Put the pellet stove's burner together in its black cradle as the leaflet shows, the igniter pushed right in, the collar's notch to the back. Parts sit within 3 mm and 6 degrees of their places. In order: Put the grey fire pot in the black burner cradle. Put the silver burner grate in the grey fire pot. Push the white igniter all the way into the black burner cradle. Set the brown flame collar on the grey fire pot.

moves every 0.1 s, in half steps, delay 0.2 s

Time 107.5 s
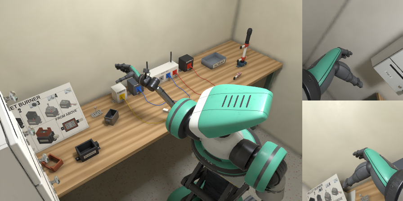C541 R445698542401510492490472596096t515488623i521606624m504606625r487607622l472604602e547766508 L508720322402513512512502599096t515512623i521394624m504394625r487393622l472396602e612777361

hold
B500500498
B501501493
B502501486
B504502478
B505502470
B506503462
B507503455
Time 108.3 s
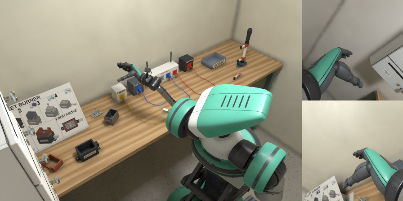C541 R448698546401510496493472596096t515488623i521606624m504606625r487607622l472604602e549766508 L504720323402513515515502599096t515512623i521394624m504394625r487393622l472396602e609777360

B508504449
B509504443
B509505437
B510505431
B511505427
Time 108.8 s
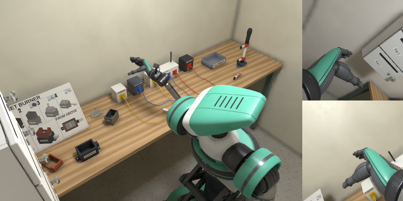C541 R465698563401510512509472596096t515488623i521606624m504606625r487607622l472604602e559766509 L484720334406513531531502595096t515512623i521394624m504394625r487393622l472396602e594777353

B513505422
B513506418
B513506415
B513506413
B514506411
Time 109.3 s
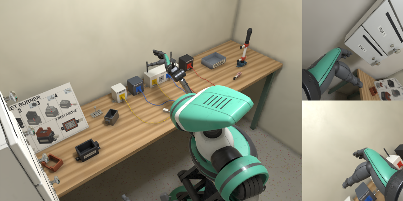C541 R498699583408510537533472590096t515488623i521606624m504606625r487607622l472604602e575766507 L457720357417513554555502584096t515512623i521394624m504394625r487393622l472396602e568777347

B514507409
B515507408
B515507408
B514506409
B514506411
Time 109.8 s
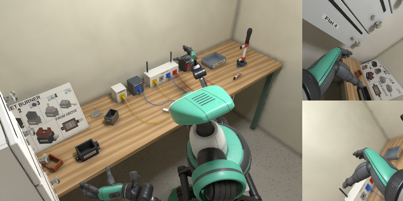C541 R543698596423510563559472576096t515488623i521606624m504606625r487607622l472604602e592766499 L434720393437513577578502563096t515512623i521394624m504394625r487393622l472396602e537777349

B514506413
B513506416
B512505419
B512505422
B512505426
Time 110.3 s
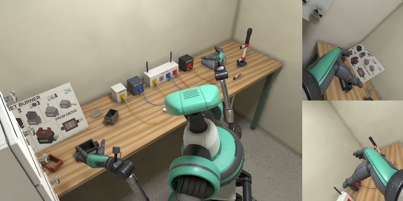C541 R588698594446510584579472554096t515488623i521606624m504606625r487607622l472604602e606766487 L423720434464513592593502536096t515512623i521394624m504394625r487393622l472396602e508777361

B511505432
B510505438
B508505444
B507504449
B506503456
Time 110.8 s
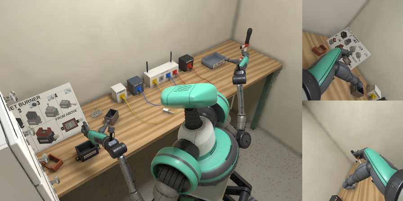C541 R626698581471510595591472531096t515488623i521606624m504606625r487607622l472604602e615766472 L424720471490513599599502510096t515512623i521394624m504394625r487393622l472396602e485777379

B506503463
B505502471
B504502478
B502501486
hold
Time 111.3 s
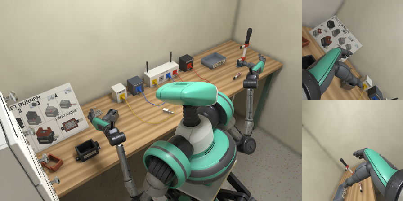C541 R643699571483510598594472519096t515488623i521606624m504606625r487607622l472604602e617766465 L429720488503513599600502497096t515512623i521394624m504394625r487393622l472396602e478777388

hold
hold
hold
E501500
E512499
E535496
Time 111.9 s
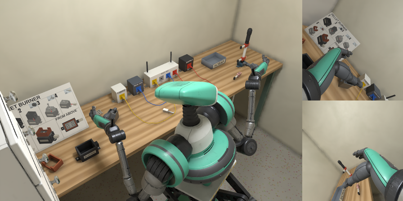C541 R646698569486510598595472517096t515488623i521606624m504606625r487607622l472604602e618766464 L430720491505513599600502495096t515512623i521394624m504394625r487393622l472396602e476777390

E567493
E600490
E629487
E651485
E664483
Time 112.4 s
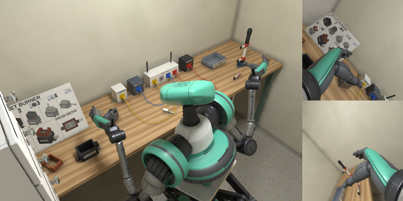C541 R646698569486510598595472517096t515488623i521606624m504606625r487607622l472604602e618766464 L430720491505513599600502495096t515512623i521394624m504394625r487393622l472396602e476777390

E667483
E661484
E644486
E619488
E587491
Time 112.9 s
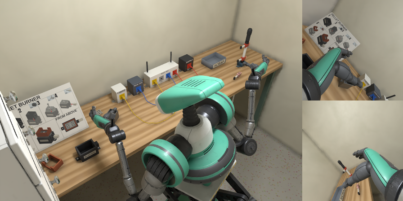C541 R646698569486510598595472517096t515488623i521606624m504606625r487607622l472604602e618766464 L430720491505513599600502495096t515512623i521394624m504394625r487393622l472396602e476777390

hold
hold
hold
hold
hold
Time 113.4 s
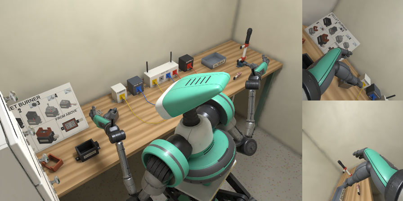C541 R646698569486510598595472517096t515488623i521606624m504606625r487607622l472604602e618766464 L430720491505513599600502495096t515512623i521394624m504394625r487393622l472396602e476777390

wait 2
R500498500 L500498500
R502492499e494502513 L502490499e509496508
R503482498e485502527 L502476499e521486516
R503470498501500502500e479494533 L503462498501500502500e529470518
R503458498e480482534 L502452499e531458517
R502448496e483472539 L501444497e527450519
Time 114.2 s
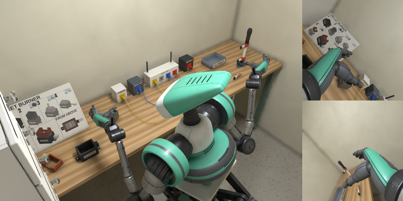C541 R646696569486510598595472516096t515488623i521606624m504606625r487607622l472604602e617766467 L430716491505512599600502495096t515512623i521394624m504394625r487393622l472396602e478776392

R502442496e486466540 L499440498e521448520
R500450500e487466530 L500450500e520450511
R499456503e485464522 L500456500e520452507
R500456500e484464521 L500458500e520452502
R500454500e484462521 L500454500e516450504
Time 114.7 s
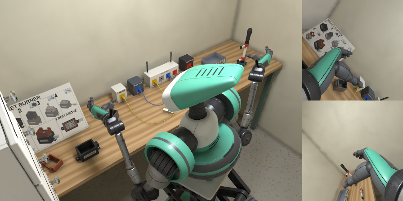C541 R647683568486509599595473516096t515488623i521606624m504606625r487607622l472604602e613759476 L430703491505512599600502495096t515512623i521394624m504394625r487393622l472396602e484764396

R500456500e485462518 L500454500e516450504
R500456500e485460518 L498454501e516450504
R500454500e483460519 L498456501e516450504
R500454500e483458519 L500456500e516450504
R498454501e481458520 L500456500e515452505
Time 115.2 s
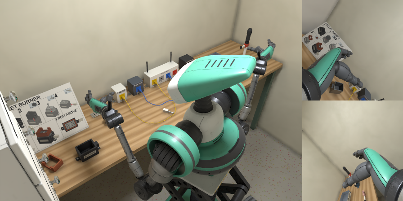C541 R647672568486509599595473516096t515488623i521606624m504606625r487607622l472604602e609750481 L430691491505512599600502495096t515512623i521394624m504394625r487393622l472396602e488752397

R498456501e480458518 L498458501e515452505
R498456501e480458518 L498458501e515452505
R498458501e479456519 L498458501e515452505
R500456500e475456521 L500458500e516452507
R498458501e471456521 L500462500e518452508
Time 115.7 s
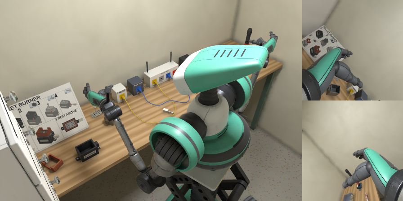C541 R646660569486509599595473516096t515488623i521606624m504606625r487607622l472604602e605739486 L430680491505512599600502495096t515512623i521394624m504394625r487393622l472396602e491739399

R498466501499500498500e465458515 L498470501e521456504
R498480501e464468514 L498480501e519466505
Re471482514 Le516484507
L499502498499500498500
L498500501
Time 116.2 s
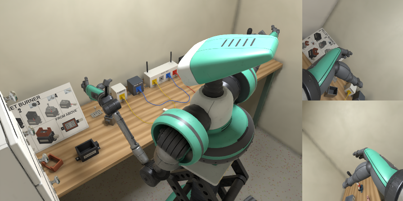C541 R646652569486510598595472516096t515488623i521606624m504606625r487607622l472604602e597729490 L430673491505512599600502494096t515512623i521394624m504394625r487393622l472396602e496728400

hold
hold
hold
B502501503
B509503513
B519507527
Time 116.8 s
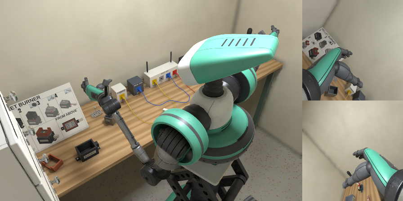C541 R646652569486510598595472517096t515488623i521606624m504606625r487607622l472604602e595728491 L430673491505513599600501494096t515512623i521394624m504394625r487393622l472396602e497728401

B530512541
B537515551
B540517556
B539517556
B536516552
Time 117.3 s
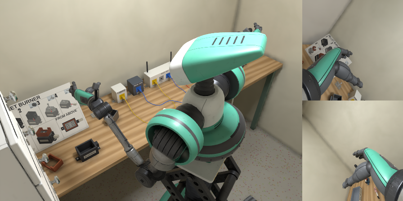C541 R621652581476510596592472526096t515488623i521606624m504606625r487607622l472604602e578728498 L413673481495513599600502505096t515512623i521394624m504394625r487393622l472396602e488728399

B530512544
B522508532
R506500500 B512504516
hold
hold
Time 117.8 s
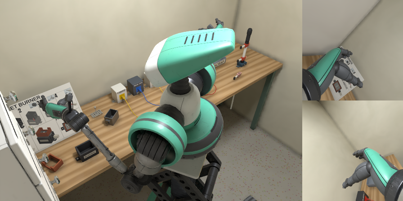C541 R574652594460510591587472541096t515488623i521606624m504606625r487607622l472604602e547728506 L387673461479513597598501521096t515512623i521394624m504394625r487393622l472396602e476728392

hold
hold
hold
hold
hold
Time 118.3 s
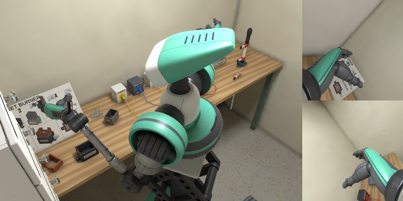C541 R574652594459510591587472542096t515488623i521606624m504606625r487607622l472604602e546728506 L387673460478513597598502522096t515512623i521394624m504394625r487393622l472396602e475728392

hold
hold
E489512
E464537
E436565
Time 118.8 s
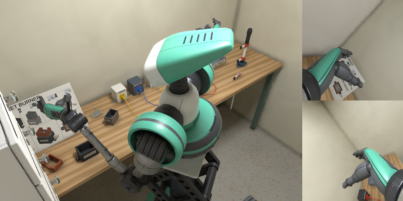C541 R573652594459510591586472542096t515488623i521606624m504606625r487607622l472604602e546728506 L387673461478513597598501522096t515512623i521394624m504394625r487393622l472396602e475728392

E421579
E430570
hold
L500500500
hold
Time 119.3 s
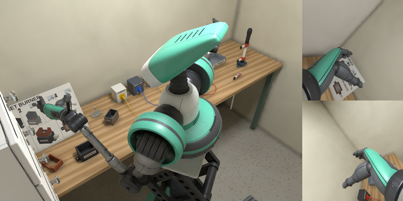C541 R573652594459510591586472542096t515488623i521606624m504606625r487607622l472604602e546728506 L386673461478513597598501522096t515512623i521394624m504394625r487393622l472396602e475728392

hold
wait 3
Rm500499500
Ri498500500m500488501r500494501l500499501
Ri496500500m500457488r500467498l502482507
Ri495500500m502442464r502438474l505451500
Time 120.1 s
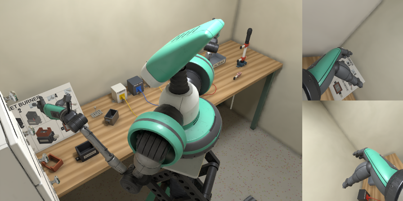C541 R573652594459510591586472542096t515488623i521606624m504606625r487607622l472604602e546728506 L386673461478513597598501522096t515512623i521394624m504394625r487393622l472396602e475728392

Ri496500500m502454454r502443453l507437474
Rm502478464r503467451l505455455
Rr502492471l503482458
Rm500498493
Rm500500495l501500496
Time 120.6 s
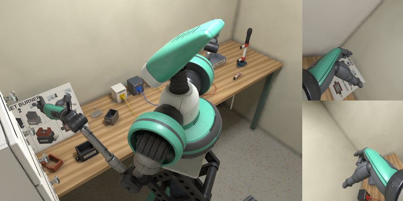C541 R573652594459510591586472542072t515488623i516605624m506544580r490540575l478538573e546728506 L386673461478513597598501522096t515512623i521394624m504394625r487393622l472396602e475728392

R492502506501498497500t500505501i500491501r500501495l501501497
R471506514499496491500
R452512525498492482500i500493501
R433518533499488477500t500504501r500500499l500500499
R420522539498486472500t500504500
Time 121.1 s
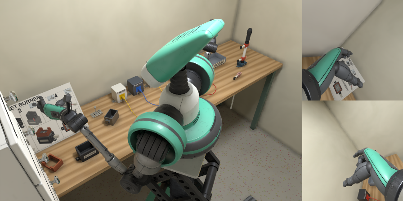C541 R570653596458512590585469543063t515492624i515597625m506544574r490540566l479539560e546729506 L386673461478513597598501522096t515512623i521394624m504394625r487393622l472396602e475728392

R410526541499486469500t500504500
R401528539499484467500e516502487
R396532535499482467500e517502489
R396534531499482467500e516500494
R397536525499484467500e512498499
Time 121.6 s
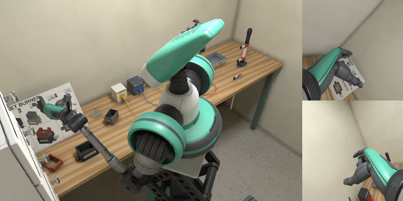C541 R547660605452524584568449553058t515497624i515596625m506544574r490540566l479539559e547729502 L386673461478513597598501522096t515512623i521394624m504394625r487393622l472396602e475728392

R396538521498484465500
R396540517497482466500
R394540510498482468500
R395544505498482468500
R396546499498484465500
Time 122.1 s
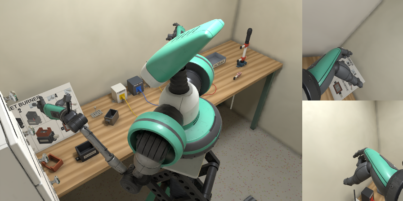C541 R521669611450540577542434562058t515497624i515596625m506544574r490540566l479539559e550729502 L386673461478513597598501522096t515512623i521394624m504394625r487393622l472396602e475728392

R399548493498484465500
R399550485498482468500e508496509
R402552479498482468500
R404554475498482465500
R407556468498484465500
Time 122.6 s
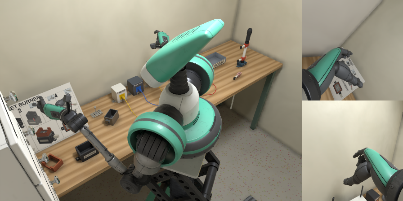C541 R495682608453555569512426567058t515497624i515596625m506544574r490540566l479539559e550729504 L386673461478513597598501522096t515512623i521394624m504394625r487393622l472396602e475728392

R408558463497484466500
R411558456498482468500
R416560450498482468500
R420562445497482466500
R422560441497482466500
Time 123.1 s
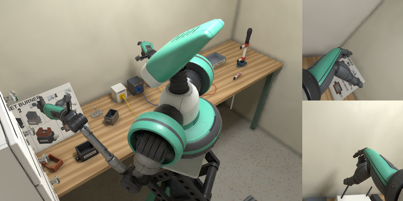C541 R472697599463568563480428567058t515497624i515596625m506544574r490540566l479539559e549728506 L386673461478513597598501522096t515512623i521394624m504394625r487393622l472396602e475728392

R426560436498482465500e491498508
R431562433498484465500e491500504
R435564428497484466500
R439564426498482468500
R442564423498482468500
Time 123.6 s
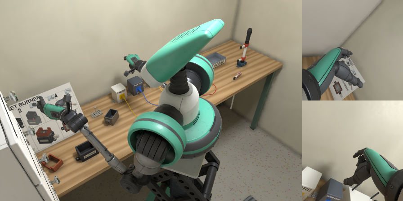C541 R454713583477578558451439563058t515497624i515596625m506544574r490540566l479539559e546728506 L386673461478513597598501522096t515512623i521394624m504394625r487393622l472396602e475728392

R447564420497482466500
R449562416497484466500
R454564416497484466500
R457564413497484466500
R460562411497482466500e470500491
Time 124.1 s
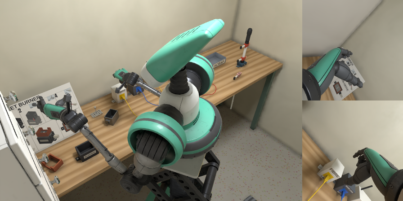C541 R440729563492584554427458554058t515497624i515596625m506544574r490540566l479539559e540729504 L386673461478513597598501522096t515512623i521394624m504394625r487393622l472396602e475728392

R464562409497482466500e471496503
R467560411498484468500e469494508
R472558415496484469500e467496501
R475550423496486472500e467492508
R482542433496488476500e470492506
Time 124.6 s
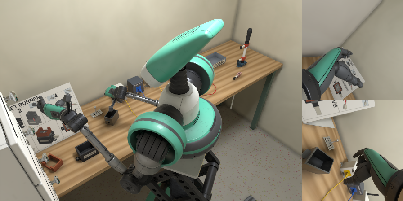C541 R431744540509584554412482543058t515497624i515596625m506544574r490540566l479539559e533729503 L386673461478513597598501522096t515512623i521394624m504394625r487393622l472396602e475728392

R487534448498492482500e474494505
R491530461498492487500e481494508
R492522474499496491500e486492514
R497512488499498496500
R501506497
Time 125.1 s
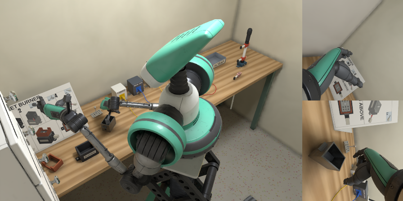C541 R428754526520582554406499535058t515497624i515596625m506544574r490540566l479539559e526727504 L386673460478513597598501522096t515512623i521394624m504394625r487393622l472396602e475728392

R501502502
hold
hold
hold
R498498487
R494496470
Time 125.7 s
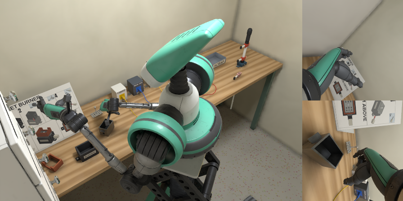C541 R428756525520582554406500535058t515497624i515596625m506544574r490540566l479539559e525727505 L386673461478513597598501522096t515512623i521394624m504394625r487393622l472396602e475728392

R490492452e482496498
R486488442e473492503
R485490438e468488507
R486492435e469492494
R488498443e476496485
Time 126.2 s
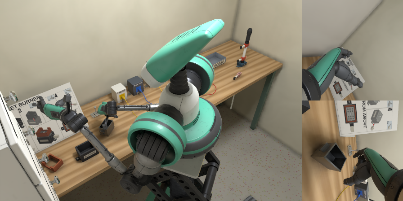C541 R426754516520582554406500535058t515497624i515596625m506544574r490540566l479539559e522726505 L386673460478513597598501522096t515512623i521394624m504394625r487393622l472396602e475728392

R491502453
R493506468
R497510481
R499510491
hold
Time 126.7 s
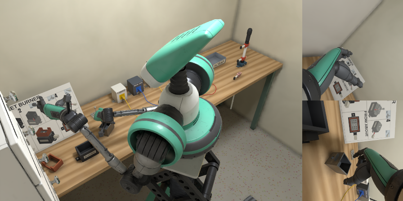C541 R423754504520582554406500535058t515497624i515596625m506544574r490540566l479539559e516725501 L386673460478513597598501522096t515512623i521394624m504394625r487393622l472396602e475728392

hold
R501502502
hold
hold
hold
R494506499500498500500t500504500i500497500
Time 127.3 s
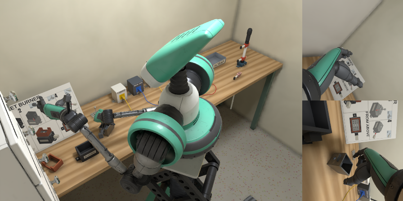C541 R423756503520582554406500535058t515497624i515596625m506544574r490540566l479539559e516725501 L386673461478513597598501522096t515512623i521394624m504394625r487393622l472396602e475728392

R490514499500496500500t500506500i500494500
R491522501500496500500t500506500
R497522502t500506500i500495500
R499520503t500506500i500494500
R501516502t500506500
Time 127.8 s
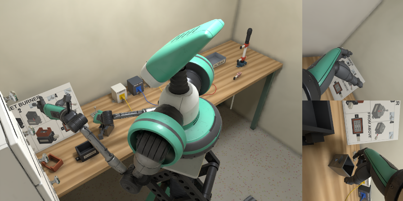C541 R421759503519582554406500533050t515503624i516591625m506544574r490540566l479539559e515725500 L386673461478513597598501522096t515512623i521394624m504394625r487393622l472396602e475728392

R501510502t500505500i500495500
Rt500505500i500495500
Rt500504500i500495500
Rt500504500i500495500
Rt500499500i500495500
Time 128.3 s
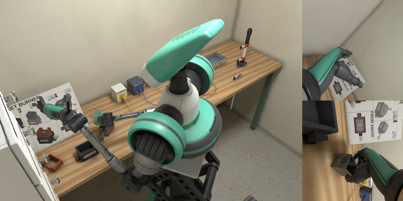C541 R422762504519582554406500533038t515511624i516583625m506544574r490540566l479539559e516725500 L386673461478513597598501522096t515512623i521394624m504394625r487393622l472396602e475728392

Ri500495500
Rt500507500i500493500m500500499r500500499
Rt501517498i501484498m500500497r500500497l500500497
Rt501524496i502477495
Rm500500497r500500497
Rt501524496i502475495m501500497r500500497l501501498
Rm501500497l501501498
Rm500500497r500500497l501501498
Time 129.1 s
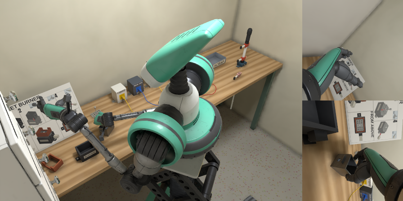C541 R421762504519582554406500533033t515513624i515578625m506544571r490540563l479539557e516725500 L386673461478513597598501522096t515512623i521394624m504394625r487393622l472396602e475728392

R500490500500498500500m500500497r500500497l500500498
R500478500500496500500
R498468497501488502500m500500497r500501497l500500498
R496468491499480503500
R497468485498470501500
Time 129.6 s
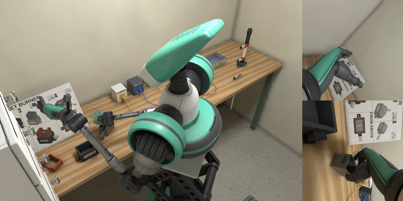C541 R422760504518582554405500531033t516513624i515578626m506544566r491540559l479540553e516725501 L386673461478513597598501522096t515512623i521394624m504394625r487393622l472396602e475728392

R497468485500464500500m500501498r499501499l500501499
R496468483500462500500
R496470483498462501500
R496470483498460501500t499525496r500501499l500501499e515490538
R494472484500460500500e512486540
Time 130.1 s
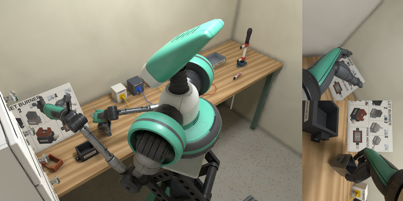C541 R420753501502582557400500504034t516513624i515578626m506545563r490542557l478541552e520725506 L386673461478513597598501522096t515512623i521394624m504394625r487393622l472396602e475728392

R493472483500460500500
R493472483498462501500
R494472480498462501500
R494474480498462501500
R494476480498460501500
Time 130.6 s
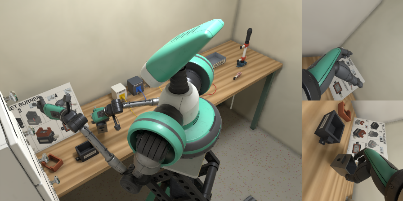C541 R418747496483582555405500470034t516513625i515578626m506545563r490542556l478542551e524722515 L386673461478513597598501522096t515512623i521394624m504394625r487393622l472396602e475728392

R494476480498460501500
R492476481498460501500
R491478479498462501500
R491478479500462500500t498525495r500501500
R492480477500462500500
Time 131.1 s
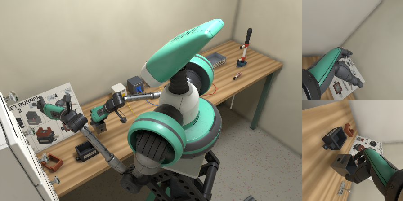C541 R416742491465582546420500440034t516513625i515578626m506545563r490542556l478542551e525718523 L386673461478513597598501522096t515512623i521394624m504394625r487393622l472396602e475728392

R490480478498460501500
R492484477497460499500
R492484477497460499500
R491486475498460501500
R489486476498460501500
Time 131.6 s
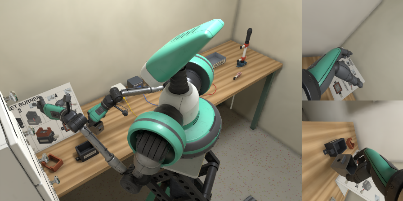C541 R413738485452582532445500417034t514513624i515578626m506545563r490543556l478542551e522712529 L386673461478513597598501522096t515512623i521394624m504394625r487393622l472396602e475728392

R489488476500462500500
R489490476500462500500
R491492475498460501500
R489492476498460501500
R488494474498460501500
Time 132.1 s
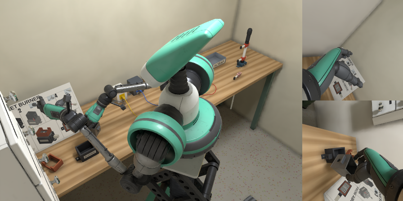C541 R410737479445582514476500403034t514513624i515578626m506545563r490543556l478542551e516707532 L386673461478513597598501522096t515512623i521394624m504394625r487393622l472396602e475728392

R488498474498460501500
R488500474498460501500
R489502476500462500500
R489504476500462500500
R490506478498462501500
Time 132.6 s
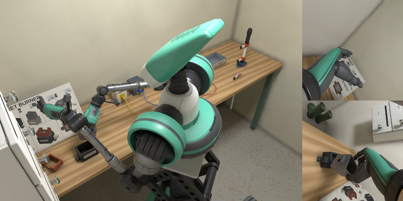C541 R406737472443582494510500401034t514513624i515578626m506545563r490543556l478542551e507705529 L386673461478513597598501522096t515512623i521394624m504394625r487393622l472396602e475728392

R488508479498460501500
R489510481498462501500
R489510481500464500500
R492510484500470500500
R494506487498474501500
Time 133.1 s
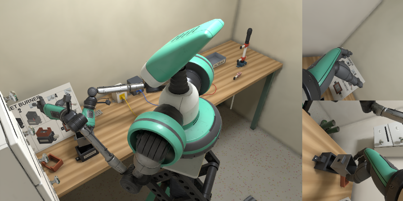C541 R403740466448582475542499409034t514513624i515578626m506545563r490543556l478542551e497702521 L386673461478513597598501522096t515512623i521394624m504394625r487393622l472396602e475728392

R496506491498480501500
R498508494500486500500t501524496
R499506496501492502500
hold
R502498499
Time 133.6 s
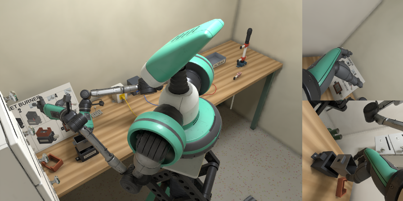C541 R402743463454582466558499419034t514513624i515578626m506545563r490543556l478542551e489699514 L386673461478513597598501522096t515512623i521394624m504394625r487393622l472396602e475728392

hold
hold
hold
R505504504506500501500
R509512506508498502500
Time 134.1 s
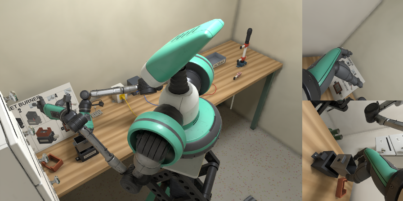C541 R402744463453582466559500419034t515513625i515578626m506545563r490543556l478542551e488699513 L386673461478513597598501522096t515512623i521394624m504394625r487393622l472396602e475728392

R508516504
R504512502
R500512500e498498501
R500514500
R501520502
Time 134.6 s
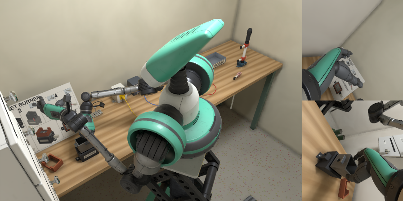C541 R403748464453583469560503420034t515513625i515578626m506545563r490543556l478542551e489700513 L386673461478513597598501522096t515512623i521394624m504394625r487393622l472396602e475728392

R503524501
R502528499
R502528499
R502528499
R503524501
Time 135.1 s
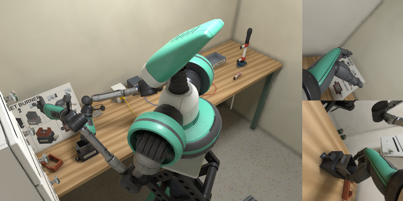C541 R403755464453583468560503420034t515513625i515578626m506545563r490543556l478542551e489701511 L386673461478513597598501522096t515512623i521394624m504394625r487393622l472396602e475728392

R502518499
R502512499
hold
R503504501
hold
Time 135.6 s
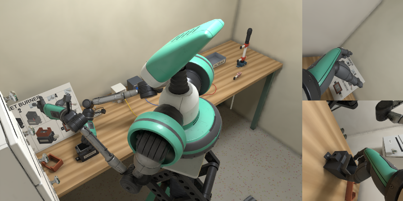C541 R403759464453582468560503420034t514513624i515578626m506545563r490543556l478542551e488701509 L386673461478513597598501522096t515512623i521394624m504394625r487393622l472396602e475728392

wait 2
R500504500t502519498i503481497
Rt501506500i501494500
Rt500499500i500501500
Rt500499500
Rt500498500i500502500
R500502500t500498500i500502500
Rt500495500i500506500m500500502r500499501l500499501
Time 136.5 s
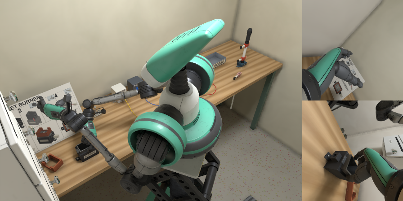C541 R403759464453582469560503420036t513511624i514580626m506545563r490543556l478542551e488701509 L386673461478513597598501522096t515512623i521394624m504394625r487393622l472396602e475728392

Rt501492500i500512500m500499505r500499502l500500503
Rt502494500i501511500m500500506r500498506l500499504
Ri501505500m500500506r500499504l501498506
R500494500500502500500t502504500i501497500m500499507r500499508l501497506
R500478500t500510500i500490500
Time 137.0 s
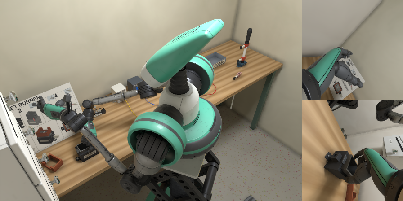C541 R403760464453583469560503420049t514504625i514591626m506544567r490542558l478542553e488701509 L386673461478513597598501522096t515512623i521394624m504394625r487393622l472396602e475728392

R502458506501506502500t500511500i500490500
R501444519501516502500t500510500i500490500m500500501
R502442539500526500500t500510500i500489500
R502450564498534501500t500503500i500496500
R504462582498538501500t500497500i500498500e550498565
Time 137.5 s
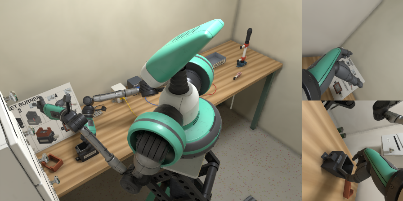C541 R403753465451582471555504417034t515514625i515581626m506543574r490541566l479539559e491702514 L386673460478513597598501522096t515512623i521394624m504394625r487393622l472396602e475728392

R503476592499540503500t500501500i500497500
R501486595499540503500t500504499i500493499
R502496597499540503500t500501500i500498500
R502500597498540501500t500502500
R502502597498540501500t500501500i500501500
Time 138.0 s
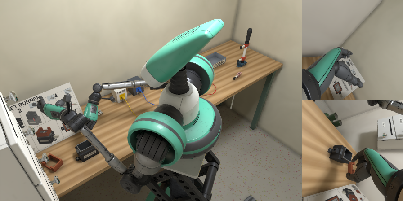C541 R403744485443581488526504403025t515518625i515573626m506543574r490541566l479539559e503702528 L386673461478513597598501522096t515512623i521394624m504394625r487393622l472396602e475728392

R499508597499540503500
R501512595501540502500
R501512595501540502500
R500516594499540503500
R499518592499538503500e524494515
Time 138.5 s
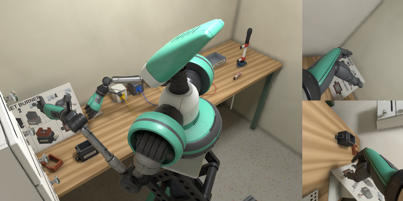C541 R403745510440580507491502400023t515520624i515572625m506543574r490541566l479539559e514702535 L386673461478513597598501522096t515512623i521394624m504394625r487393622l472396602e475728392

R500520587498536501500
R499518578501534502500
R499522563501528502500
R497520550501522502500
R498518533500516500500
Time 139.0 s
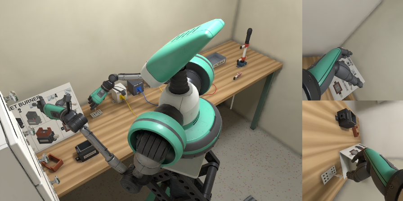C541 R403750533444579525460501408023t515520624i515572625m506543574r490541566l479539559e520701538 L386673461478513597598501522096t515512623i521394624m504394625r487393622l472396602e475728392

R498516516500510500500
R499510506
R499506503
R500502500
R499502498
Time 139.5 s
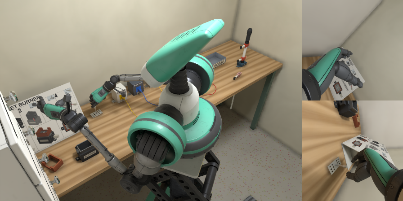C541 R402754541447579531449500414023t515520624i515572625m506543574r490541566l479539559e520702538 L386673461478513597598501522096t515512623i521394624m504394625r487393622l472396602e475728392

hold
R500500500
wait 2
R496508501500498500500t500501500i500499500
R489516502t500505500i500495500
R489522502498496501500
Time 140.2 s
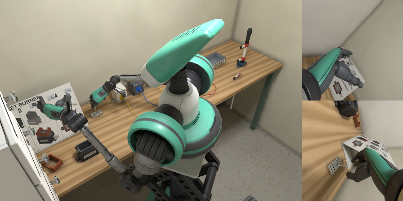C541 R402755541447579532449500414023t515520624i515572625m506543574r490541566l479539559e520702538 L386673461478513597598501522096t515512623i521394624m504394625r487393622l472396602e475728392

R492524503i500495500
R494522502t500504500i500495500
R497516502t500504500i500495500
R498508501i500495500
Rt500504500i500495500
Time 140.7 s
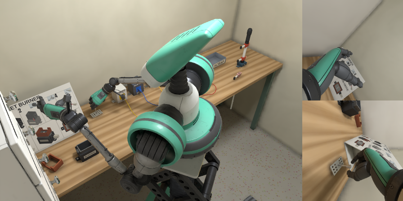C541 R400760542446579530451500413015t515526624i515567626m506543574r490541566l479539559e516704535 L386673461478513597598501522096t515512623i521394624m504394625r487393622l472396602e475728392

Rt500504500i501495500
Rt500504500i501494500
Rt500504500i501494500
Rt500504500i500496500
Rt500501500
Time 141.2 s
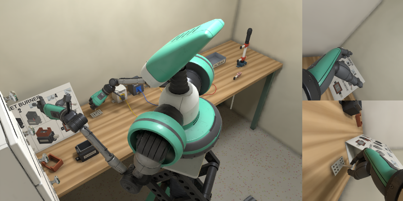C541 R399761542446579530451500413005t515531624i516559626m506543574r490541566l479539559e515704534 L386673461478513597598501522096t515512623i521394624m504394625r487393622l472396602e475728392

Rt500505498i501494497m500500499r500500499
Rt501509497i502489496m500500497r500500497l500500498
Rt501512496i502488495l501500497
Rm500500497r500500497
Rm500500497r500500497l501501497
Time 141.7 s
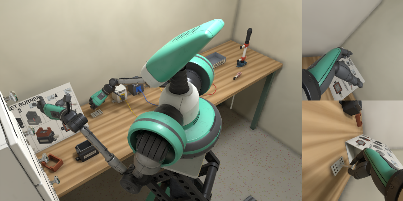C541 R400761542446579530451500413003t515533624i516556625m506543573r490541565l479539559e516704534 L386673461478513597598501522096t515512623i521394624m504394625r487393622l472396602e475728392

Rm500500497
Rt500509497i501491497m500500497r500500497l500500498
Rt500506499i501495499m500500497r500500497l500500498
R500496500t500505499i501496499m500500497l500501498
Rm500501498r499501499l500501499
R500498500l500501500
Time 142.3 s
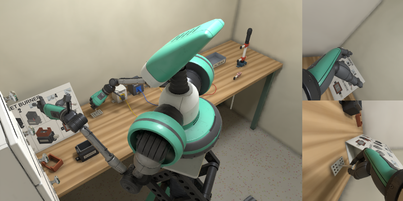C541 R400761542446579530451500413003t515533624i516556626m507544567r491540559l479539554e516704534 L386673461478513597598501522096t515512623i521394624m504394625r487393622l472396602e475728392

hold
hold
R501480497i500494498m500500501
R500462493
R500446471t501506498
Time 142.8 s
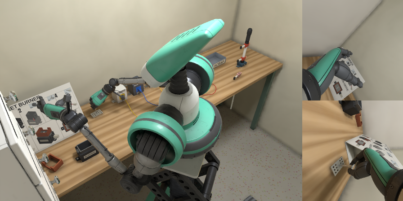C541 R399761542446579530451500413003t515533624i516557626m507544566r490541559l479541553e515704534 L386673461478513597598501522096t515512623i521394624m504394625r487393622l472396602e475728392

R501444447500502500500t500507498i501493498m500500499r500501499
R502444420502504499500t500508498i501492498m500500498l500500499
R501448403t500509498i501491497r500501498l500501499
R500454392500502500500t501510497i502490496m500500498r500501498l500501498
R500458392500504500500t501511497i502489496r500501498
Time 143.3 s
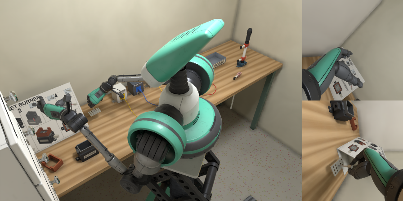C541 R400747527447579532449500414003t515533624i516556626m507544565r490542558l478541553e519702538 L386673461478513597598501522096t515512623i521394624m504394625r487393622l472396602e475728392

R503464390m500501498
R502466388
R502472388499502498500
R501476386499504498500
R500480385
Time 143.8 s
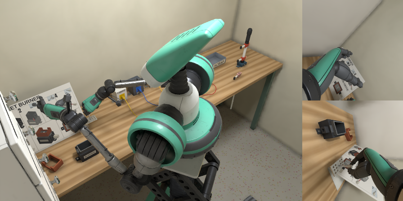C541 R400738499447579532448500415003t515534624i516556626m507546563r490543556l478542551e516705533 L386673461478513597598501522096t515512623i521394624m504394625r487393622l472396602e475728392

R503484385500504500500
R503488392
R502496402500502500500
R501504418500502500500
R501514437
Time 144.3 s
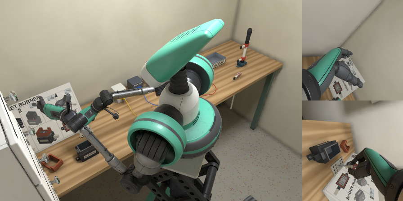C541 R401734474448579534445500416003t515534624i516556626m507546563r490543556l478542551e509710524 L386673461478513597598501522096t515512623i521394624m504394625r487393622l472396602e475728392

R502520460
R501524480
R501516494
hold
hold
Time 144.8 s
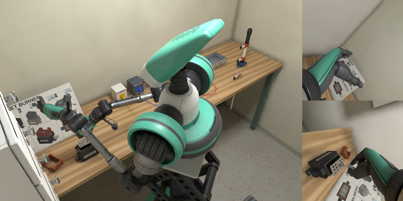C541 R401738463449579534444500417003t515534624i516556626m507546563r490543556l478542551e505713516 L386673460478513597598501522096t515512623i521394624m504394625r487393622l472396602e475728392

hold
hold
R499500498494492499500
R499504498492486498500
R500506500493488500500
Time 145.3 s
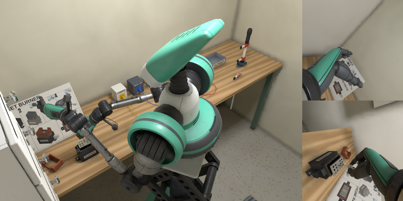C541 R401739462448579534445500417003t515534624i516556626m507546563r490543556l478542551e506714516 L386673461478513597598501522096t515512623i521394624m504394625r487393622l472396602e475728392

R500510500
R502514499
R502518499
R502522499
R500526500
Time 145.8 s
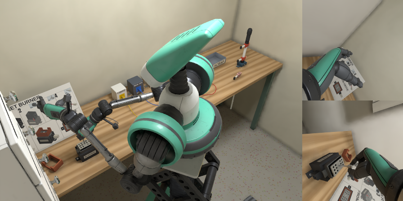C541 R401742462447580527451496413003t515534624i516556626m507546563r490543556l478542551e507713517 L386673461478513597598501522096t515512623i521394624m504394625r487393622l472396602e475728392

R500532500t500506498i501494498
R500532500
R502528499t499500502i499501502m500498512r500497510l501497508
hold
R500504500t500502501i500500501
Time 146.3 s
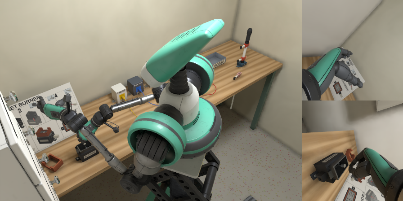C541 R401749462447580527451496413000t515539623i517550624m507545563r490543556l478542551e508715516 L386673461478513597598501522096t515512623i521394624m504394625r487393622l472396602e475728392

Rt500504500l500500503
Rt501506498i501494498m500500499r500501500l500501500
Rt501509497i502491497m500500497r500500498l500501499
R503488501t501504498i501495498m500500498r500500498
R505472504499500498500t500492500i499510501r500500499
R524464518498498494500t500481500i498521501m500500502r500500501l500500501
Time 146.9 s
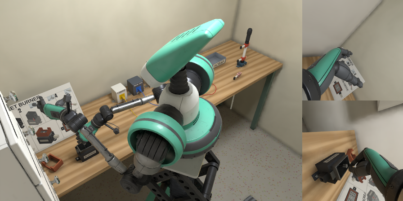C541 R401750462447580527451496413000t515540624i517551625m507543573r490540565l478540559e508715516 L386673461478513597598501522096t515512623i521394624m504394625r487393622l472396602e475728392

R546468537497496488500t500479500i498523500
R569476553493494483500i499517499
R580480562491494479500r500500501
R589486568493494478500
R590490570493494478500
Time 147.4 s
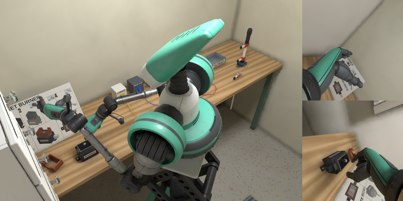C541 R411743470453585523453498412024t515519624i515574625m507543574r490540566l478540559e513712524 L386673460478513597598501522096t515512623i521394624m504394625r487393622l472396602e475728392

R591494569492494477500
R590498570491494475500
R590502570492492477500
R589506568492492477500
R589510568492494477500
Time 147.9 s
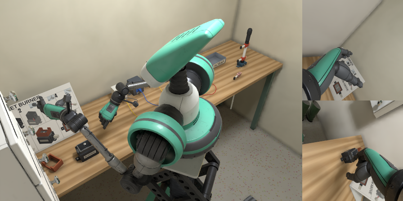C541 R434742487469594515457500410027t515518624i515575625m507543574r490540566l478540559e530704539 L386673461478513597598501522096t515512623i521394624m504394625r487393622l472396602e475728392

R589512568492494477500
R590514570492494477500
R589516568492494477500
R587520569492494477500
R587520569492492477500
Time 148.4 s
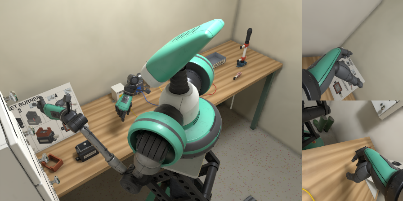C541 R457745504487599507462502407027t515518624i515575625m507543574r490540566l478540559e547692548 L386673461478513597598501522096t515512623i521394624m504394625r487393622l472396602e475728392

R586522568492492477500
R585522566492494477500
R585526566492494477500
R585526566492494477500
R585528566492494477500
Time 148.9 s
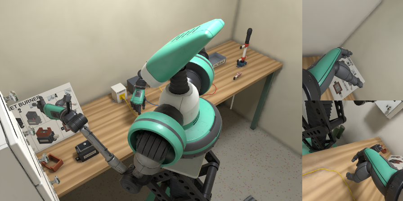C541 R479751521506600500468502405027t515518624i515575625m507543574r490540566l478540559e559679552 L386673461478513597598501522096t515512623i521394624m504394625r487393622l472396602e475728392

R584528564492494477500
R580530562493494478500
R574528557494494480500
R565526548494496484500
R553522539496496486500
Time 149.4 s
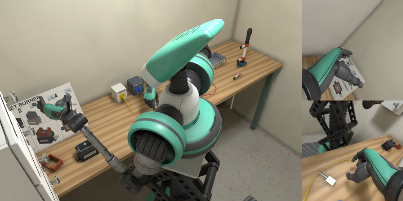C541 R501758537525597494473501404027t515518624i515575625m507543574r490540566l478540559e563672552 L386673461478513597598501522096t515512623i521394624m504394625r487393622l472396602e475728392

R539518529498496489500
R527516518497498492500
R516512509499498496500
R507506503
R500502500
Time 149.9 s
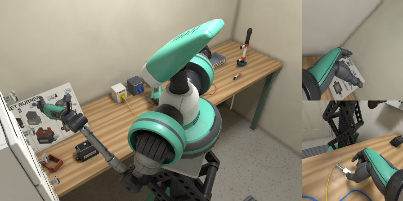C541 R512764545534594491475500403027t515518624i515575625m507543574r490540566l478540559e563674552 L386673461478513597598501522096t515512623i521394624m504394625r487393622l472396602e475728392

R500502500
hold
hold
hold
R502510506499502498500t500505500i500497500
R502520513t500506500i500496500
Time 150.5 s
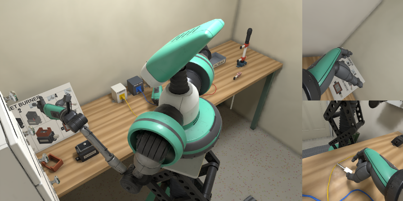C541 R512764545535593492476500403027t515518624i515575625m507543574r490540566l478540559e563674552 L386673461478513597598501522096t515512623i521394624m504394625r487393622l472396602e475728392

R503530512
R504532509500502500500t500504500i500496500
R505528504t500504500i500496500
R503522501i500496500
Rt500504500i500496500
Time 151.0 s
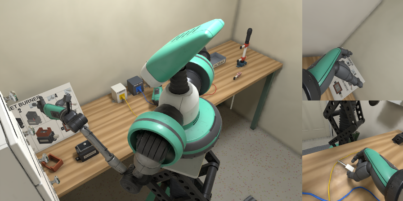C541 R513770547535593491475500403019t515524624i515571625m507543574r490540566l478540559e562679551 L386673461478513597598501522096t515512623i521394624m504394625r487393622l472396602e475728392

Rt500504500i500496500
Rt500504500i500496500
R500500500t500504500i500496500
Rt500504500i500496500
Rt500504500i499500500
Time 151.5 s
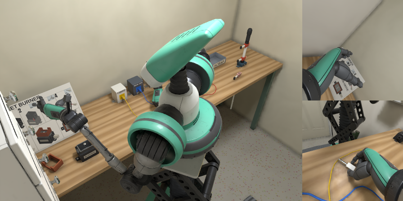C541 R513773547535593491475500403011t515529624i516566625m507543574r490540566l478540559e562681550 L386673461478513597598501522096t515512623i521394624m504394625r487393622l472396602e475728392

Rt500502499i500497499r500500499
Rt500506498i501492498m500500498r500500497l501500498
Rt501510497i502488497m500500497
Rr500500497l501500497
Rt501511497m500500497r500500497
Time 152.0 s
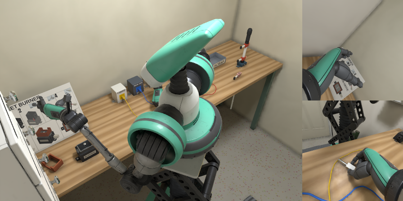C541 R513773547535593491475500403008t515531624i515564625m507543574r490540565l478540559e562681550 L386673461478513597598501522096t515512623i521394624m504394625r487393622l472396602e475728392

R498490501500502500500m500500497l501500498
R496474501500504500500m500500497r500500497l500500498
R486456500500512500500i501490497m500500497l500500498
R472446497500520500500t501507498i501493498m500500497r500500497l500500498
R458440494500530500500t501509498i501492498m500500497r500501497l500501498
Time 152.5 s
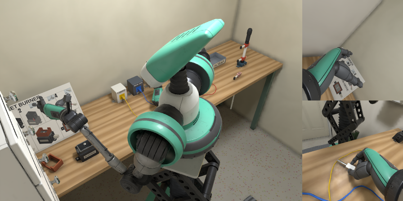C541 R513771547535593490473500404006t515532624i516562625m507544569r490540561l479540555e562680551 L386673461478513597598501522096t515512623i521394624m504394625r487393622l472396602e475728392

R450434493500536500500t501510497i501491497m500500497l500501498
R445432489500538500500t502511497i502490497m500500497l500501498
R441434487500540500500i502489497m500501498r500501499
R437438482500540500500m500501498l500501499
R434442477500540500500r500501499
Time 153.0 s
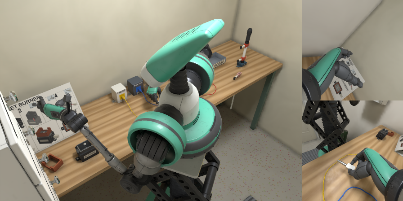C541 R503756546531593482450500413006t515532624i515562625m507544565r490541557l478541552e564670552 L386673461478513597598501522096t515512623i521394624m504394625r487393622l472396602e475728392

R432448473500540500500
R431454472500540500500
R427458467498540501500r499501499
R427464462500540500500t502509497i501491497
R427470459500540500500t502510497i501490497
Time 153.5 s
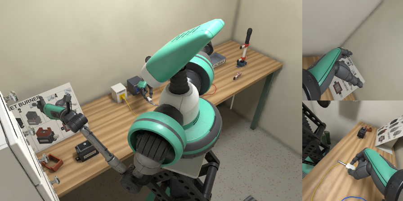C541 R486742540524593473423501436007t515532624i516562625m507545563r490542556l478542551e565663553 L386673461478513597598501522096t515512623i521394624m504394625r487393622l472396602e475728392

R426478458500540500500t502511497r500501500
R427486455500542500500
R427492452502542499500
R430498448502542499500e477536501
R430504446500542500500e470546498
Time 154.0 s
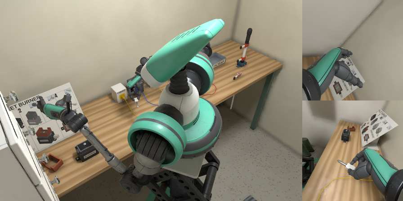C541 R467735529513593466406500466007t515532624i516562625m507545563r490543556l478542551e563668553 L386673461478513597598501522096t515512623i521394624m504394625r487393622l472396602e475728392

R432510444501542502500e466552496
R436520444502542499500
R438528443502542499500
R442534442502542499500
R448542441501542502500
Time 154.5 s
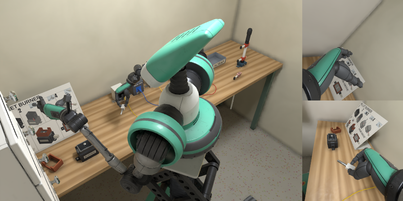C541 R449736515501593464400501500007t515532624i516562625m507545563r490543556l478542551e555680552 L386673461478513597598501522096t515512623i521394624m504394625r487393622l472396602e475728392

R454550442503542501500
R461558442502542499500
R467564443502542499500
R476570446502542499500
R485570452502538499500
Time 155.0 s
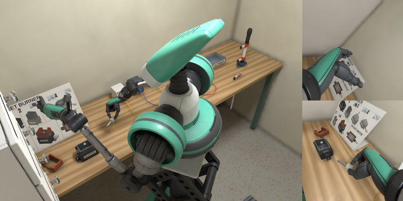C541 R435746500488593466406500534007t515532624i516562625m507545563r490543556l478542551e543701543 L386673461478513597598501522096t515512623i521394624m504394625r487393622l472396602e475728392

R495566460502534499500
R501556468502528499500t502509497i501491497
R501544476502522499500t502510497i501490497
R498532482502516499500t502509497i501491497
R498520487502510499500t502505499i501495499
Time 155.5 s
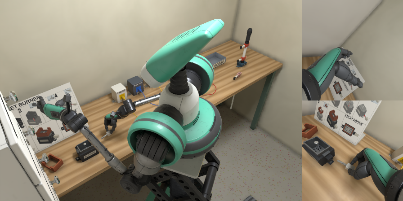C541 R430761489478593471421500561007t515532624i515562625m507545563r490543556l478542551e538717528 L386673461478513597598501522096t515512623i521394624m504394625r487393622l472396602e475728392

R499508491t501504499i500496499m499500502r500499501l501499501
Rm499500503r500499502l501499502
R500500500
Rm500500502r500500502
hold
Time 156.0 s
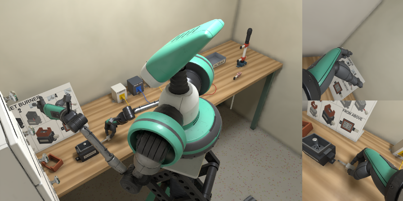C541 R430766486476594474426500567008t516531624i515563625m506545564r490542557l479541552e537720523 L386673461478513597598501522096t515512623i521394624m504394625r487393622l472396602e475728392

hold
Rt499504499i500496499m500500501l500500501
Rt499503499i500497499l500500501
Rt499500501i500499501m500499508r500498507l500498506
Ri500499501m500499508
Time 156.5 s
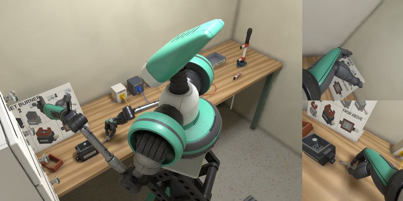C541 R430766486476594474426500567001t516536623i516559624m506544566r490542559l479541553e537720523 L386673461478513597598501522096t515512623i521394624m504394625r487393622l472396602e475728392

Rt500499502
Rt500502501i501496501
Rt500494500i499507500
R500498500t500488500i499513500
Rt500482500i499519499
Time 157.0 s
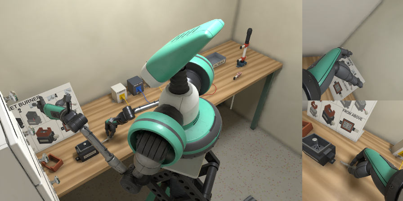C541 R430766486476594474425500567000t515536624i516557626m506543574r490540566l478539559e537720523 L386673461478513597598501522096t515512623i521394624m504394625r487393622l472396602e475728392

hold
R500498500
hold
hold
R502500511498508501500t500503500i500498500
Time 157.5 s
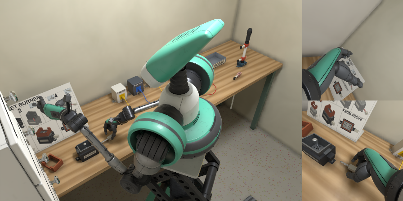C541 R430765486476594474426500567025t515519625i515575625m506543574r490540566l478539559e537720523 L386673461478513597598501522096t515512623i521394624m504394625r487393622l472396602e475728392

R505504518498516501500t500506500i500497500
R506510520498518501500t500510499i500493499m500500498r500500498l501501499
R503518515499514503500t500501500i500499500m499500500r500500501l501500500
R498524508499508503500i499500500m500500501r500500501
R498528501m500500501r500500501l500500501
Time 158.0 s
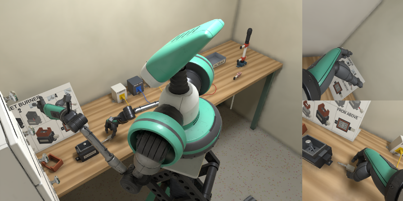C541 R430766489474593475431500572020t515523624i515573625m506543574r490540566l479539559e538721522 L386673461478513597598501522096t515512623i521394624m504394625r487393622l472396602e475728392

R499524498
R499518498
R500510500
hold
hold
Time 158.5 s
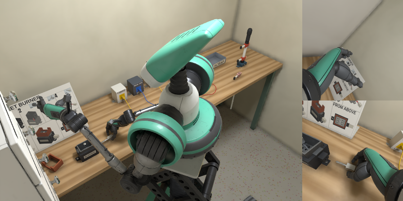C541 R430772489472593475434500575021t515522625i515573625m506543574r490540566l479539560e539722520 L386673461478513597598501522096t515512623i521394624m504394625r487393622l472396602e475728392

hold
Rt500506500i501495500
hold
Rt500506500i500495500
Rt500505500i500496500
Rt500504500i500496500
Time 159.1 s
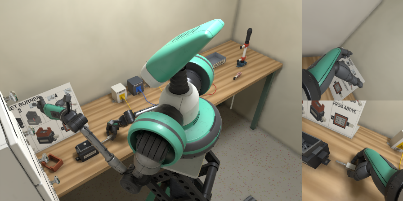C541 R430772489472593475434500575015t515527625i515569625m506543574r490540566l479539560e539722520 L386673461478513597598501522096t515512623i521394624m504394625r487393622l472396602e475728392

Rt500504500i500495500
Rt500504500i500495500
Rt500505500i500495500
Rt500503499i500498499
Rt500507498i501493498m500500498r500500498l500500498
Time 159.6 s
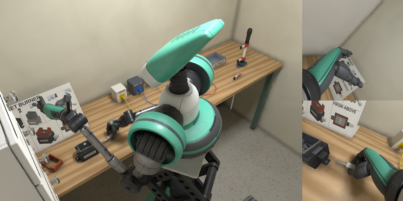C541 R430772489472593475434500575008t515531625i515564626m506543574r490540566l479539560e539722520 L386673461478513597598501522096t515512623i521394624m504394625r487393622l472396602e475728392

Rt501512496i502489496m500500497r500500497
Rt501513496i502488496l501500497
Rt501513496i502487496m500500497r500500497
Rm500500497r500500497l501501497
Rm500500497
Rm500500497r500500497l500500498
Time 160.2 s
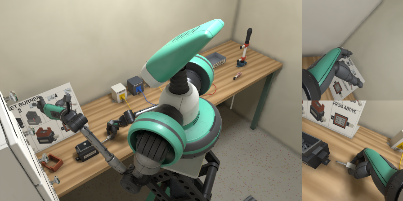C541 R430772489472593475434500575006t515533624i516563625m506543571r490540563l479539557e539722520 L386673461478513597598501522096t515512623i521394624m504394625r487393622l472396602e475728392

Rm500500497r500500497l500500498
R500496500
R501484497500502500500m500500497r500501497l500501498
R501470494500504500500
R504466481500510500500
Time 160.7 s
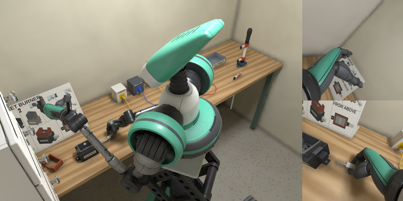C541 R430772489472593475434500575006t515533624i516563625m507544566r490540559l479540553e539722520 L386673461478513597598501522096t515512623i521394624m504394625r487393622l472396602e475728392

R505472468502514499500m500501498r499501499l500501499
R501482466501512497500
R495490474499508498500
R494496487500504500500r500502499
Re493498500
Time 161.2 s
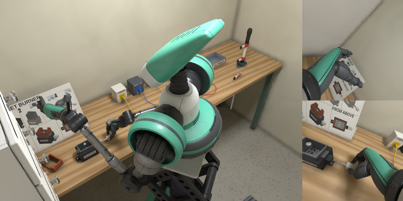C541 R430765484470593478440500580006t515533624i516563625m507545563r490541557l478542552e537724516 L386673460478513597598501522096t515512623i521394624m504394625r487393622l472396602e475728392

hold
hold
hold
hold
hold
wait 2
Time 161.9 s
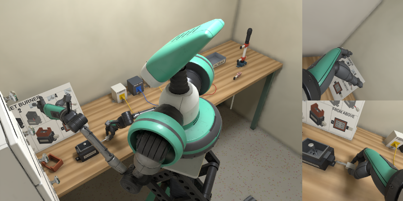C541 R430765483470593478441500581006t515533624i516563625m507545563r490543556l478542551e535725515 L386673461478513597598501522096t515512623i521394624m504394625r487393622l472396602e475728392

R500500500
R500502500
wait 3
R500498500498500501500
R500500500498502504500
R498500497496502505500
R494500494
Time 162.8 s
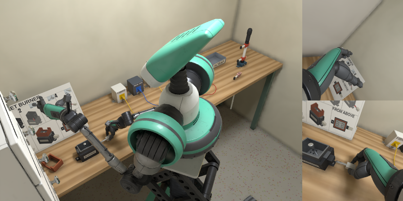C541 R430766483470593478441500581006t515533624i516563625m507545563r490543556l478542551e535725515 L386673461478513597598501522096t515512623i521394624m504394625r487393622l472396602e475728392

R491498494
R490498492
R490500492
R490500492
R491500494
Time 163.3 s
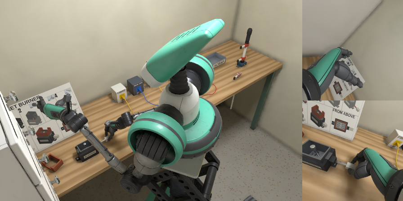C541 R428766482468592476442500581006t515533624i516563625m507545563r490543556l478542551e535725513 L386673461478513597598501522096t515512623i521394624m504394625r487393622l472396602e475728392

R491498494
R491498494
R490498492
R490500492
R491500494
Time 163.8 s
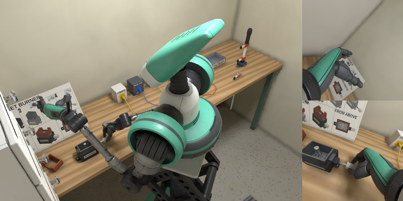C541 R426766480468592476442500581006t515533624i516563625m507545563r490543556l478542551e532726512 L386673461478513597598501522096t515512623i521394624m504394625r487393622l472396602e475728392

R491500494
R491498494
R490498492
R491500494
R490500492
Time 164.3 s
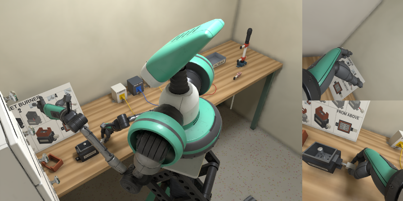C541 R423766478468592477442500581006t515533624i516563625m507545563r490543556l478542551e530726510 L386673461478513597598501522096t515512623i521394624m504394625r487393622l472396602e475728392

R491500494
R490498492
R491500494
R490500492
R490500492
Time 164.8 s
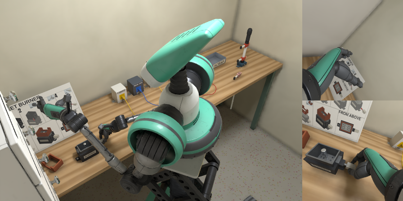C541 R421766476468592477442500581006t515533624i516563625m507545563r490543556l478542551e528726508 L386673461478513597598501522096t515512623i521394624m504394625r487393622l472396602e475728392

Rt503513496
R496500498
R500500500
hold
hold
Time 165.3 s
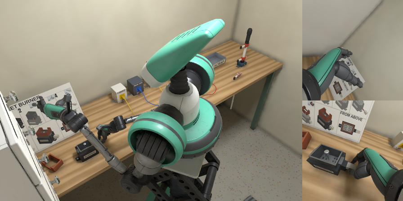C541 R419765475467592477442500581006t515533624i515563625m507545563r490543556l478542551e526726507 L387673461478513597598502522096t515512623i521394624m504394625r487393622l472396602e475728392

hold
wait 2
R500504500t501506498i501494498
Rt499500500i500499500
R500504500t500499500i500501500
Rt500499500i500502500
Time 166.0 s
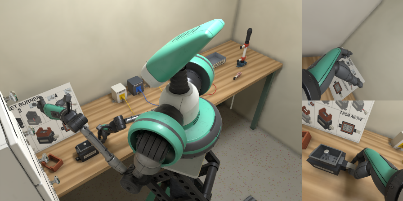C541 R419766475467592477442500581007t515532624i515563625m507545563r490543556l478542551e526726507 L386673461478513597598501522096t515512623i521394624m504394625r487393622l472396602e475728392

Rt500498500i500502500
Rt500497500i500503500
Rt501491500i500507500m500499504r500498504l500499502
Ri500505500m500498507r500499503l501497503
Rt500494500m500499509r500498507l501498505
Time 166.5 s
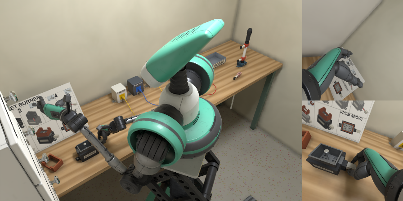C541 R419766475468592477442500581011t515530624i515566625m507545563r490543556l478542551e526726507 L386673460478513597598501522096t515512623i521394624m504394625r487393622l472396602e475728392

Rl500499503
R500488500m500501504r500500504l500500502
R500472500r500500502l500500502
R502454511m500500502r500500502l501499502
R506442527r500500502l500500502
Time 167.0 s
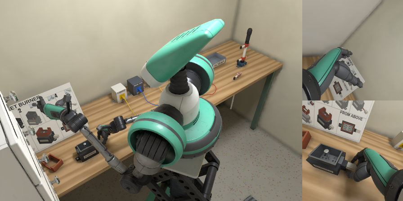C541 R419765475468592477442500581020t515522624i515571625m507543572r490541563l478539556e526726507 L386673461478513597598501522096t515512623i521394624m504394625r487393622l472396602e475728392

R513440552r500500502l500500502
R521446575e525482556
R526458593e537476567
R529466601e544472567
R530474603e550468561
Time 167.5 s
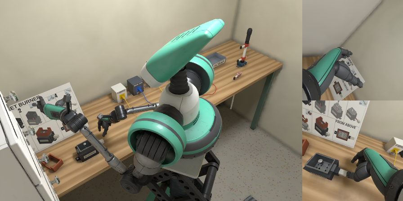C541 R422753484467592477442500581021t515522624i515571625m507543574r490541566l478539559e529724514 L386673460478513597598501522096t515512623i521394624m504394625r487393622l472396602e475728392

R530478603e550466558
R528480597e547464553
R525482589
R521484575501500502500
R516488564
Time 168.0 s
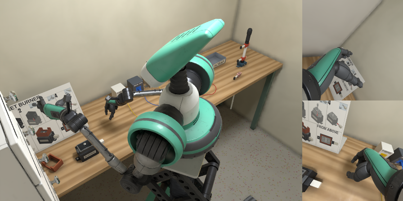C541 R429747510468592477442500582021t515522624i515571625m507543574r490541566l478539559e540716529 L386673461478513597598501522096t515512623i521394624m504394625r487393622l472396602e475728392

R513492549
R510492537
R507494522
hold
hold
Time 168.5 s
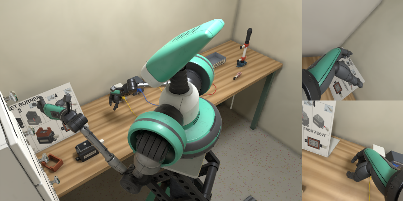C541 R433744525467592477442500581021t515522624i515571625m507543574r490541566l478539559e547710535 L386673461478513597598501522096t515512623i521394624m504394625r487393622l472396602e475728392

hold
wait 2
L498502501498500501500
L490516507491500501500
L477538513479498502500e492496506
L462566523464498504500e488494511
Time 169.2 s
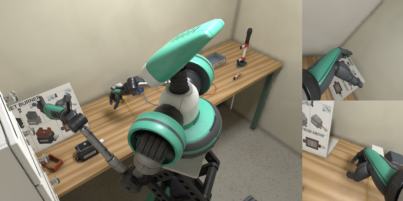C541 R433743526467592477442500582021t515522624i515571625m507543574r490541566l478539559e548709536 L386673461478513597598502522096t515512623i521394624m504394625r487393622l472396602e475728392

L451592530450498507500e483492514
L443616533433500508500e476488514
L439636528422502509500e472486516
L441650520413508510500e469484518
R500500500 L446660509404512511500e469482518
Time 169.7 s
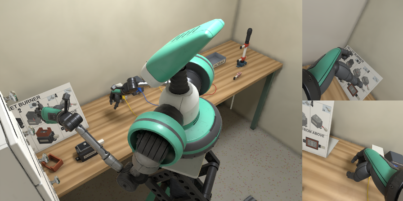C541 R433743526467592477442500582021t515522624i515571625m507543574r490541566l478539559e548709536 L377693466476544587597513520096t515512623i521394624m504394625r487393622l472396602e471726394

L453660495398518510500e467480519
L460650479397522508500e467478519
L468636466400524504500e469478518
L475618454406526503500e471476517
L481596450413524500500e476478514
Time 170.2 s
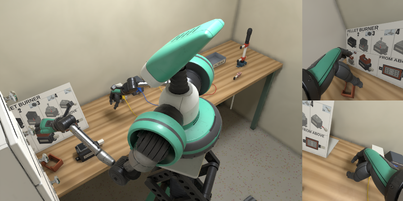C541 R433744526467592477442500582021t515522624i515571625m507543574r490541566l478539559e548709536 L364734465478593531596526489096t515512623i521394624m504394625r487393622l472396602e463721399

L484574451427522498500e479482512
L488554457441518498500e482486509
L492536467458514499500e487490506
L496518479476508499500e492494503
L499506491490504499500
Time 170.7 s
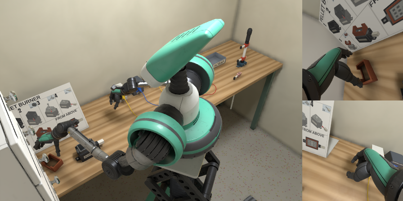C541 R433744526467592477442500582021t515522624i515571625m507543574r490541566l478539559e548709536 L360757451478592468590506456096t515512623i521394624m504394625r487393622l472396602e457716402

hold
hold
L504512499502502499500e498502489
L508524497e496504479
L509534496500504500500e494504473
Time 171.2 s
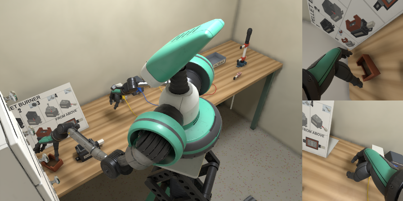C541 R433743526467592477442500582021t515522624i515571625m507543574r490541566l478539559e548709536 L359759448477588459588500452096t515512623i521394624m504394625r487393622l472396602e456715402

L508536494500504500500e494502473
L505538497500504500500e489498476
L502536496e488496482
L499532496
L498524497
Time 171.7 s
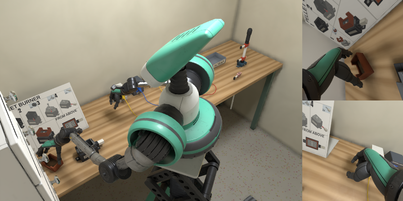C541 R433743526467592477442500582021t515522624i515571625m507543574r490541566l478539559e548709536 L361767447476588459586500450096t515512623i521394624m504394625r487393622l472396602e454716397

hold
hold
L502502499
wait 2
Lt500496501m500505500r500505500l500503502
hold
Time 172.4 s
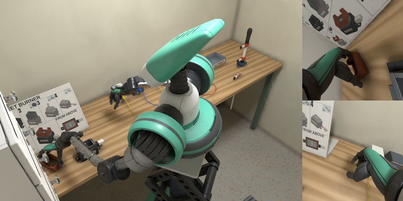C541 R433743526467592477442500582021t515522624i515571625m507543574r490541566l478539559e548709536 L361772447476588460586500449096t515512623i521393624m504394625r487393622l472396602e454715396

Lm500505500r500505500l500503502
Lt500494501m500505500r500505500l500504502
Lt500494500m500505500r500505500
Lm500501500r500505500l500503502
Lm500499500r500505500
L500498500t500490502i500507502m500503500r500501500
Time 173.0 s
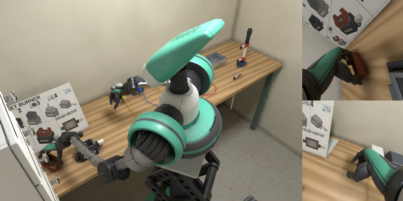C541 R433744526467592477442500582021t515522624i515571625m507543574r490541566l478539559e548709536 L361772447476588460586500449092t515504625i521393624m504401625r488401622l472401605e454716396

Lt500478502i500513504m500507500r500499500
Lt501467501i500517504m500510500r500499500
Lr500501500
Lt501468499i500517504m500511500r500504501l500499500
Lm500512500r500505501
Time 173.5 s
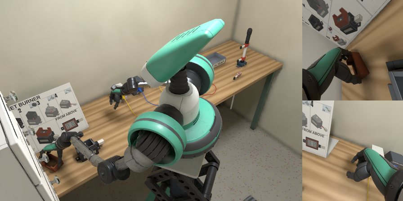C541 R433743526467592477442500582021t515522624i515571625m507543574r490541566l478539559e548709536 L361772447476588460586500449087t515501625i521396625m504401625r487403621l472404607e454716396

hold
Lr500502500
L500498500
L501486502500502500500
L503472505500506500500e493498483
L506464513500516500500
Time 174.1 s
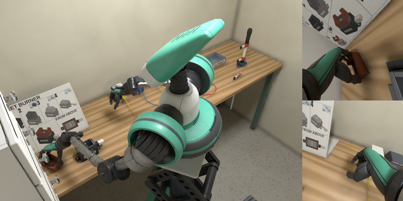C541 R433743526467592477442500582021t515522624i515571625m507543574r490541566l478539559e548709536 L361772447476588460586500449087t515501625i521396625m504402625r487406622l472403606e454716396

L511464519500526500500
L515464526500532500500
L516462528500536500500
L518460527500538500500
L519462526499540498500
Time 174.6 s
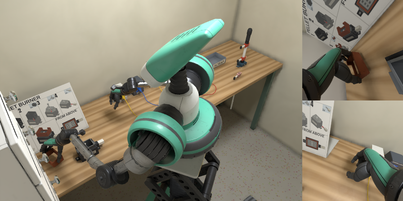C541 R433743526467592477442500582021t515522624i515571625m507543574r490541566l478539559e548709536 L363764451469588465575500434087t516501625i521396625m504402625r487406622l472403606e453716391

L521462524500540500500
L523462523500538500500
L525462524500538500500
L527462523499538498500
L528464520499540498500
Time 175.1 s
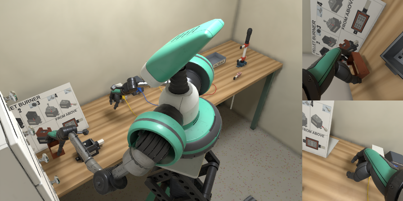C541 R433744526467592477442500582021t515522624i515571625m507543574r490541566l478539559e548709536 L367755458459588477549500413087t516501625i521396625m504402625r487406622l472403606e452716384

L529464519502540499500
L531464518502538499500
L533466517500538500500
L533468514499538498500
L537470512499538498500
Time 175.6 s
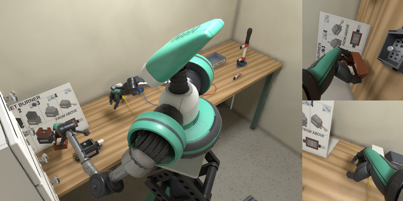C541 R433744526467592477442500582021t515522624i515571625m507543574r490541566l478539559e548709536 L374747464454588492517500401087t516501625i521396625m504402625r487406622l472403606e449713378

L541472511502538499500t501468499i499516504r501500500l500501500
L543476507500540500500
L544480504500540500500
L544484502499538498500
L547492498499538498500
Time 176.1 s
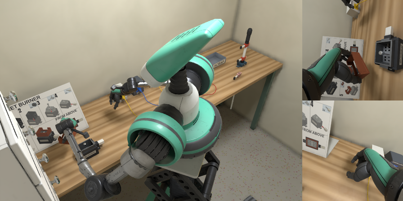C541 R433744526467592477442500582021t515522624i515571625m507543574r490541566l478539559e548709536 L384740467453588508483500402087t516501625i521396625m504402625r488406622l472404606e447710373

L548498492499538498500
L547506488500538500500
L543512486502538499500
L541518482501540497500
L538522482499538498500
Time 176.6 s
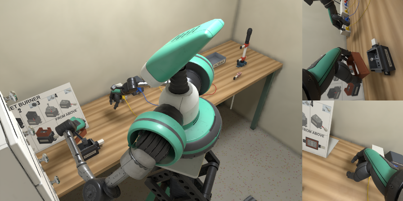C541 R433744526467592477442500582021t515522624i515571625m507543574r490541566l478539559e548709536 L395740467458588523451500413087t516501625i521396625m504402625r488406622l472404606e446709369

L533522481499536498500
L527522482500532500500
L521520484500528500500
L518518488500524500500
L512516489499518498500
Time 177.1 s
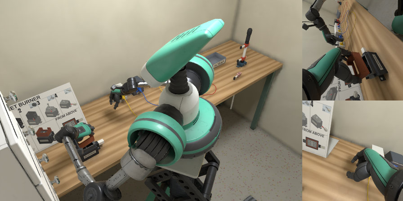C541 R433744526467592477442500582021t515522624i515571625m507543574r490541566l478539559e548709536 L404746463468588535427500432087t516501625i521396625m504402625r488406622l472404606e447709365

L507514493499512498500i499515504
L505508497
hold
hold
hold
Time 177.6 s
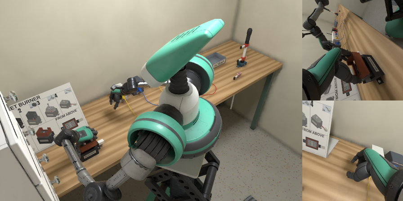C541 R433744526467592477442500582021t515522624i515571625m507543574r490541566l478539559e548709536 L406750461473588538419500441087t516501625i521396625m504402625r488406622l472404606e448710366

hold
L495496503
L488496508499500503500
L484496513
L486496512
L492502506
L497506502
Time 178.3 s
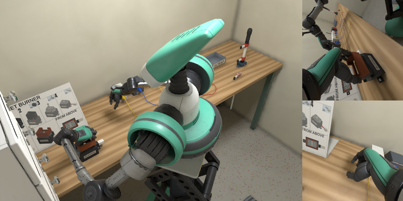C541 R433744526467592477442500582021t515522624i515571625m507543574r490541566l478539559e548709536 L404750463472588537419499441087t516501625i521396625m504402625r488406622l472404606e447709368

L500514500
L502516499
L502518499
L502518499
L501518497
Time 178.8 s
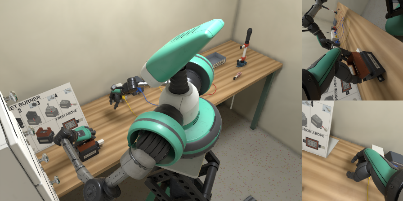C541 R433743526467592477442500582021t515522624i515571625m507543574r490541566l478539559e548709536 L403752464472588538419499441087t516501625i520396625m504402625r488406622l472404606e447710369

hold
hold
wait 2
L501506497
L501496497t504468499i502514503r500501500
L502494499
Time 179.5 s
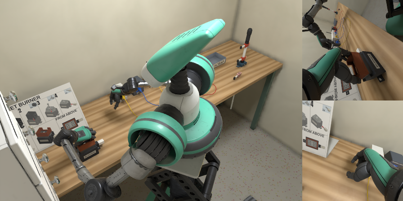C541 R434743526467592477442500582021t515522624i515571625m507543574r490541566l478539559e548709536 L403752464472588538419500441087t514501625i519396625m504402625r488406622l472404606e447710369

hold
L502496499
hold
Lt499469498m499513500
hold
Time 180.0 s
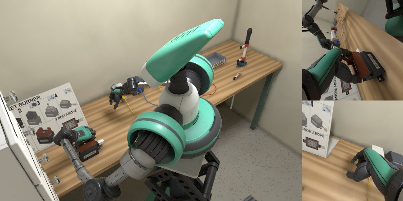C541 R433744526467592477442500582021t515522624i515571625m507543574r490541566l478539559e548709536 L403752463472588538419499441086t517500625i521398625m504401625r488406622l472404606e447710369

hold
L499492498
L499488498503502501500
L497484499503504501500
L499486498503504501500
L499494498t498469499i500512503
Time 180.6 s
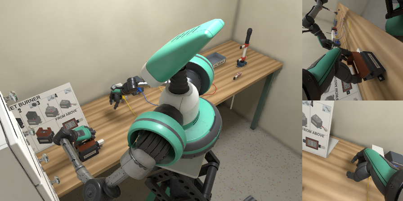C541 R433743526467592477442500582021t515522624i515571625m507543574r490541566l478539559e548709536 L403750463472588539419500442085t517500625i521397625m504401625r488406622l472404606e446709369

L499506498
L500514500
L500518500
L502516499
L502516499
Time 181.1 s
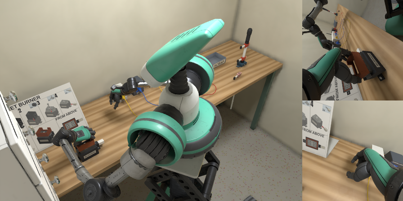C541 R433744526467592477442500582021t515522624i515571625m507543574r490541566l478539559e548709536 L403752463472588540418500443086t516500625i521397625m504401625r487406622l472404606e446709369

L502516499i501512503r501499500
hold
hold
hold
hold
L503508498
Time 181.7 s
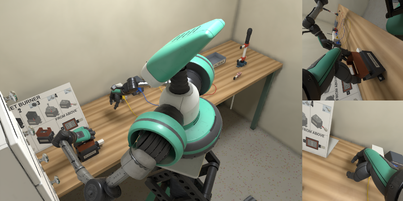C541 R434743526467592477442500582021t515522624i515571625m507543574r490541566l478539559e548709536 L402752463473587541418501443086t514500625i520397625m503401625r487405621l472404606e447710369

L503502498
L503496501t502469499r501501500
L503490501
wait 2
Li500511503r500499500
hold
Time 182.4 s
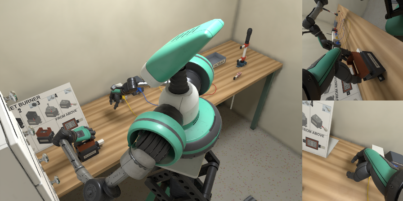C541 R433744526467592477442500582021t515522624i515571625m507543574r490541566l478539559e548709536 L403751463473588540418500443086t516500625i521397625m504401625r488406621l472404606e447710369

hold
L501488497501500497500
L501484497r500501500
L501490497
L502504499
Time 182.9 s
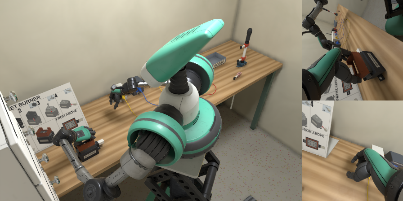C541 R433744526467592477442500582021t515522624i515571625m507543574r490541566l478539559e548709536 L403751463473588540418500443087t516500625i521395625m504401625r487405621l472404606e446709369

L502512499r500499500
L501516502
L501516502
L502514499t500469499r501500500
L502514499
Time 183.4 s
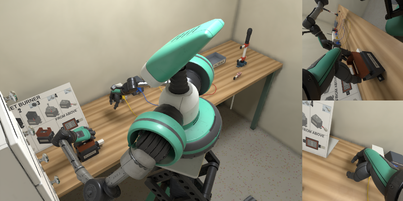C541 R433744526467592477442500582021t515522624i515571625m507543574r490541566l478539559e548709536 L403752463473588540418501443087t516500625i521395625m504401625r487405621l472404606e447710369

hold
L500500500
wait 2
L500502500t500484501i500506502m500507501
L500500500t501500500i500501500m500501500
Lt500501500i500499500m500499500r500499500l500499500
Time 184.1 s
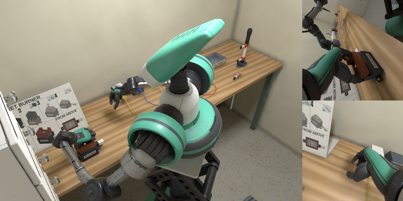C541 R433743526467592477442500582021t515522624i515571625m507543574r490541566l478539559e548709536 L403754463474588540418501443087t516500625i521395624m504401625r488405621l472404606e447710370

L500496500t500501500m500498500r500498500
L499480498t500500501i500499500m500497500r500497500l500497499
L497462502t500501501m500497500r500496500
L486446512t500508499m500495500r500493500l500494497
L472440526r500493500l500494497
L456438539t499506498i500501500r500494500l500494496
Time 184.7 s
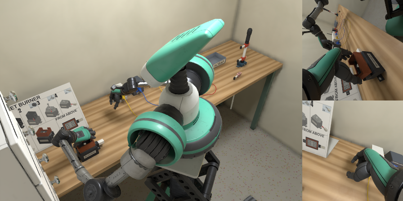C541 R433743526467592477442500582021t515522624i515571625m507543574r490541566l478539559e548709536 L403750463473588540418501443093t516504625i521393624m504398625r488402621l472401605e446709369

L449442546r500496500l500497498
L449452543m500499500
L458460535t500501500
L469470525l499498499
L478476517
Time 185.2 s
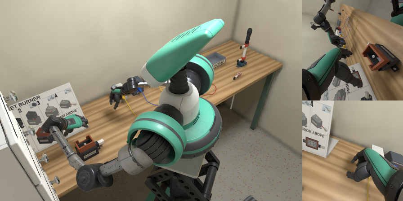C541 R433744526467592477442500582021t515522624i515571625m507543574r490541566l478539559e548709536 L392736472474588540418501443096t515511623i521394624m504394625r488394621l473397603e439702381

L489488509
hold
hold
hold
hold
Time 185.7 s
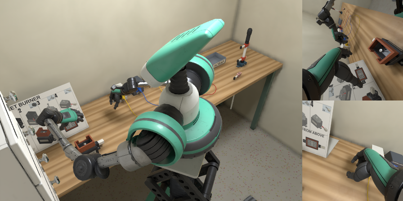C541 R433744526467592477442500582021t515522624i515571625m507543574r490541566l478539559e548709536 L388732476474588540418501443096t515512623i521394624m504394626r488393621l472395602e436697387

hold
hold
hold
hold
hold
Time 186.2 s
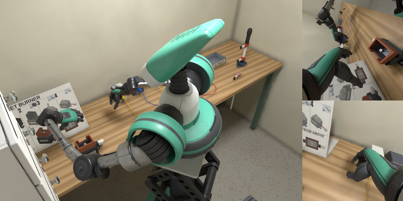C541 R433743526467592477442500582021t515522624i515571625m507543574r490541566l478539559e548709536 L388732476474588540418501443096t515512623i521394624m504394626r488393621l472395602e436697387

hold
hold
hold
hold
hold
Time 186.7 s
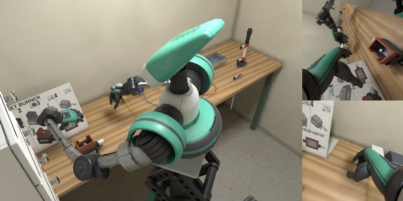C541 R433743526467592477442500582021t515522624i515571625m507543574r490541566l478539559e548709536 L388732476474588540418501443096t515512623i521394624m504394626r488393621l472395602e436698387

done
